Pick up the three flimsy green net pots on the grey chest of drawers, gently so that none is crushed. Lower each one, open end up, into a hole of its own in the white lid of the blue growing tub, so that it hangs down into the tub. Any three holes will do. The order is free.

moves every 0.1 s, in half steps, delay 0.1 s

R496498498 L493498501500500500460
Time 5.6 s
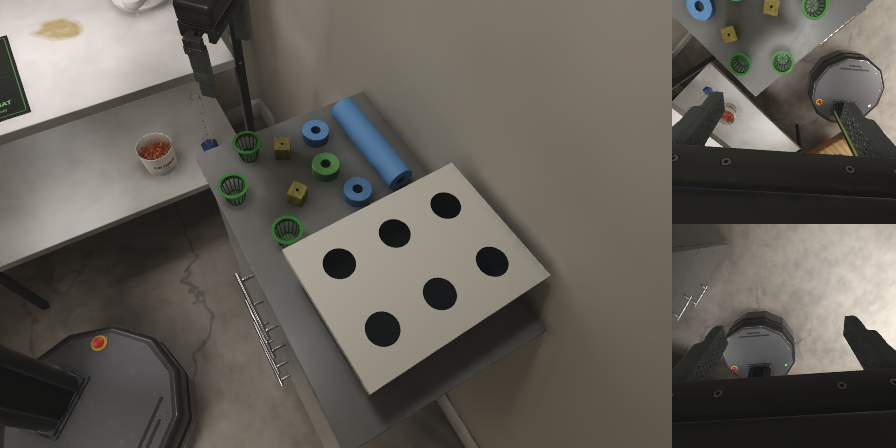C562 R476655187500600500473500404110e408627197 L464617377500600500472500404110e405570420

L498516508498502499460
L503546520497508496460
L507572531497510496500
L507582538496512495500
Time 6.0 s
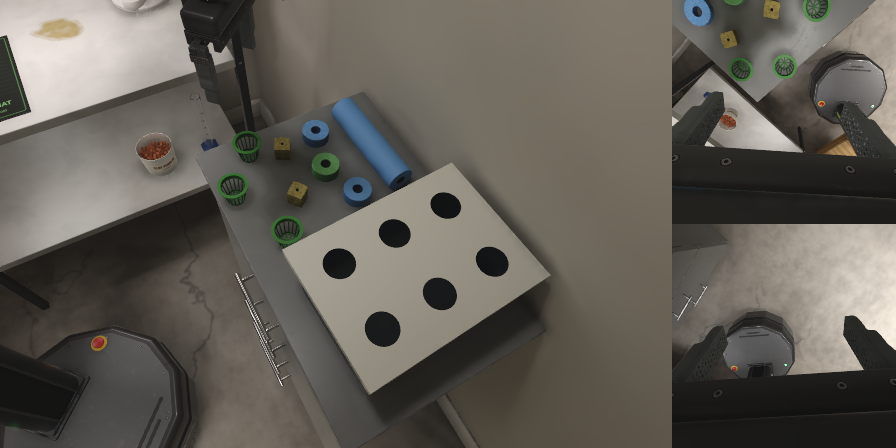C562 R476655187500600500473500404110e408627197 L466626381501600498468499405100e403573421

L504588540494512495460
L500588543497512494460
L497586541497512494460
L494586542495512493460
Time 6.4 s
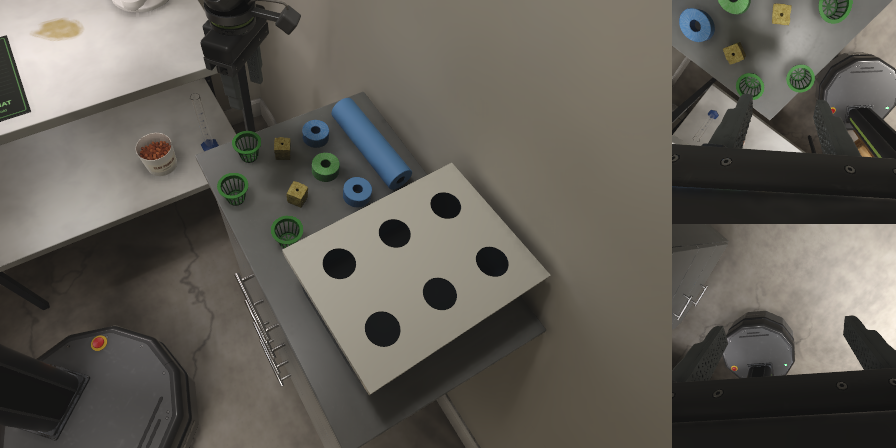C562 R476655187500600500473500404110e408627197 L467647390504600494459496409043e398582422

R496500498 L490586542494512490471
L487584543497512489500
L485584542497512489500
L483584541497512489500
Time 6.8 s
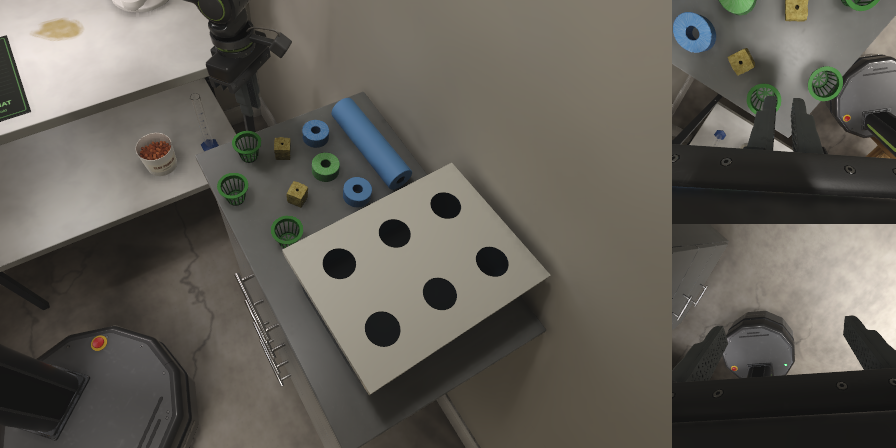C562 R476655187500600500472500404110e408627197 L466667400511599489450496413014e390593423

L480584539498510487500
L478584538498510487500
L477576535499510488500
L478564529498508490500
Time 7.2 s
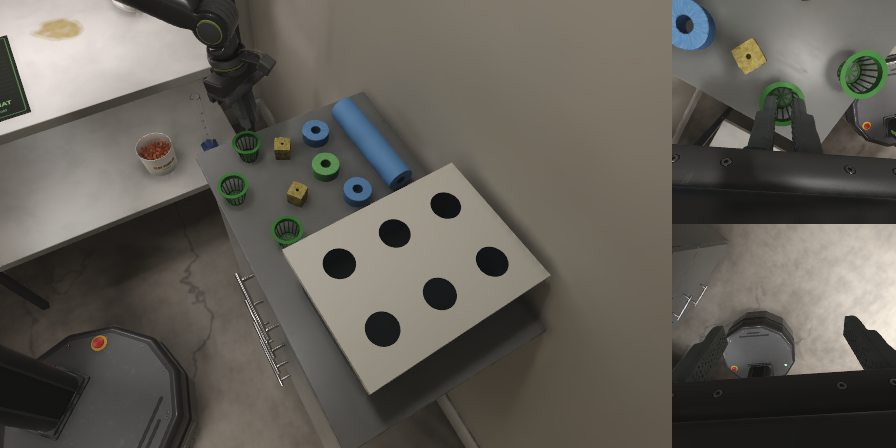C562 R476656187500600500472500404110e408627197 L461686409518597486443499418014e383605421

L485542517499504493500
L493516505
hold
hold
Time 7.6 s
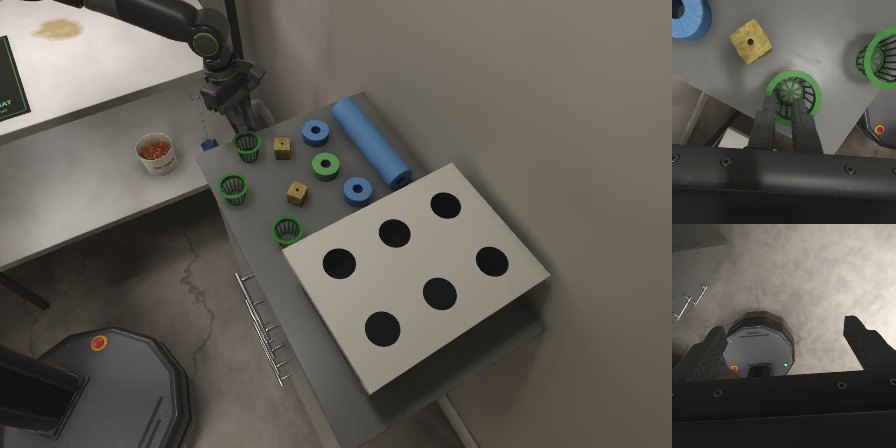C562 R476656187500600500472500404110e408627197 L460692411521597485441500419014e380609419

hold
hold
hold
L496494498
L495494497
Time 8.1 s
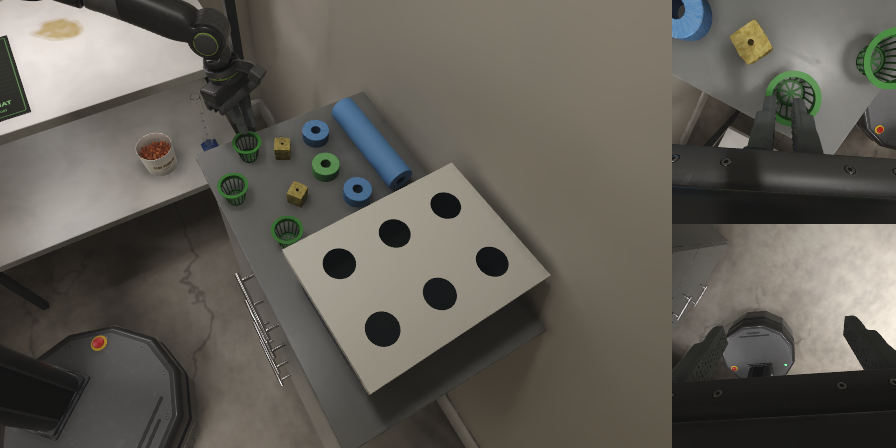C562 R476655187500600500472500404110e408627197 L460691411521597485441500419014e380609420

hold
hold
hold
L496512491
L493526483500502500500
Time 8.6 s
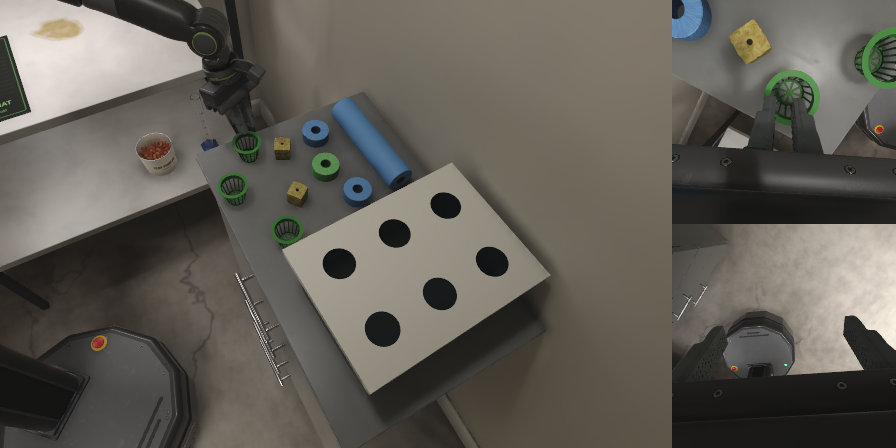C562 R476656187500600500472500404110e408627197 L459691411521597485441500419014e380610419

L494532486
L495532493
L496528498
L498520499501500498515
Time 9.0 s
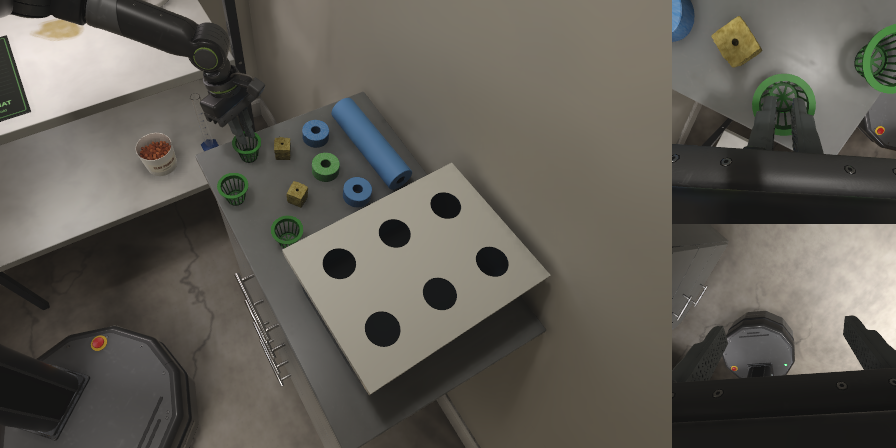C562 R476656187500600500472500404110e408627197 L459699408521597484441500419014e380617416

hold
L496500498
hold
hold
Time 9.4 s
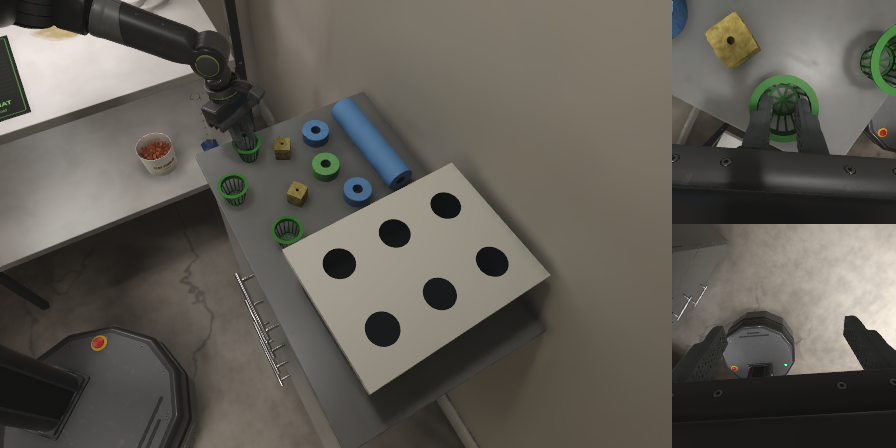C562 R476655187500600500472500404110e408627197 L459701408521597485441500419026e379618415

hold
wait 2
L510464489
L523430478499498502500
L535414467
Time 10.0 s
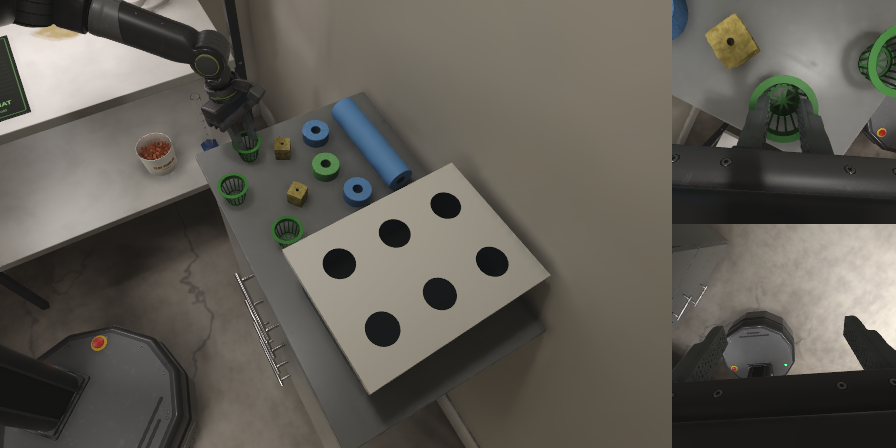C562 R476655187500600500472500404110e408627197 L461696407521597485441500419026e381614417

L547414457
L555420450
L563430445
L567438440
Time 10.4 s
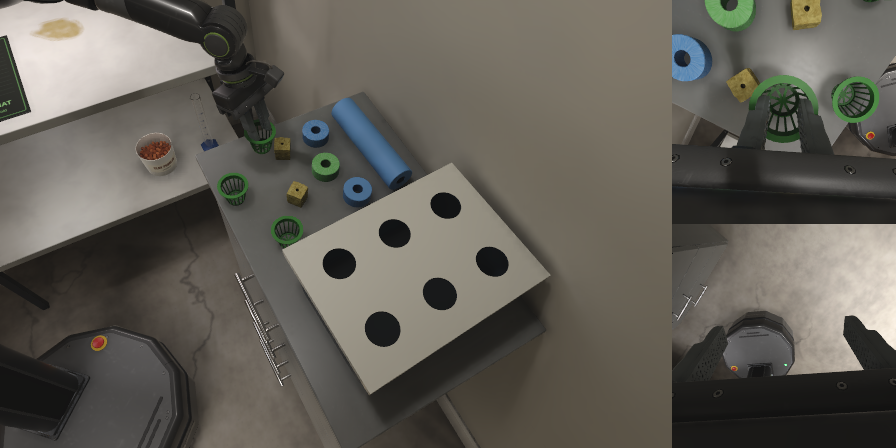C562 R476656187500600500472500404110e408627197 L472678397520597485442500419026e391610417

L569444437
L570450435
L573456434
L576464431
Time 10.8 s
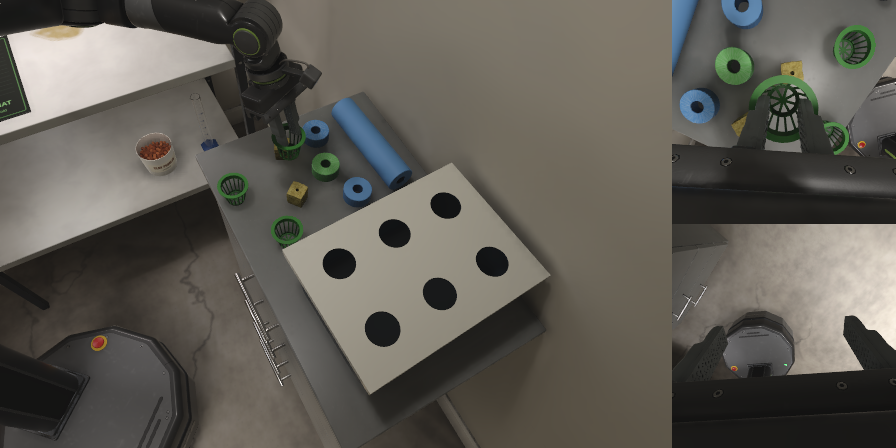C562 R476656187500600500473500404110e408627197 L488667384520597484442499419026e408618407

L577468430
L577472430
L577476430
L577482430
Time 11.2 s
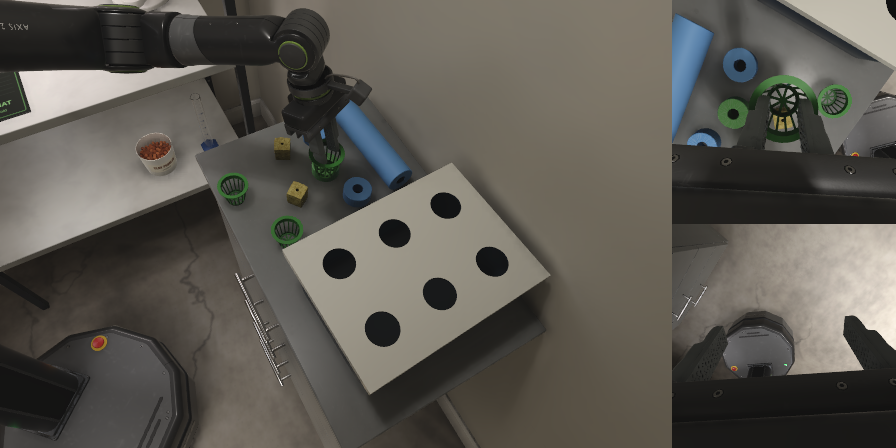C562 R476656187500600500472500404110e408627197 L506661368520597484441499419026e427624388

L578486428
L578490428
L577496430
L568500438
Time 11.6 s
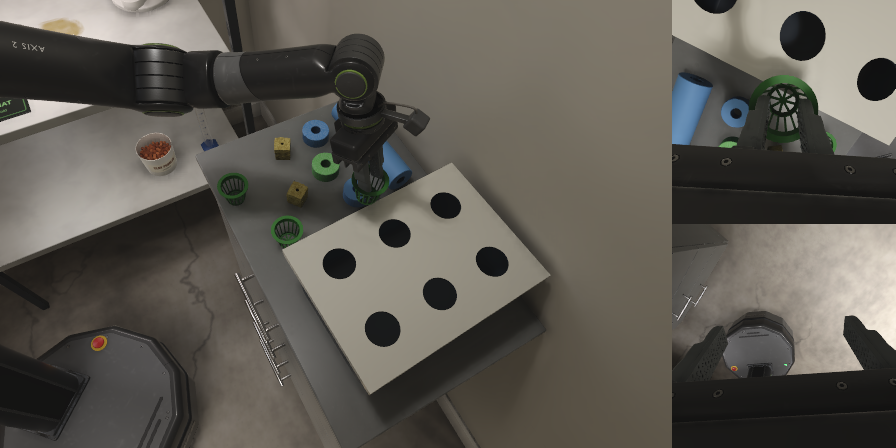C562 R476656187500600500472500404110e408628197 L525658353520597484441499419026e444621367

L555500450
L530500473
hold
hold
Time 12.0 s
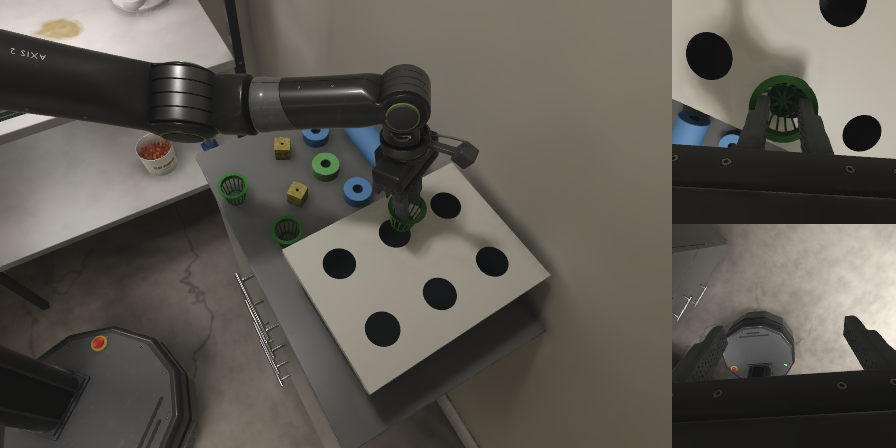C562 R476656187500600500472500404110e408628197 L535659344520597484441499419026e451616358

hold
hold
hold
hold
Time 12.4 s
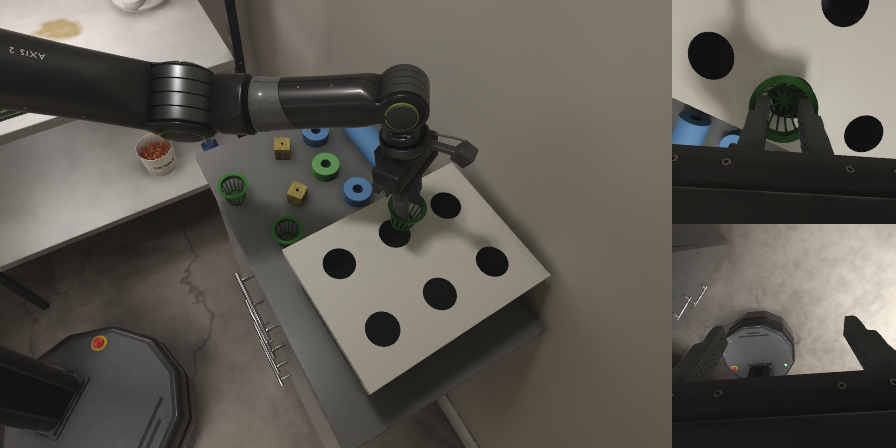C562 R476655187500600500472500404110e408628197 L535659344520597484441499419026e451616358

L495498497
hold
hold
hold
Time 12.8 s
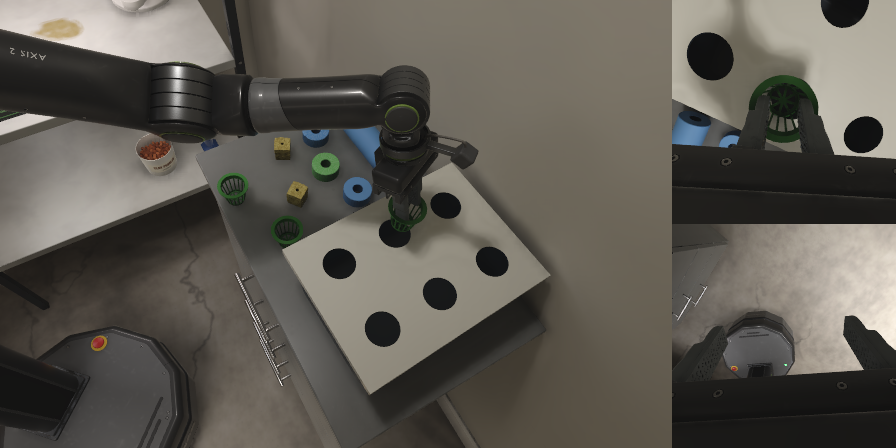C562 R476655187500600500472500404110e408628197 L535659344521597484441499419026e450616358

hold
L487506491
L481516484
L482532486503500499500
L488540492
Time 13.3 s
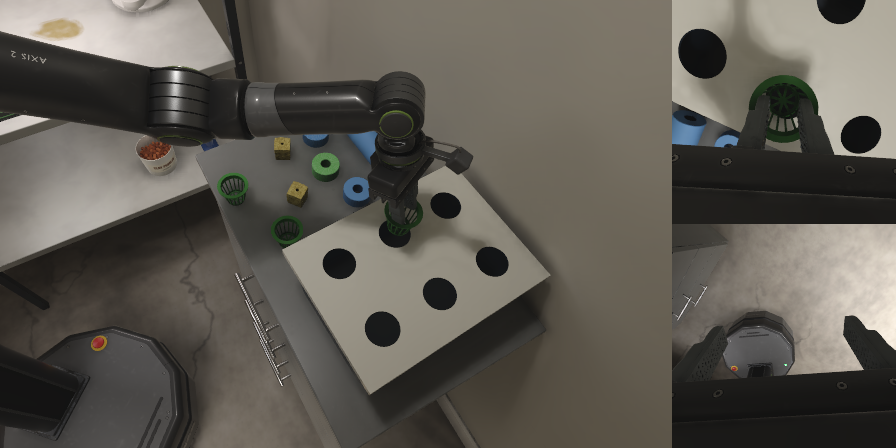C562 R476656187500600500472500404110e408628197 L533662342521597485441500419026e448620358

L493544496
L496540500
L496534498
L496526498
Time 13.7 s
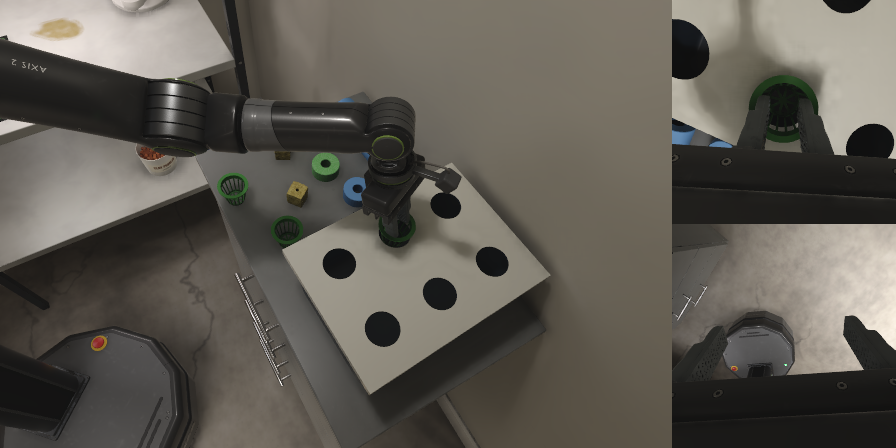C562 R476656187500600500472500404110e408628197 L532672342521597486441500419026e447622356

L496520500
L496514500
hold
L496498498
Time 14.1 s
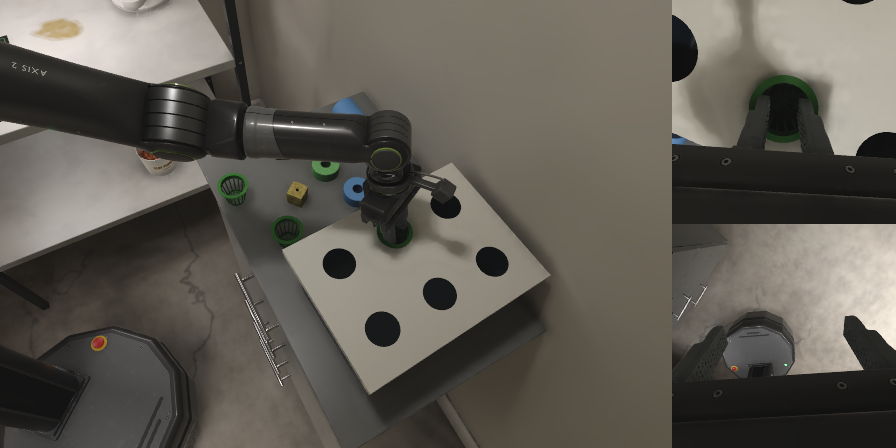C562 R476656187500600500472500404110e408628197 L532677342521597485441500419026e447623355

L496496498500500500490
L494496499500500500490
L494496499500500500490
L496498500
hold
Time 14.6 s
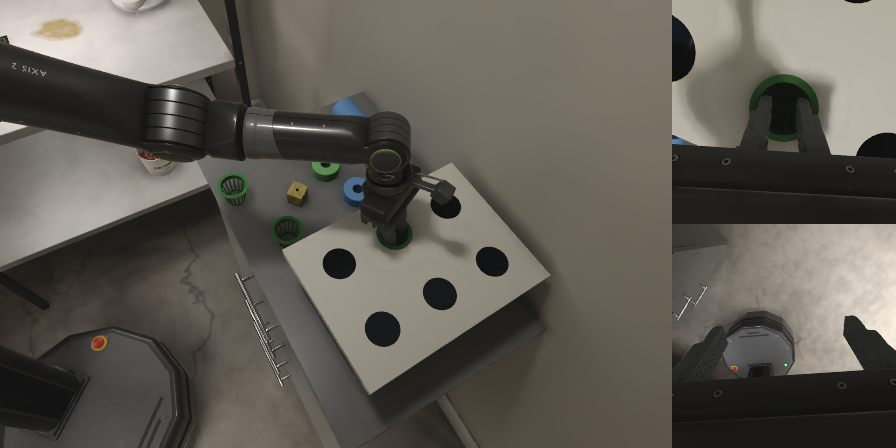C562 R476656187500600500472500404110e408628197 L532677342520597485441500419016e447623355

hold
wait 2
L496496500501500498497
L496494500
L494480499
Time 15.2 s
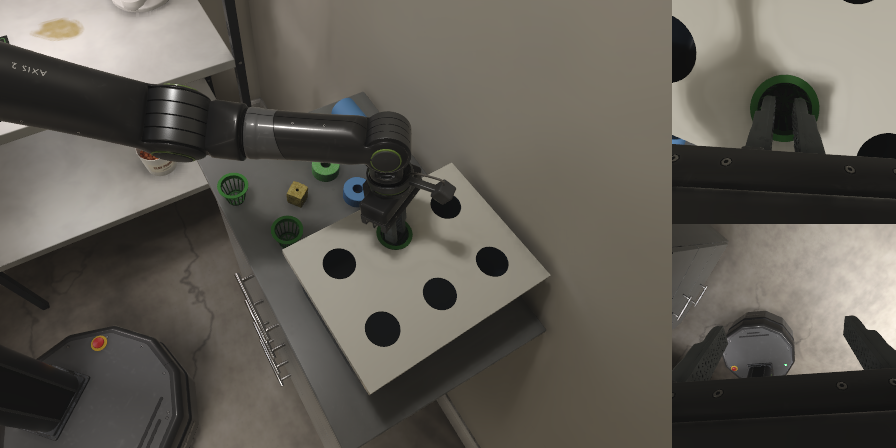C562 R476656187500600500472500404110e408628197 L532677342521597486441501419016e447623355

L491464500
L471462512498500499500
L447470524
L425484536
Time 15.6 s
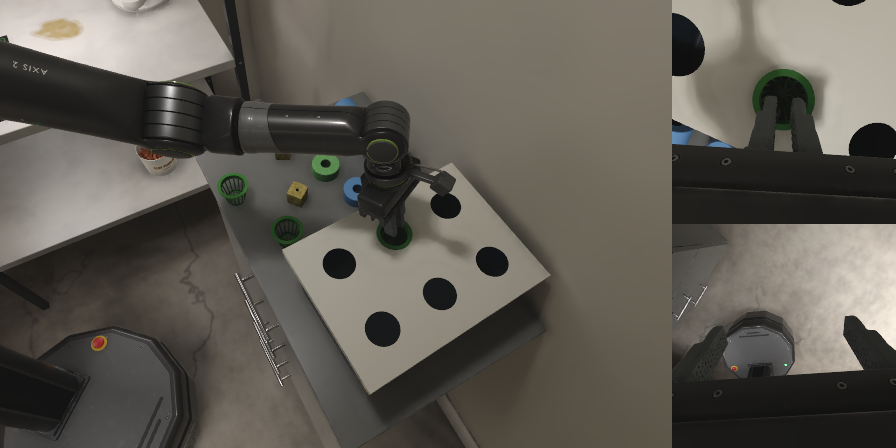C562 R476656187500600500472500404110e408628197 L529670343522597485441501419013e442627362

L411496542498500499500
L407508544496500498500
L407516544
L408520542498500499500
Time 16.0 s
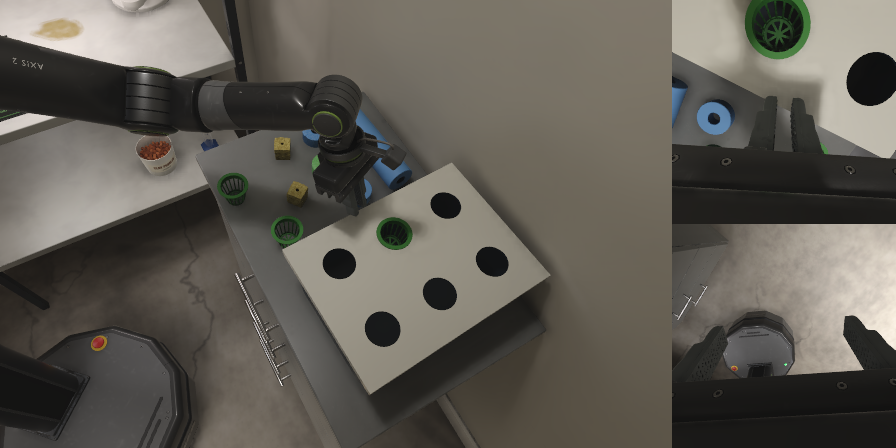C562 R476655187500600500472500404110e408628197 L510670353523596484441501419013e425634380

L408522542497500496500
L410522543
L411524542496502498500
L412528540
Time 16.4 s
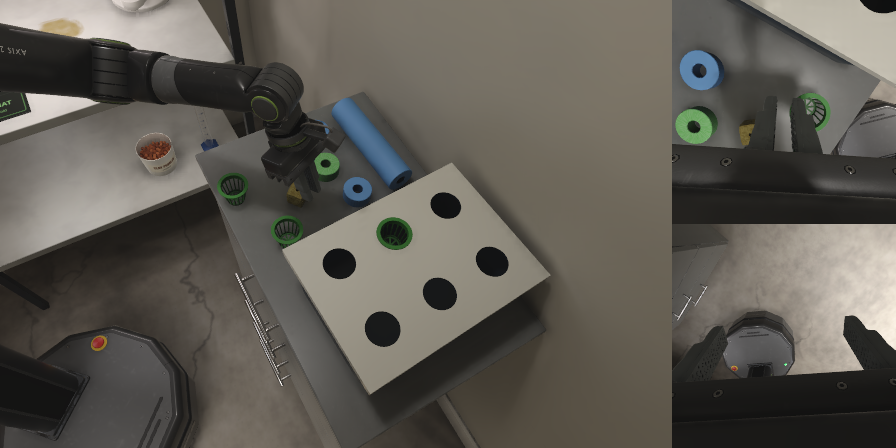C562 R476655187500600500472500404110e408627197 L490676362525595483441501419013e405633397

L413530543499500497500
L413530543497500496500
L414532541
L414534539498500499500
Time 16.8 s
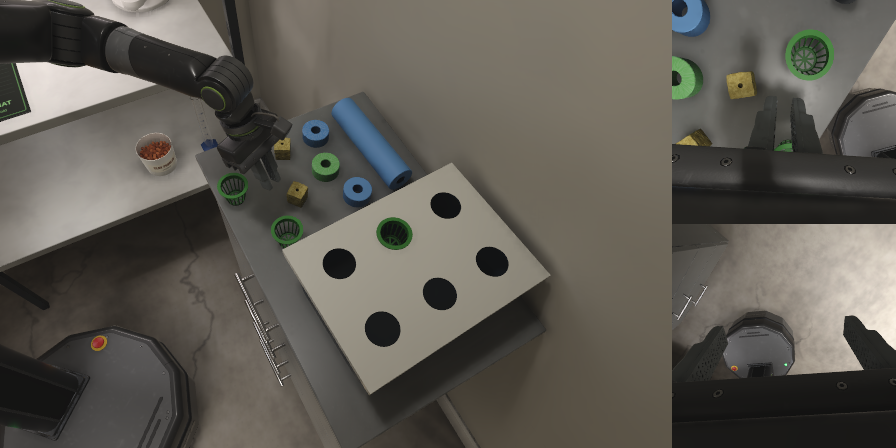C562 R476655187500600500472500404110e408627197 L471683372527594481441500419013e386626410

L418536536499500497500
L432538532499500497500
L447534524498500499500
L470520514
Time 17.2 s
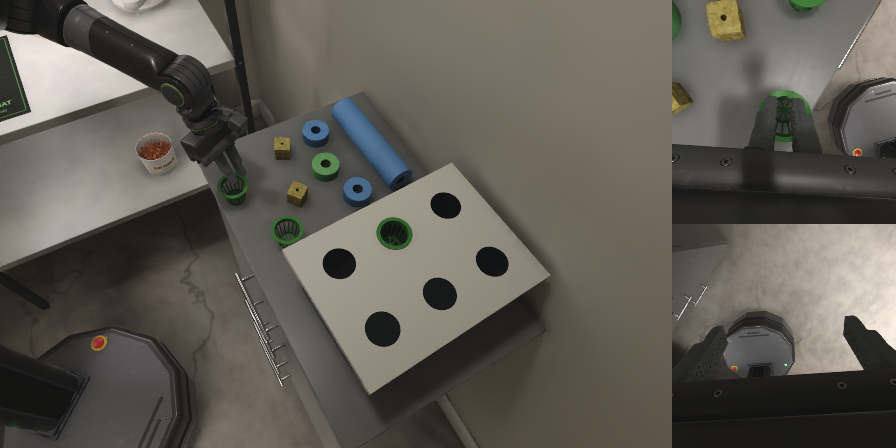C562 R476655187500600500472500404110e408627197 L455691380528594480441501419013e372620415

L489504503
hold
hold
hold
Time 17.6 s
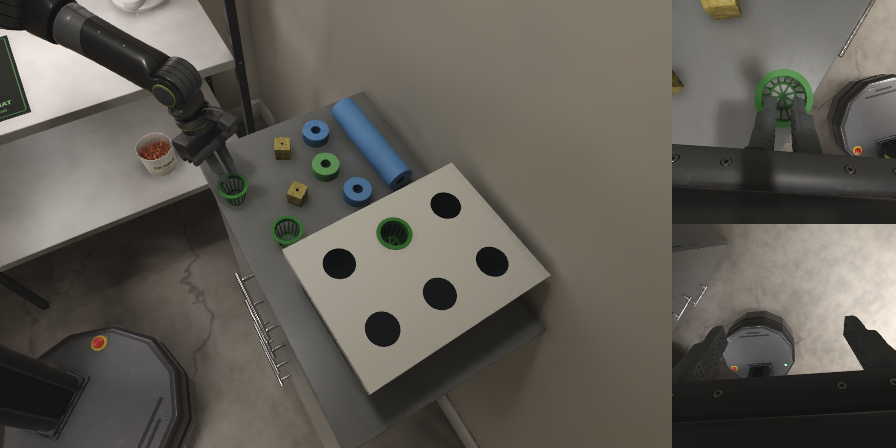C562 R476656187500600500472500404110e408627197 L453693381528594480441500419013e371619415

hold
L501510494
L506524492
L505528494
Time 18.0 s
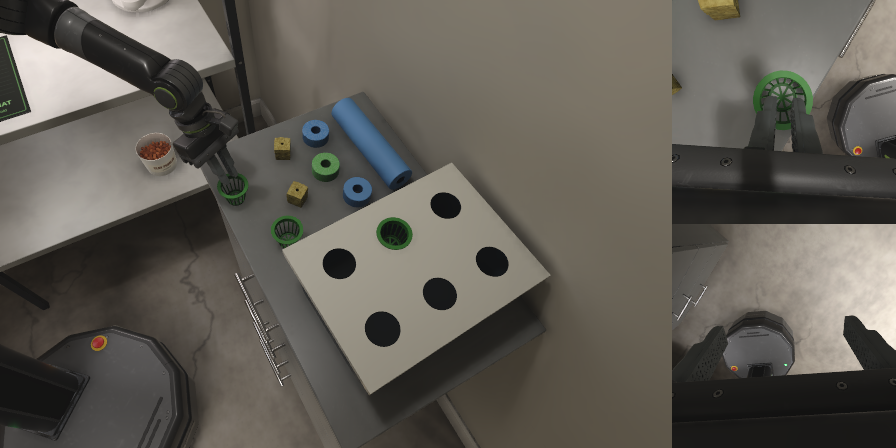C562 R476655187500600500472500404110e408627197 L454696380528594480441500419013e371623412

L501524498
L496518498
L496514498500500500516
hold
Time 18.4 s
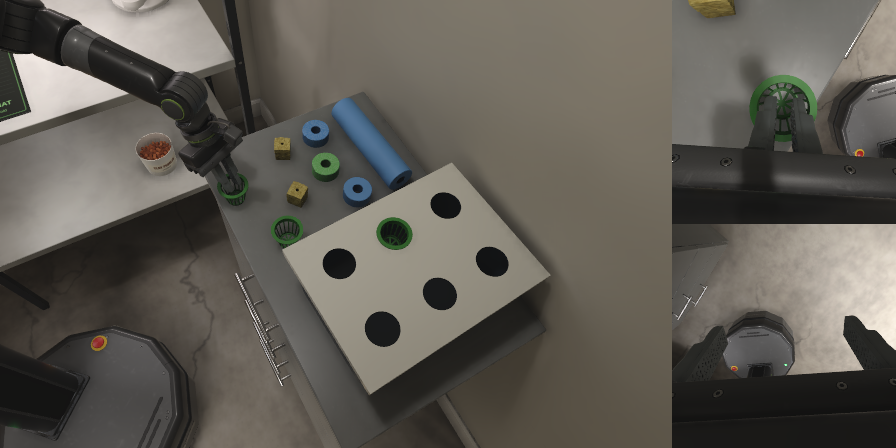C562 R476655187500600500472500404110e408627197 L454701380528594479441500419013e371628409

hold
hold
hold
L496498498
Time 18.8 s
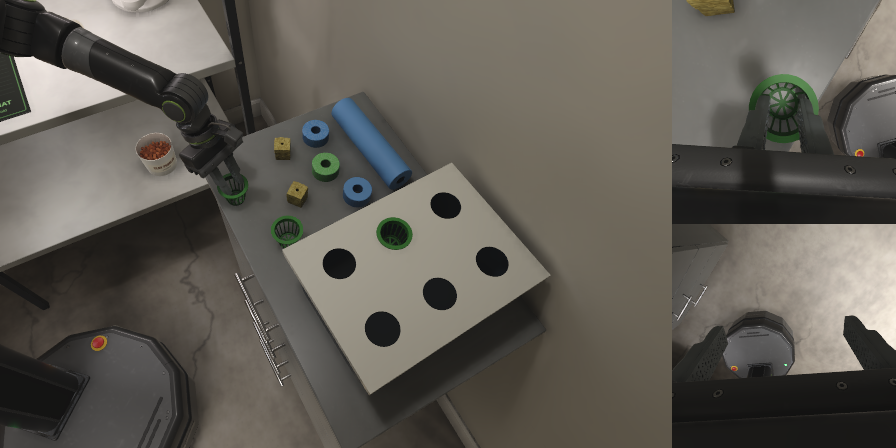C562 R476656187500600500472500404110e408627197 L454701380528594480441500419026e371628409

hold
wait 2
L506466492502500501500
L515434483
L525418473
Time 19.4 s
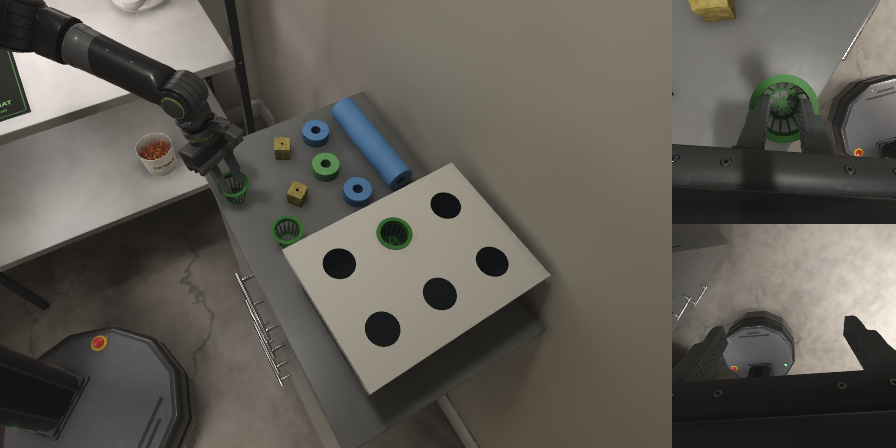C562 R476655187500600500472500404110e408627197 L456694378527594480441500419026e373624412

L533414463
L539416455
L544424451
L550430447
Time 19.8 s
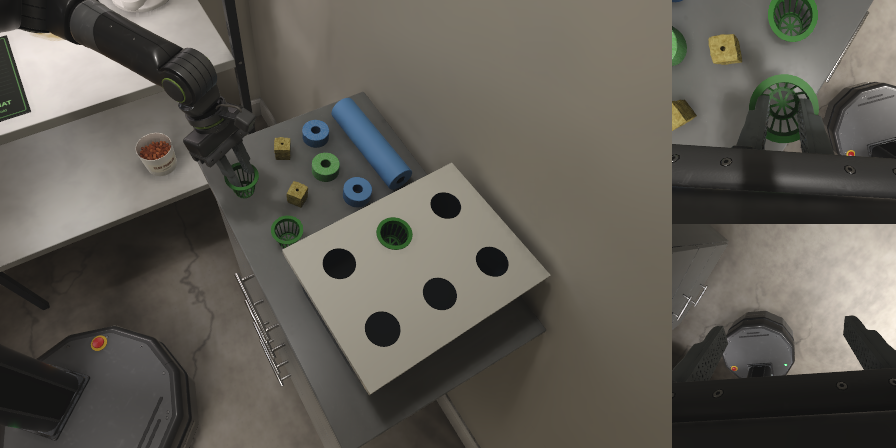C562 R476656187500600500472500404110e408627197 L465676369527594480441500419026e385620413

L555436443
L556444439
L558452436
L562460433
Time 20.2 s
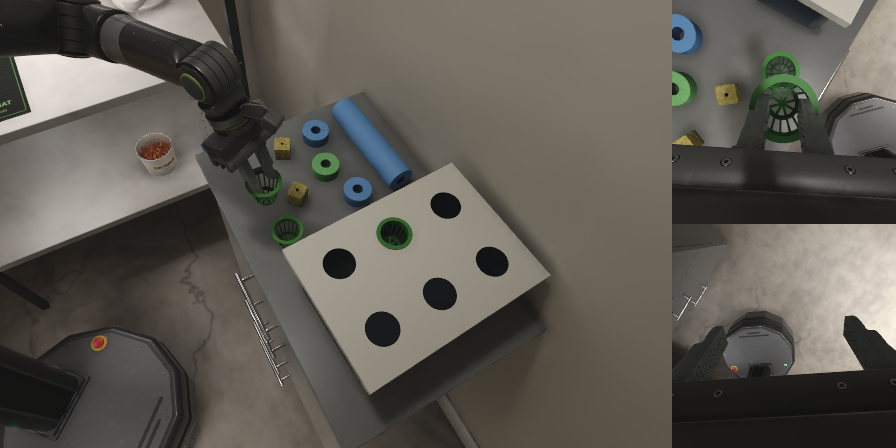C562 R476656187500600500473500404110e408627197 L478664356527594480441500419026e401628403

L565466430
L566474429
L566482429
L566492429
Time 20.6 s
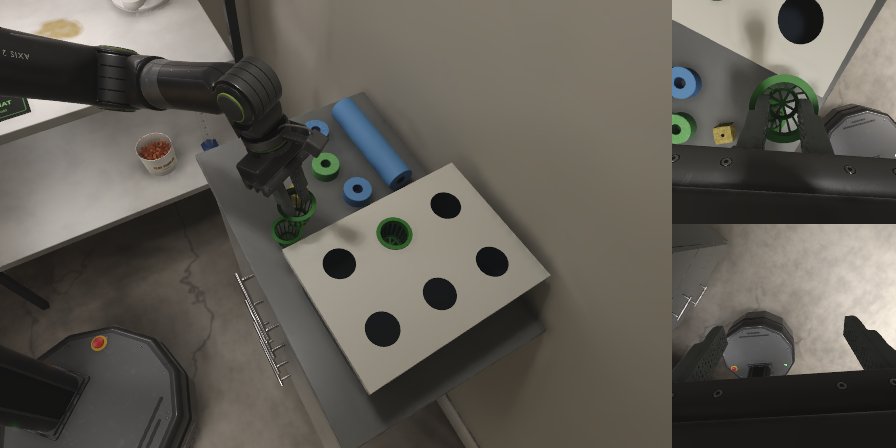C562 R476656187500600500472500404110e408627197 L494658340527594480441500419026e419637382

L565500430
L556506439
L544508451
L523504473
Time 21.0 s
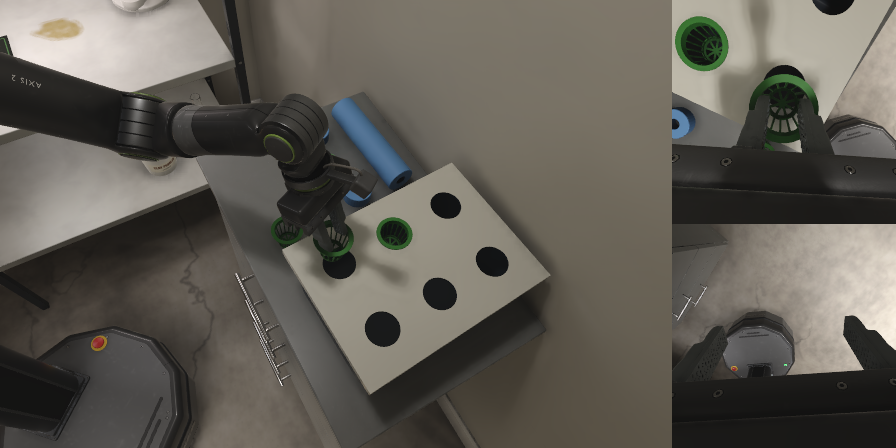C562 R476656187500600500472500404110e408628197 L507660327527594480441500419026e430639363

L504500493
hold
hold
hold
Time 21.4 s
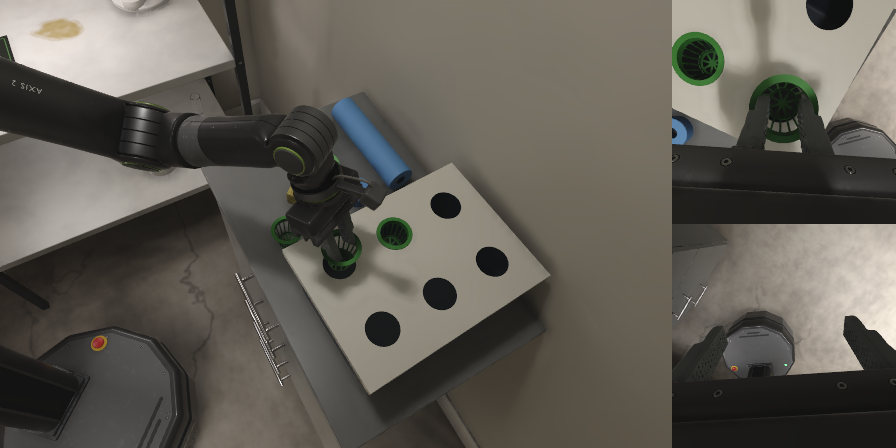C562 R476655187500600500472500404110e408628197 L508660326527594480441500419026e431639362

hold
L500498500
hold
hold
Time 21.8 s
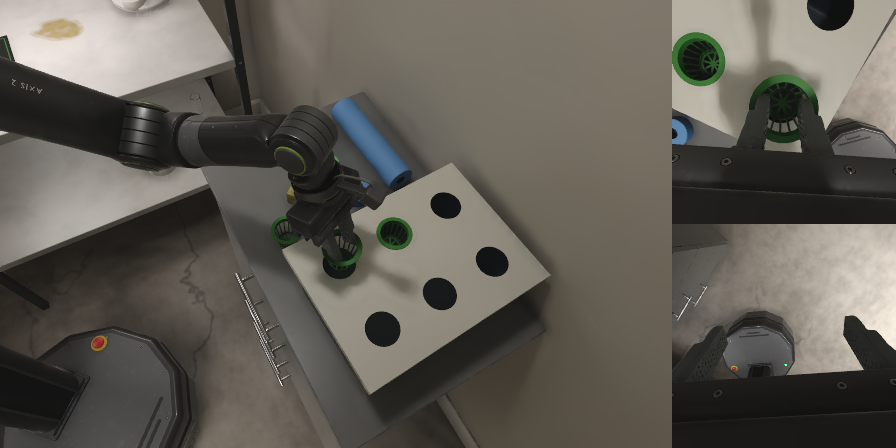C562 R476656187500600500472500404110e408628197 L508660326527594480441500419026e431639362

L497498501
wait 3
L496516500
L493534501
L493544501
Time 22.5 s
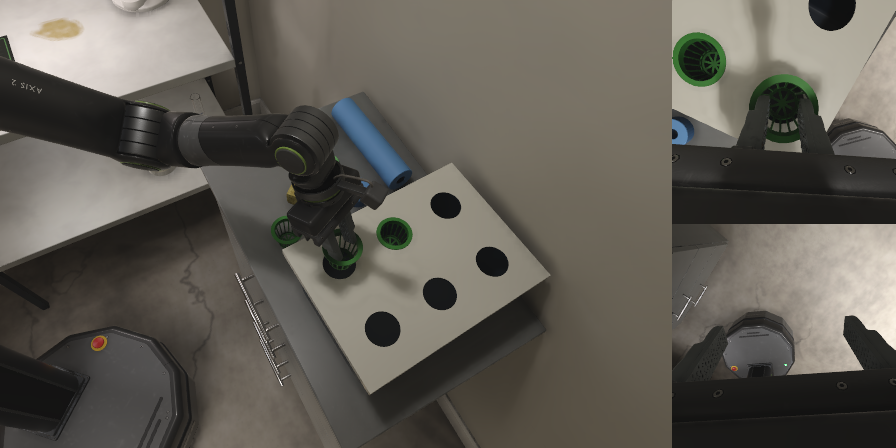C562 R476656187500600500472500404110e408628197 L508663326527594480441500419026e429640361

L497546501
L498542499
L496534498498500499500
L496526500
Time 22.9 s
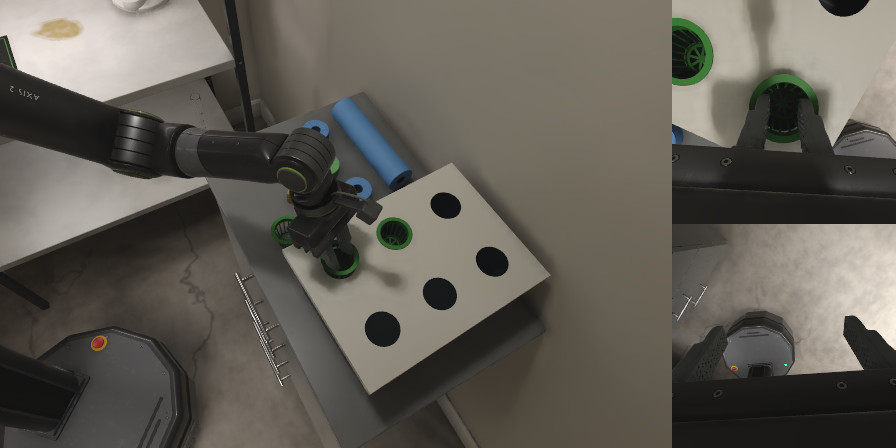C562 R476656187500600500472500404110e408628197 L508673326527594480441500419026e426643360

L497518501
hold
L498500499
L496498498501500498490
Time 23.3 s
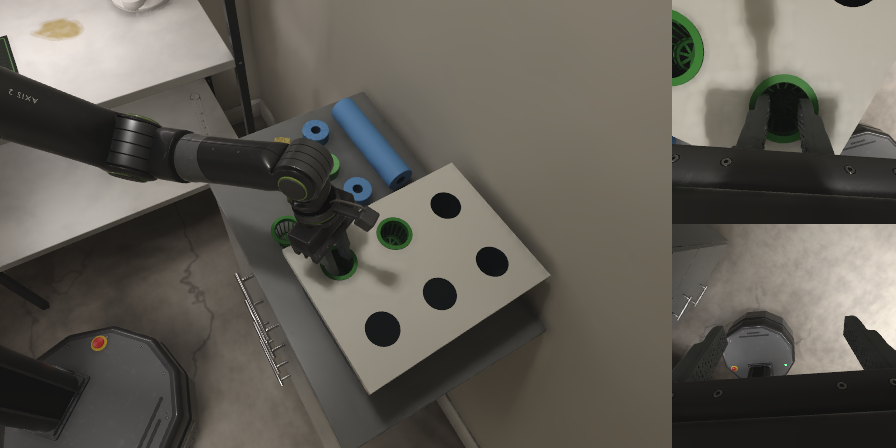C562 R476656187500600500472500404110e408628197 L508677327528594480441500419026e425644360

L496498498501500498490
L496498498500500500490
hold
L497498501500500500497
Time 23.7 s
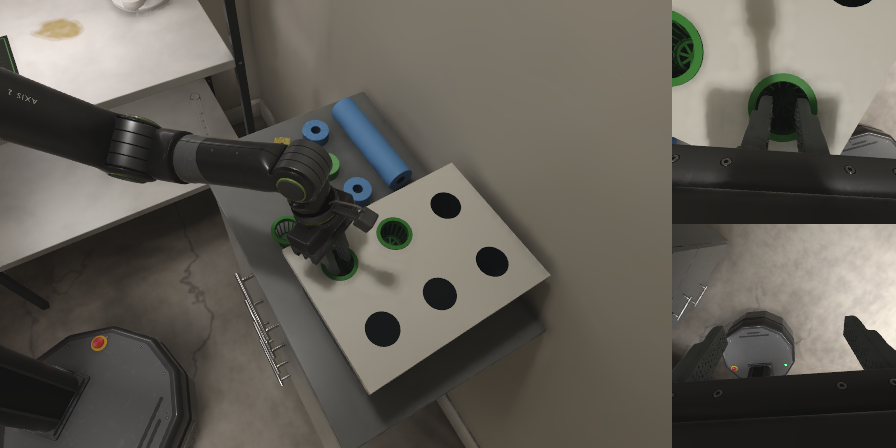C562 R476656187500600500472500404110e408628197 L508677327528594480441500419016e425644360

hold
hold
hold
hold
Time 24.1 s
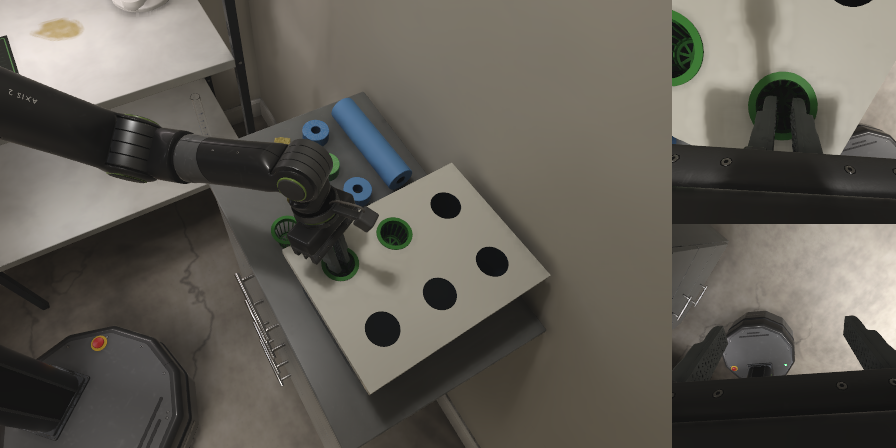C562 R476656187500600500472500404110e408628197 L508677327528594480441500419013e425644360

hold
L498480499
L495462502
L479452518
L460454542501500503500
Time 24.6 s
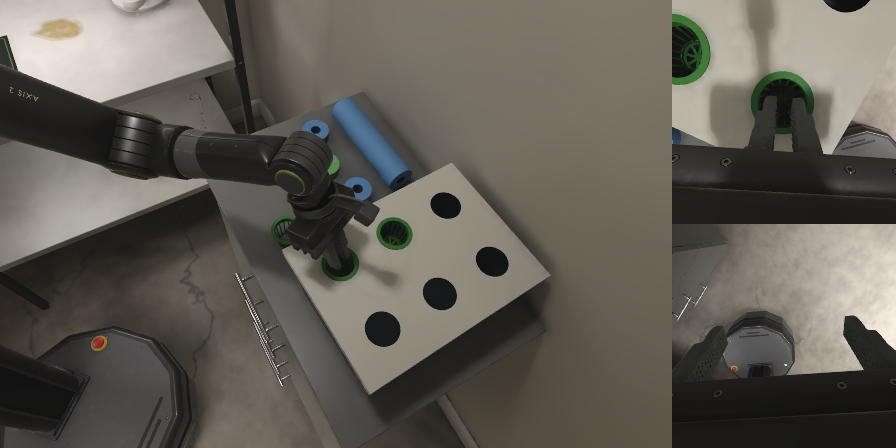C562 R476656187500600500472500404110e408628197 L506670328528594480441500419013e425643363

L443476563503500504500
L432502575503500504500
L431532577503500506500
L436552571503500506500
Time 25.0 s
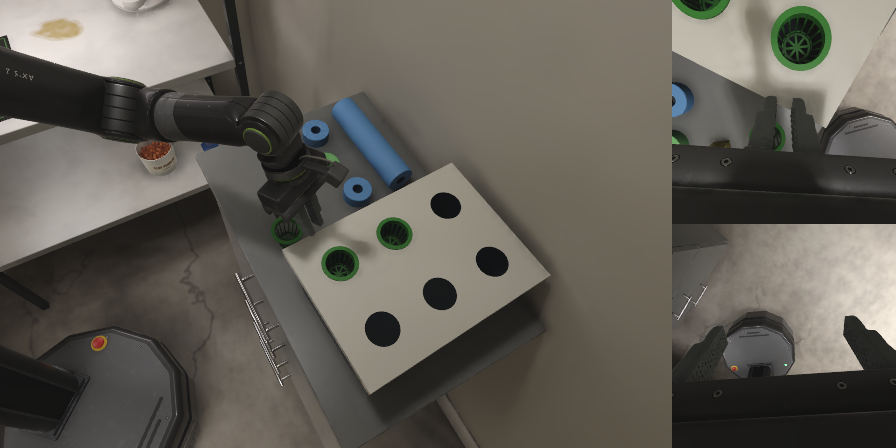C562 R476655187500600500472500404110e408628197 L493670344525595482441500419013e414641380

L447570558504500505500
L456580545504500505500
L471580530503500504500
L482570518501500503500
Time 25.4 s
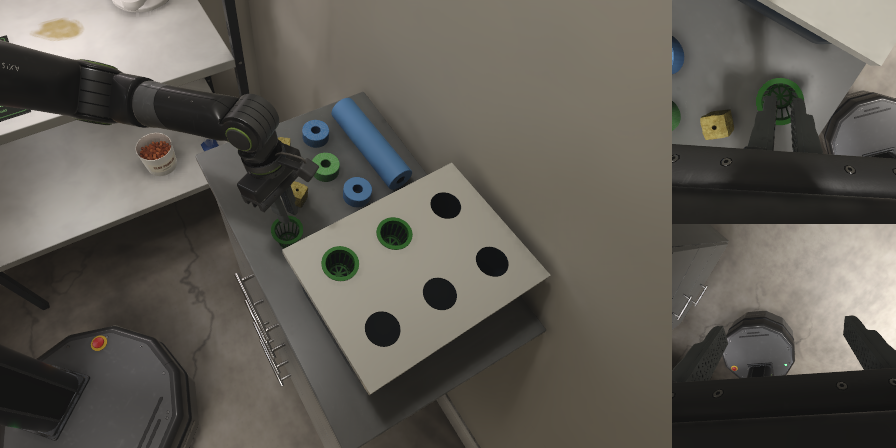C562 R476655187500600500472500404110e408627197 L484687354522596484441500419013e402644386

L490540506
L496510500
hold
hold
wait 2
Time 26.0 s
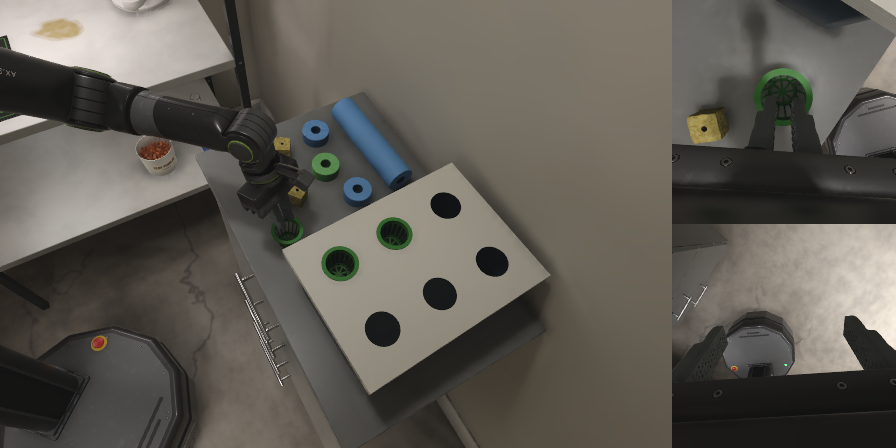C562 R476656187500600500473500404110e408627197 L483693355521597484441500419013e401645385

hold
L498496499
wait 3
L500512496
L501526494
L501528494
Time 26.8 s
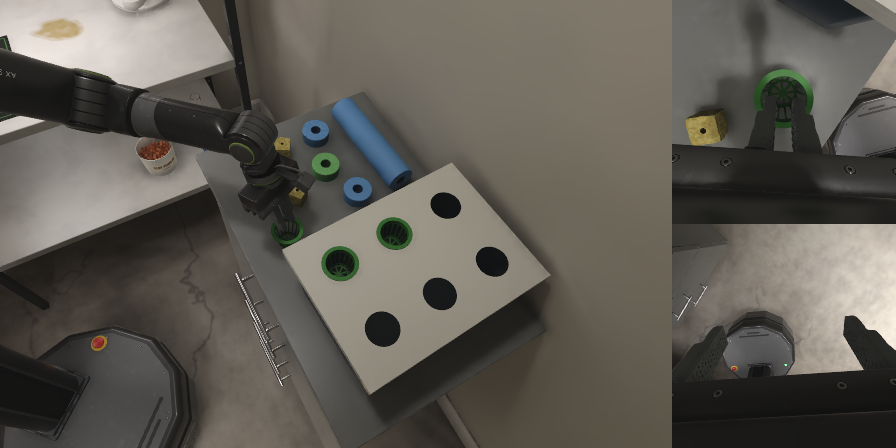C562 R476656187500600500472500404110e408627197 L483696355521597484441500419013e401646383

L499524497503500499500
L498520499
L498516499500500500516
hold
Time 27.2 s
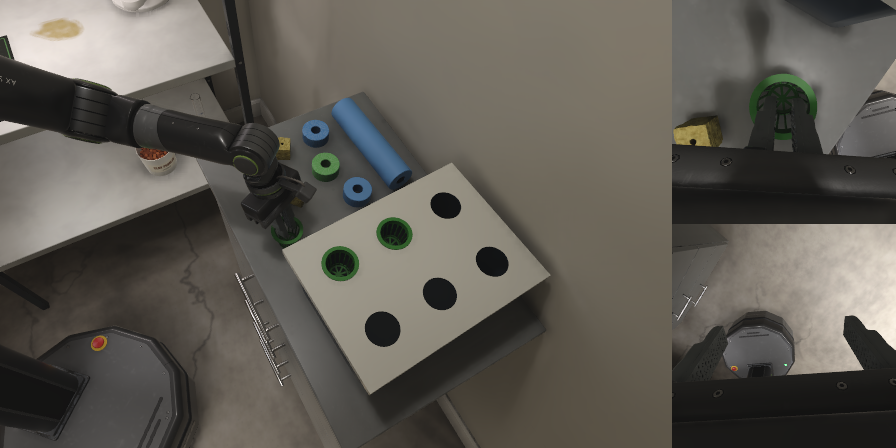C562 R476656187500600500472500404110e408627197 L483701355521597485441500419013e400648380

hold
hold
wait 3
L496498500
hold
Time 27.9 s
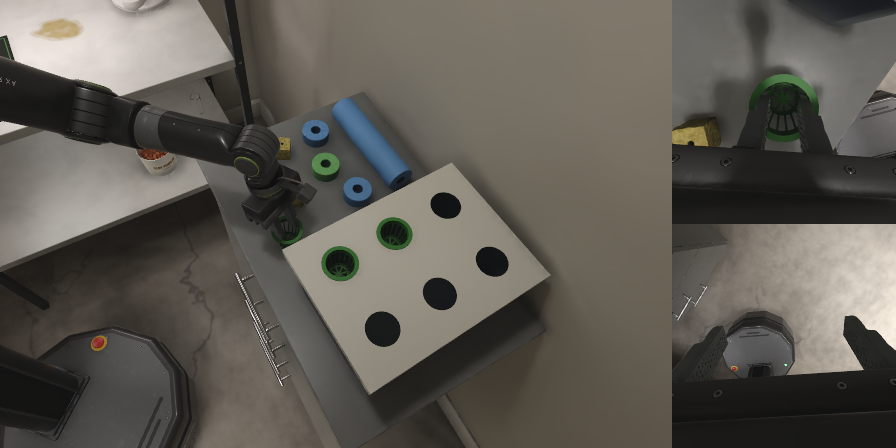C562 R476656187500600500472500404110e408627197 L484701355521597485441500419026e400648380

hold
L498498499
L498492499
L496460500
L494424503
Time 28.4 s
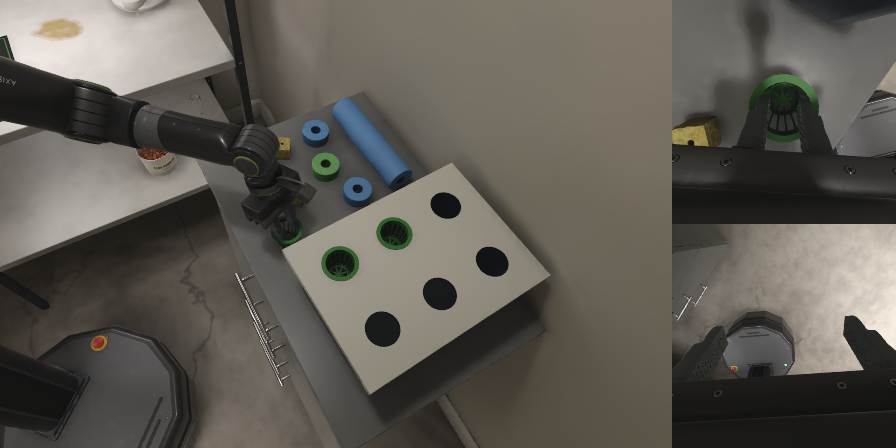C562 R476656187500600500472500404110e408627197 L483699355521597485441500419026e401647382

L497402501
L502394492
L511392479
L521396468
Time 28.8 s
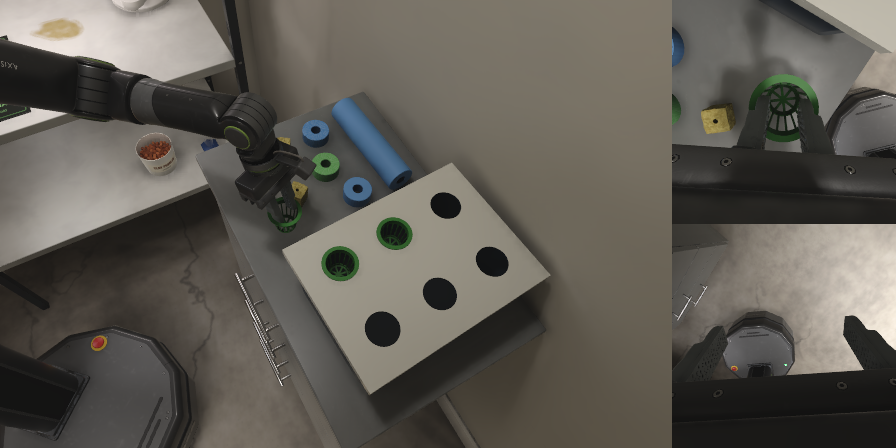C562 R476655187500600500472500404110e408627197 L484678354521597485441500419026e407639389

L532408451
L541422438
L549440426
L556458419
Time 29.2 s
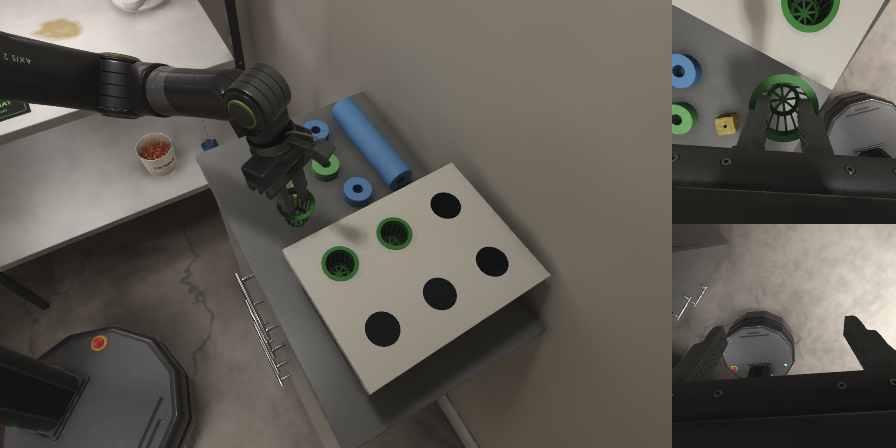C562 R476656187500600500472500404110e408627197 L492659343521597485441500419026e423637378

L560472414
L561484412
L560496410
L562506411
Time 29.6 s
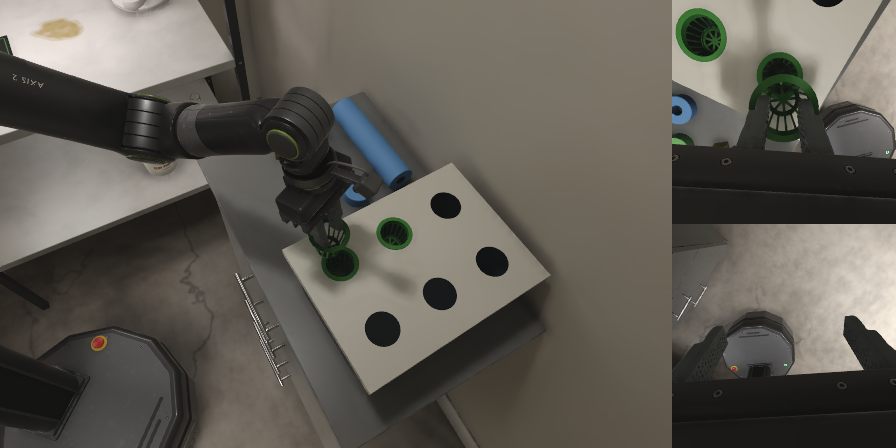C562 R476656187500600500472500404110e408628197 L506655324520597485441500419026e437636354

L561514412
L559518416
L552520426
L542518441
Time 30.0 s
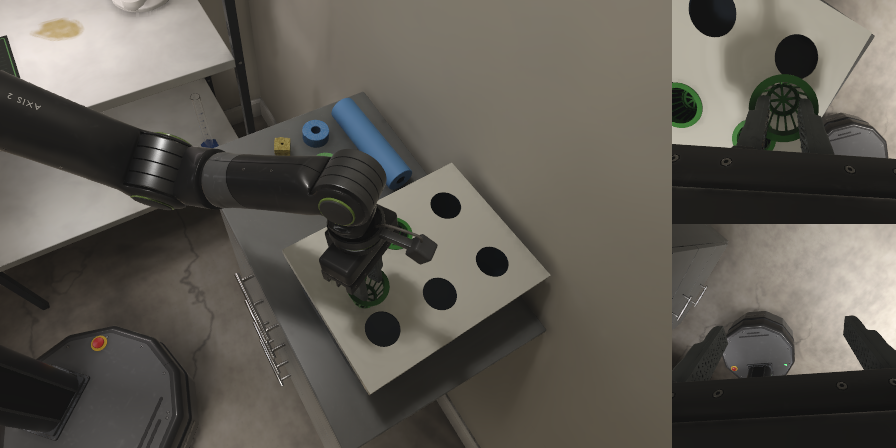C562 R476656187500600500472500404110e408628197 L520658305520597485441500419026e445629335

L521510468
L504502493
L498500504499500497500
hold
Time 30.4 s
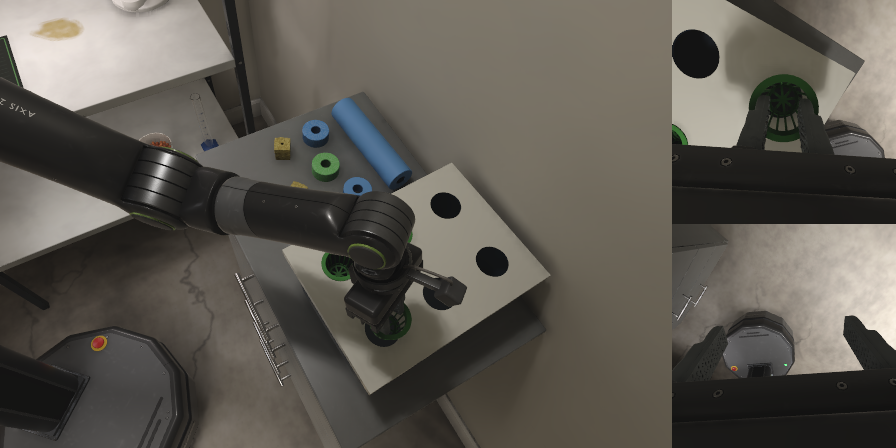C562 R476656187500600500472500404110e408628197 L525660298521597485441500419026e446626331

hold
L497500501
hold
hold
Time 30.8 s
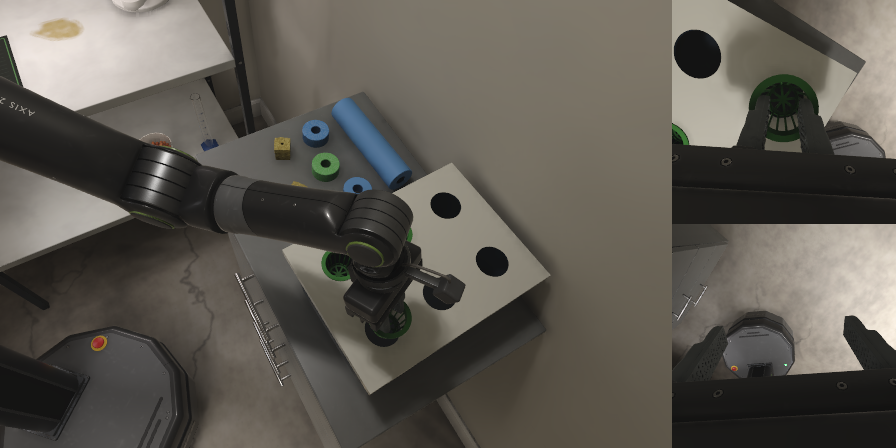C562 R476656187500600500472500404110e408628197 L525660299521597485441500419026e446627331

L496506503
L496520507
L497532505
L496538503
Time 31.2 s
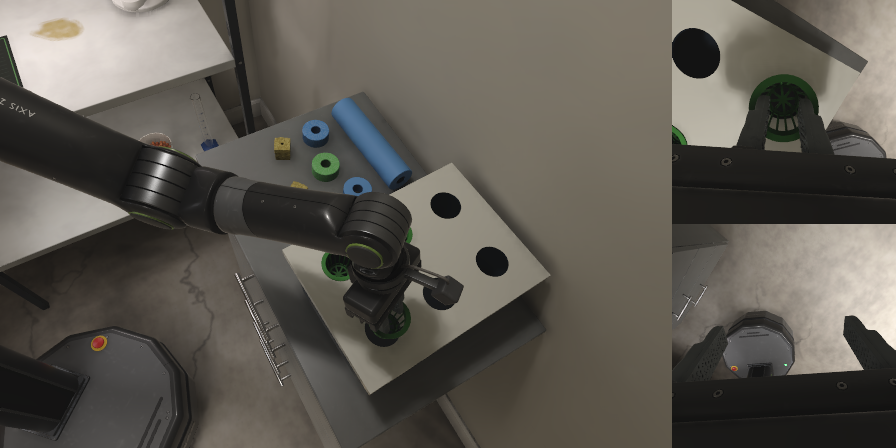C562 R476656187500600500472500404110e408628197 L525664299521597485441500419026e445628332

L497540501
L497538501
L496532500
L496526500
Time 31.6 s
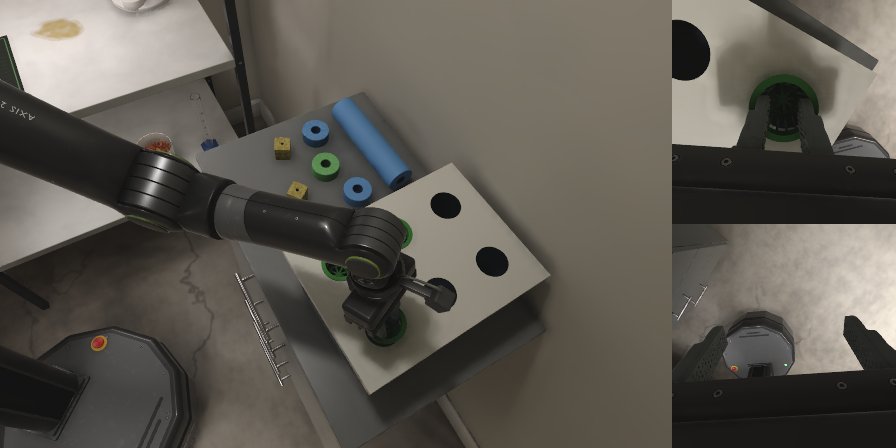C562 R476656187500600500472500404110e408628197 L525673299521597485441500419026e444630331

L497518501
L497514501
hold
L496500500
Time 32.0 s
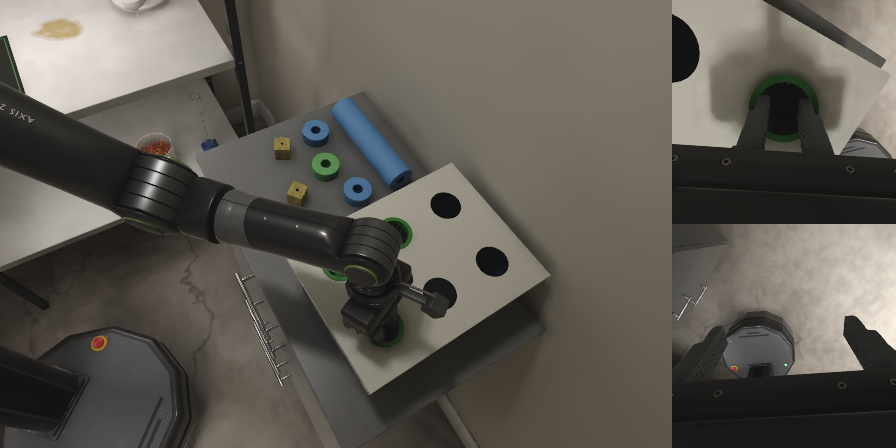C562 R476656187500600500472500404110e408628197 L525677299521597485441500419026e443630331

L497498501498500499490
L497498501498500499490
L497498501500500500490
L496498500500500500490
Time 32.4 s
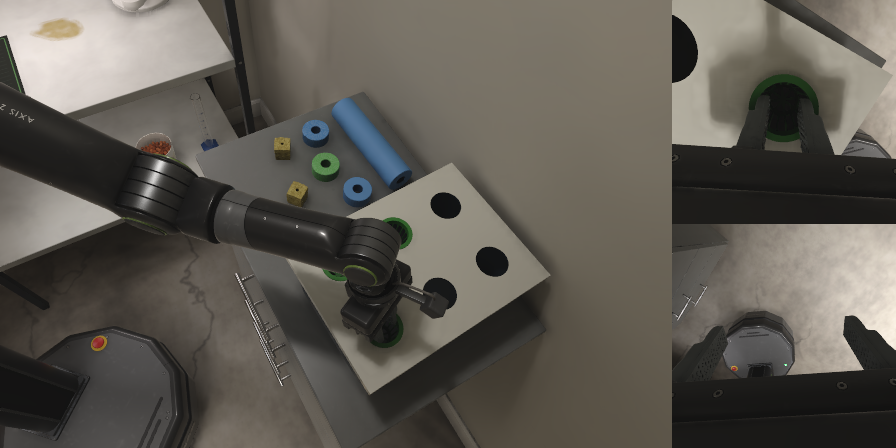C562 R476656187500600500472500404110e408628197 L525677299521596484441500419017e443630331

hold
hold
hold
hold
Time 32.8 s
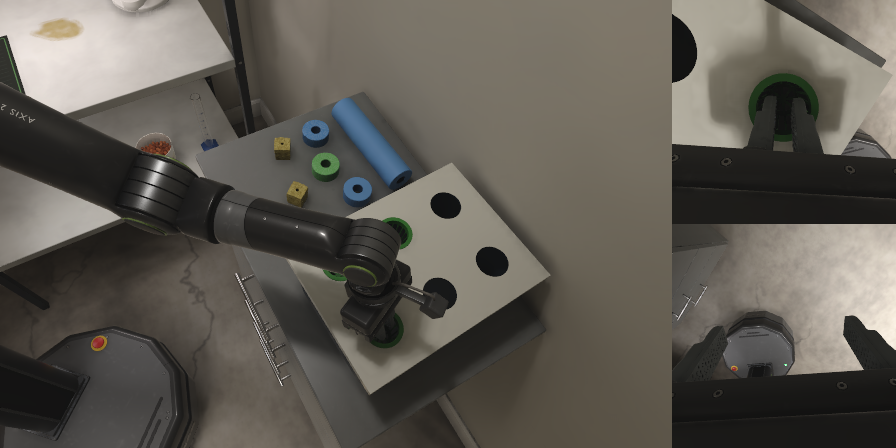C562 R476656187500600500472500404110e408628197 L525677299521596484441500419014e443631331

L497498501
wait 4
L496498503
hold
L495498502
hold
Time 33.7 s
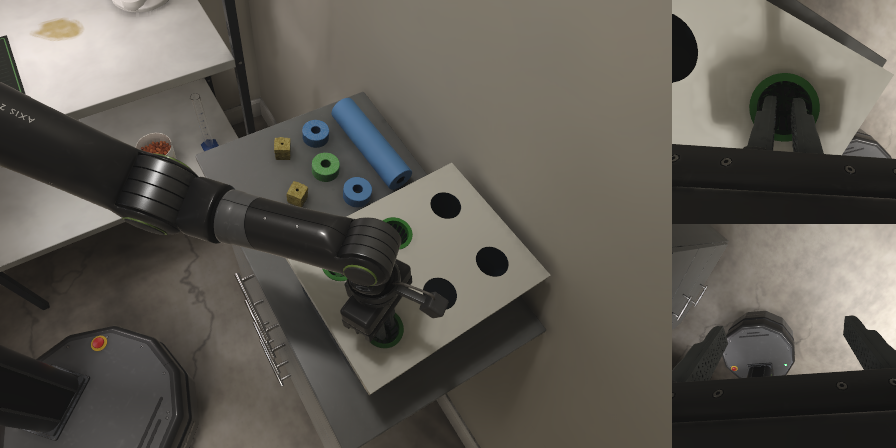C562 R476656187500600500472500404110e408628197 L525677300521596484441500419014e443630331

hold
L495466502
L494432503500500500540
L486414509500500500540
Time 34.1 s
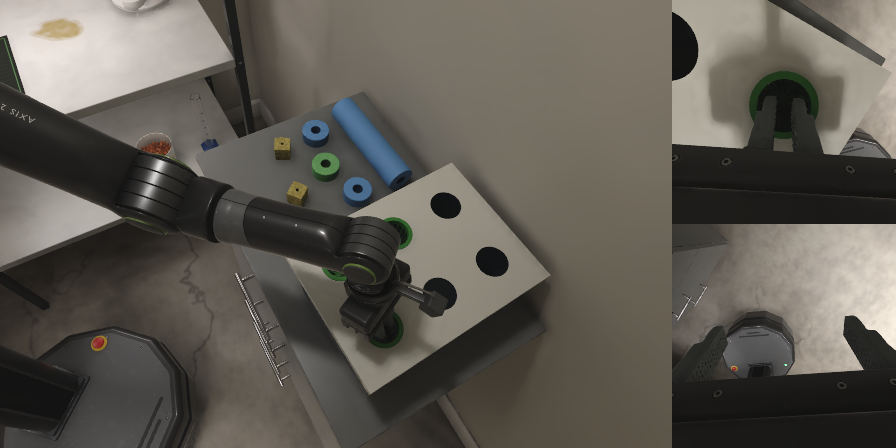C562 R476656187500600500472500404110e408628197 L525672300521596484441500419014e444630332

L480412512500500500540
L480422512500500500540
L483436511500500500540
L487464507500500500540
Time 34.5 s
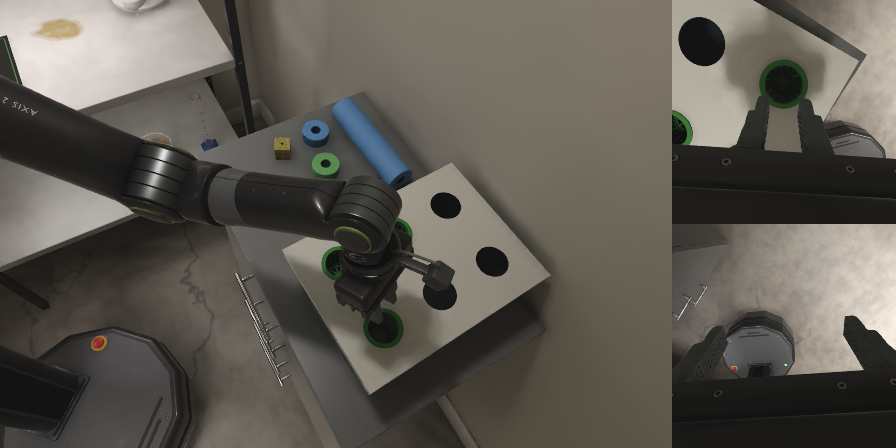C562 R476656187500600500472500404110e408628197 L521655302522596484441500419041e445628336

L495488502500500500540
L497500501500500500540
L497498501500500500533
hold
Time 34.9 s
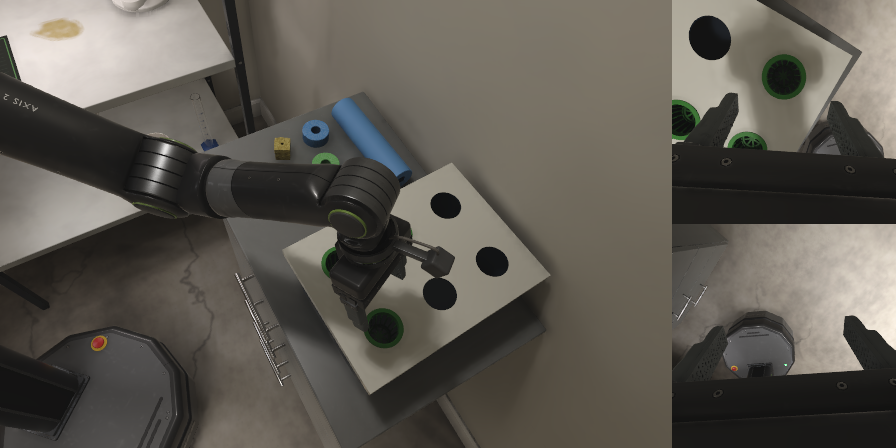C562 R476656187500600500472500404110e408628197 L521652303522596484441500419098e445628336

hold
hold
hold
hold
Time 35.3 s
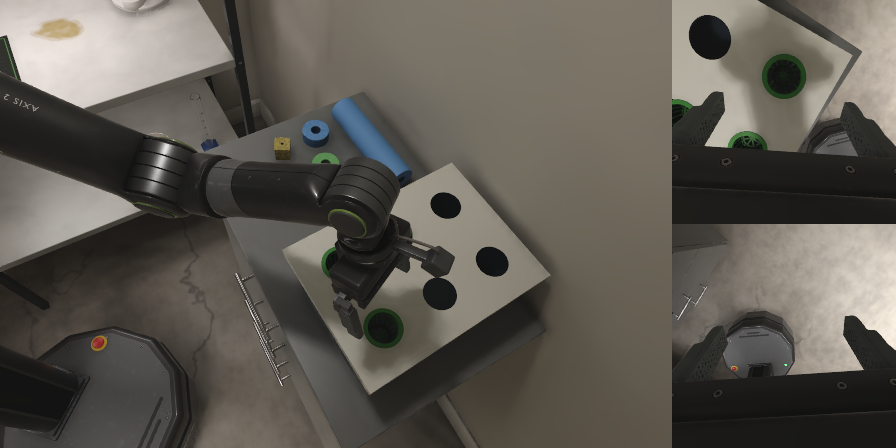C562 R476656187500600500472500404110e408628197 L521652303522596484441500419110e445628336

hold
hold
hold
hold
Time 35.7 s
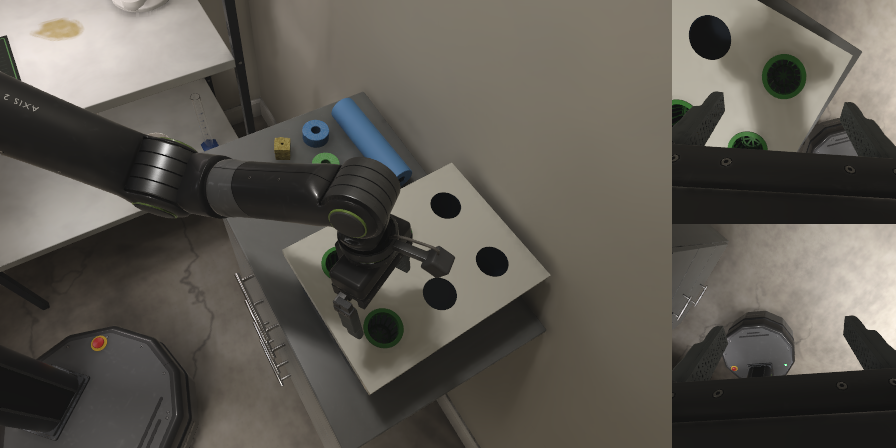C562 R476656187500600500472500404110e408628197 L521652303522596484441500419110e445628336

hold
hold
hold
hold
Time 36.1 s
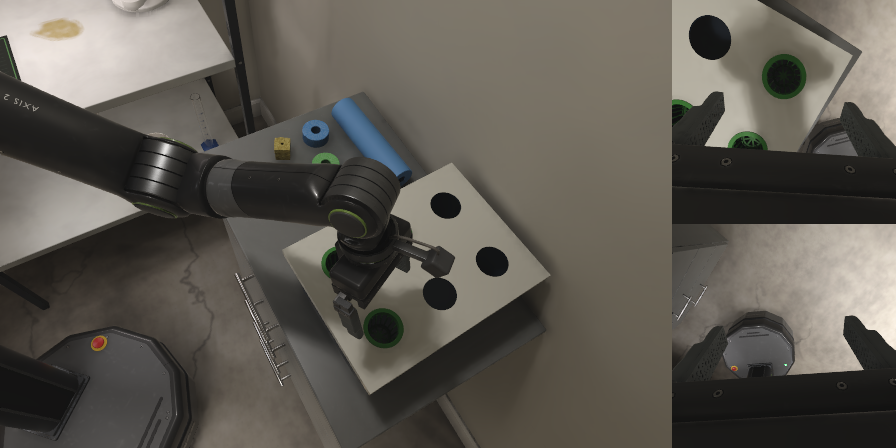C562 R476656187500600500472500404110e408628197 L521652303522596484441500419110e445628336

done
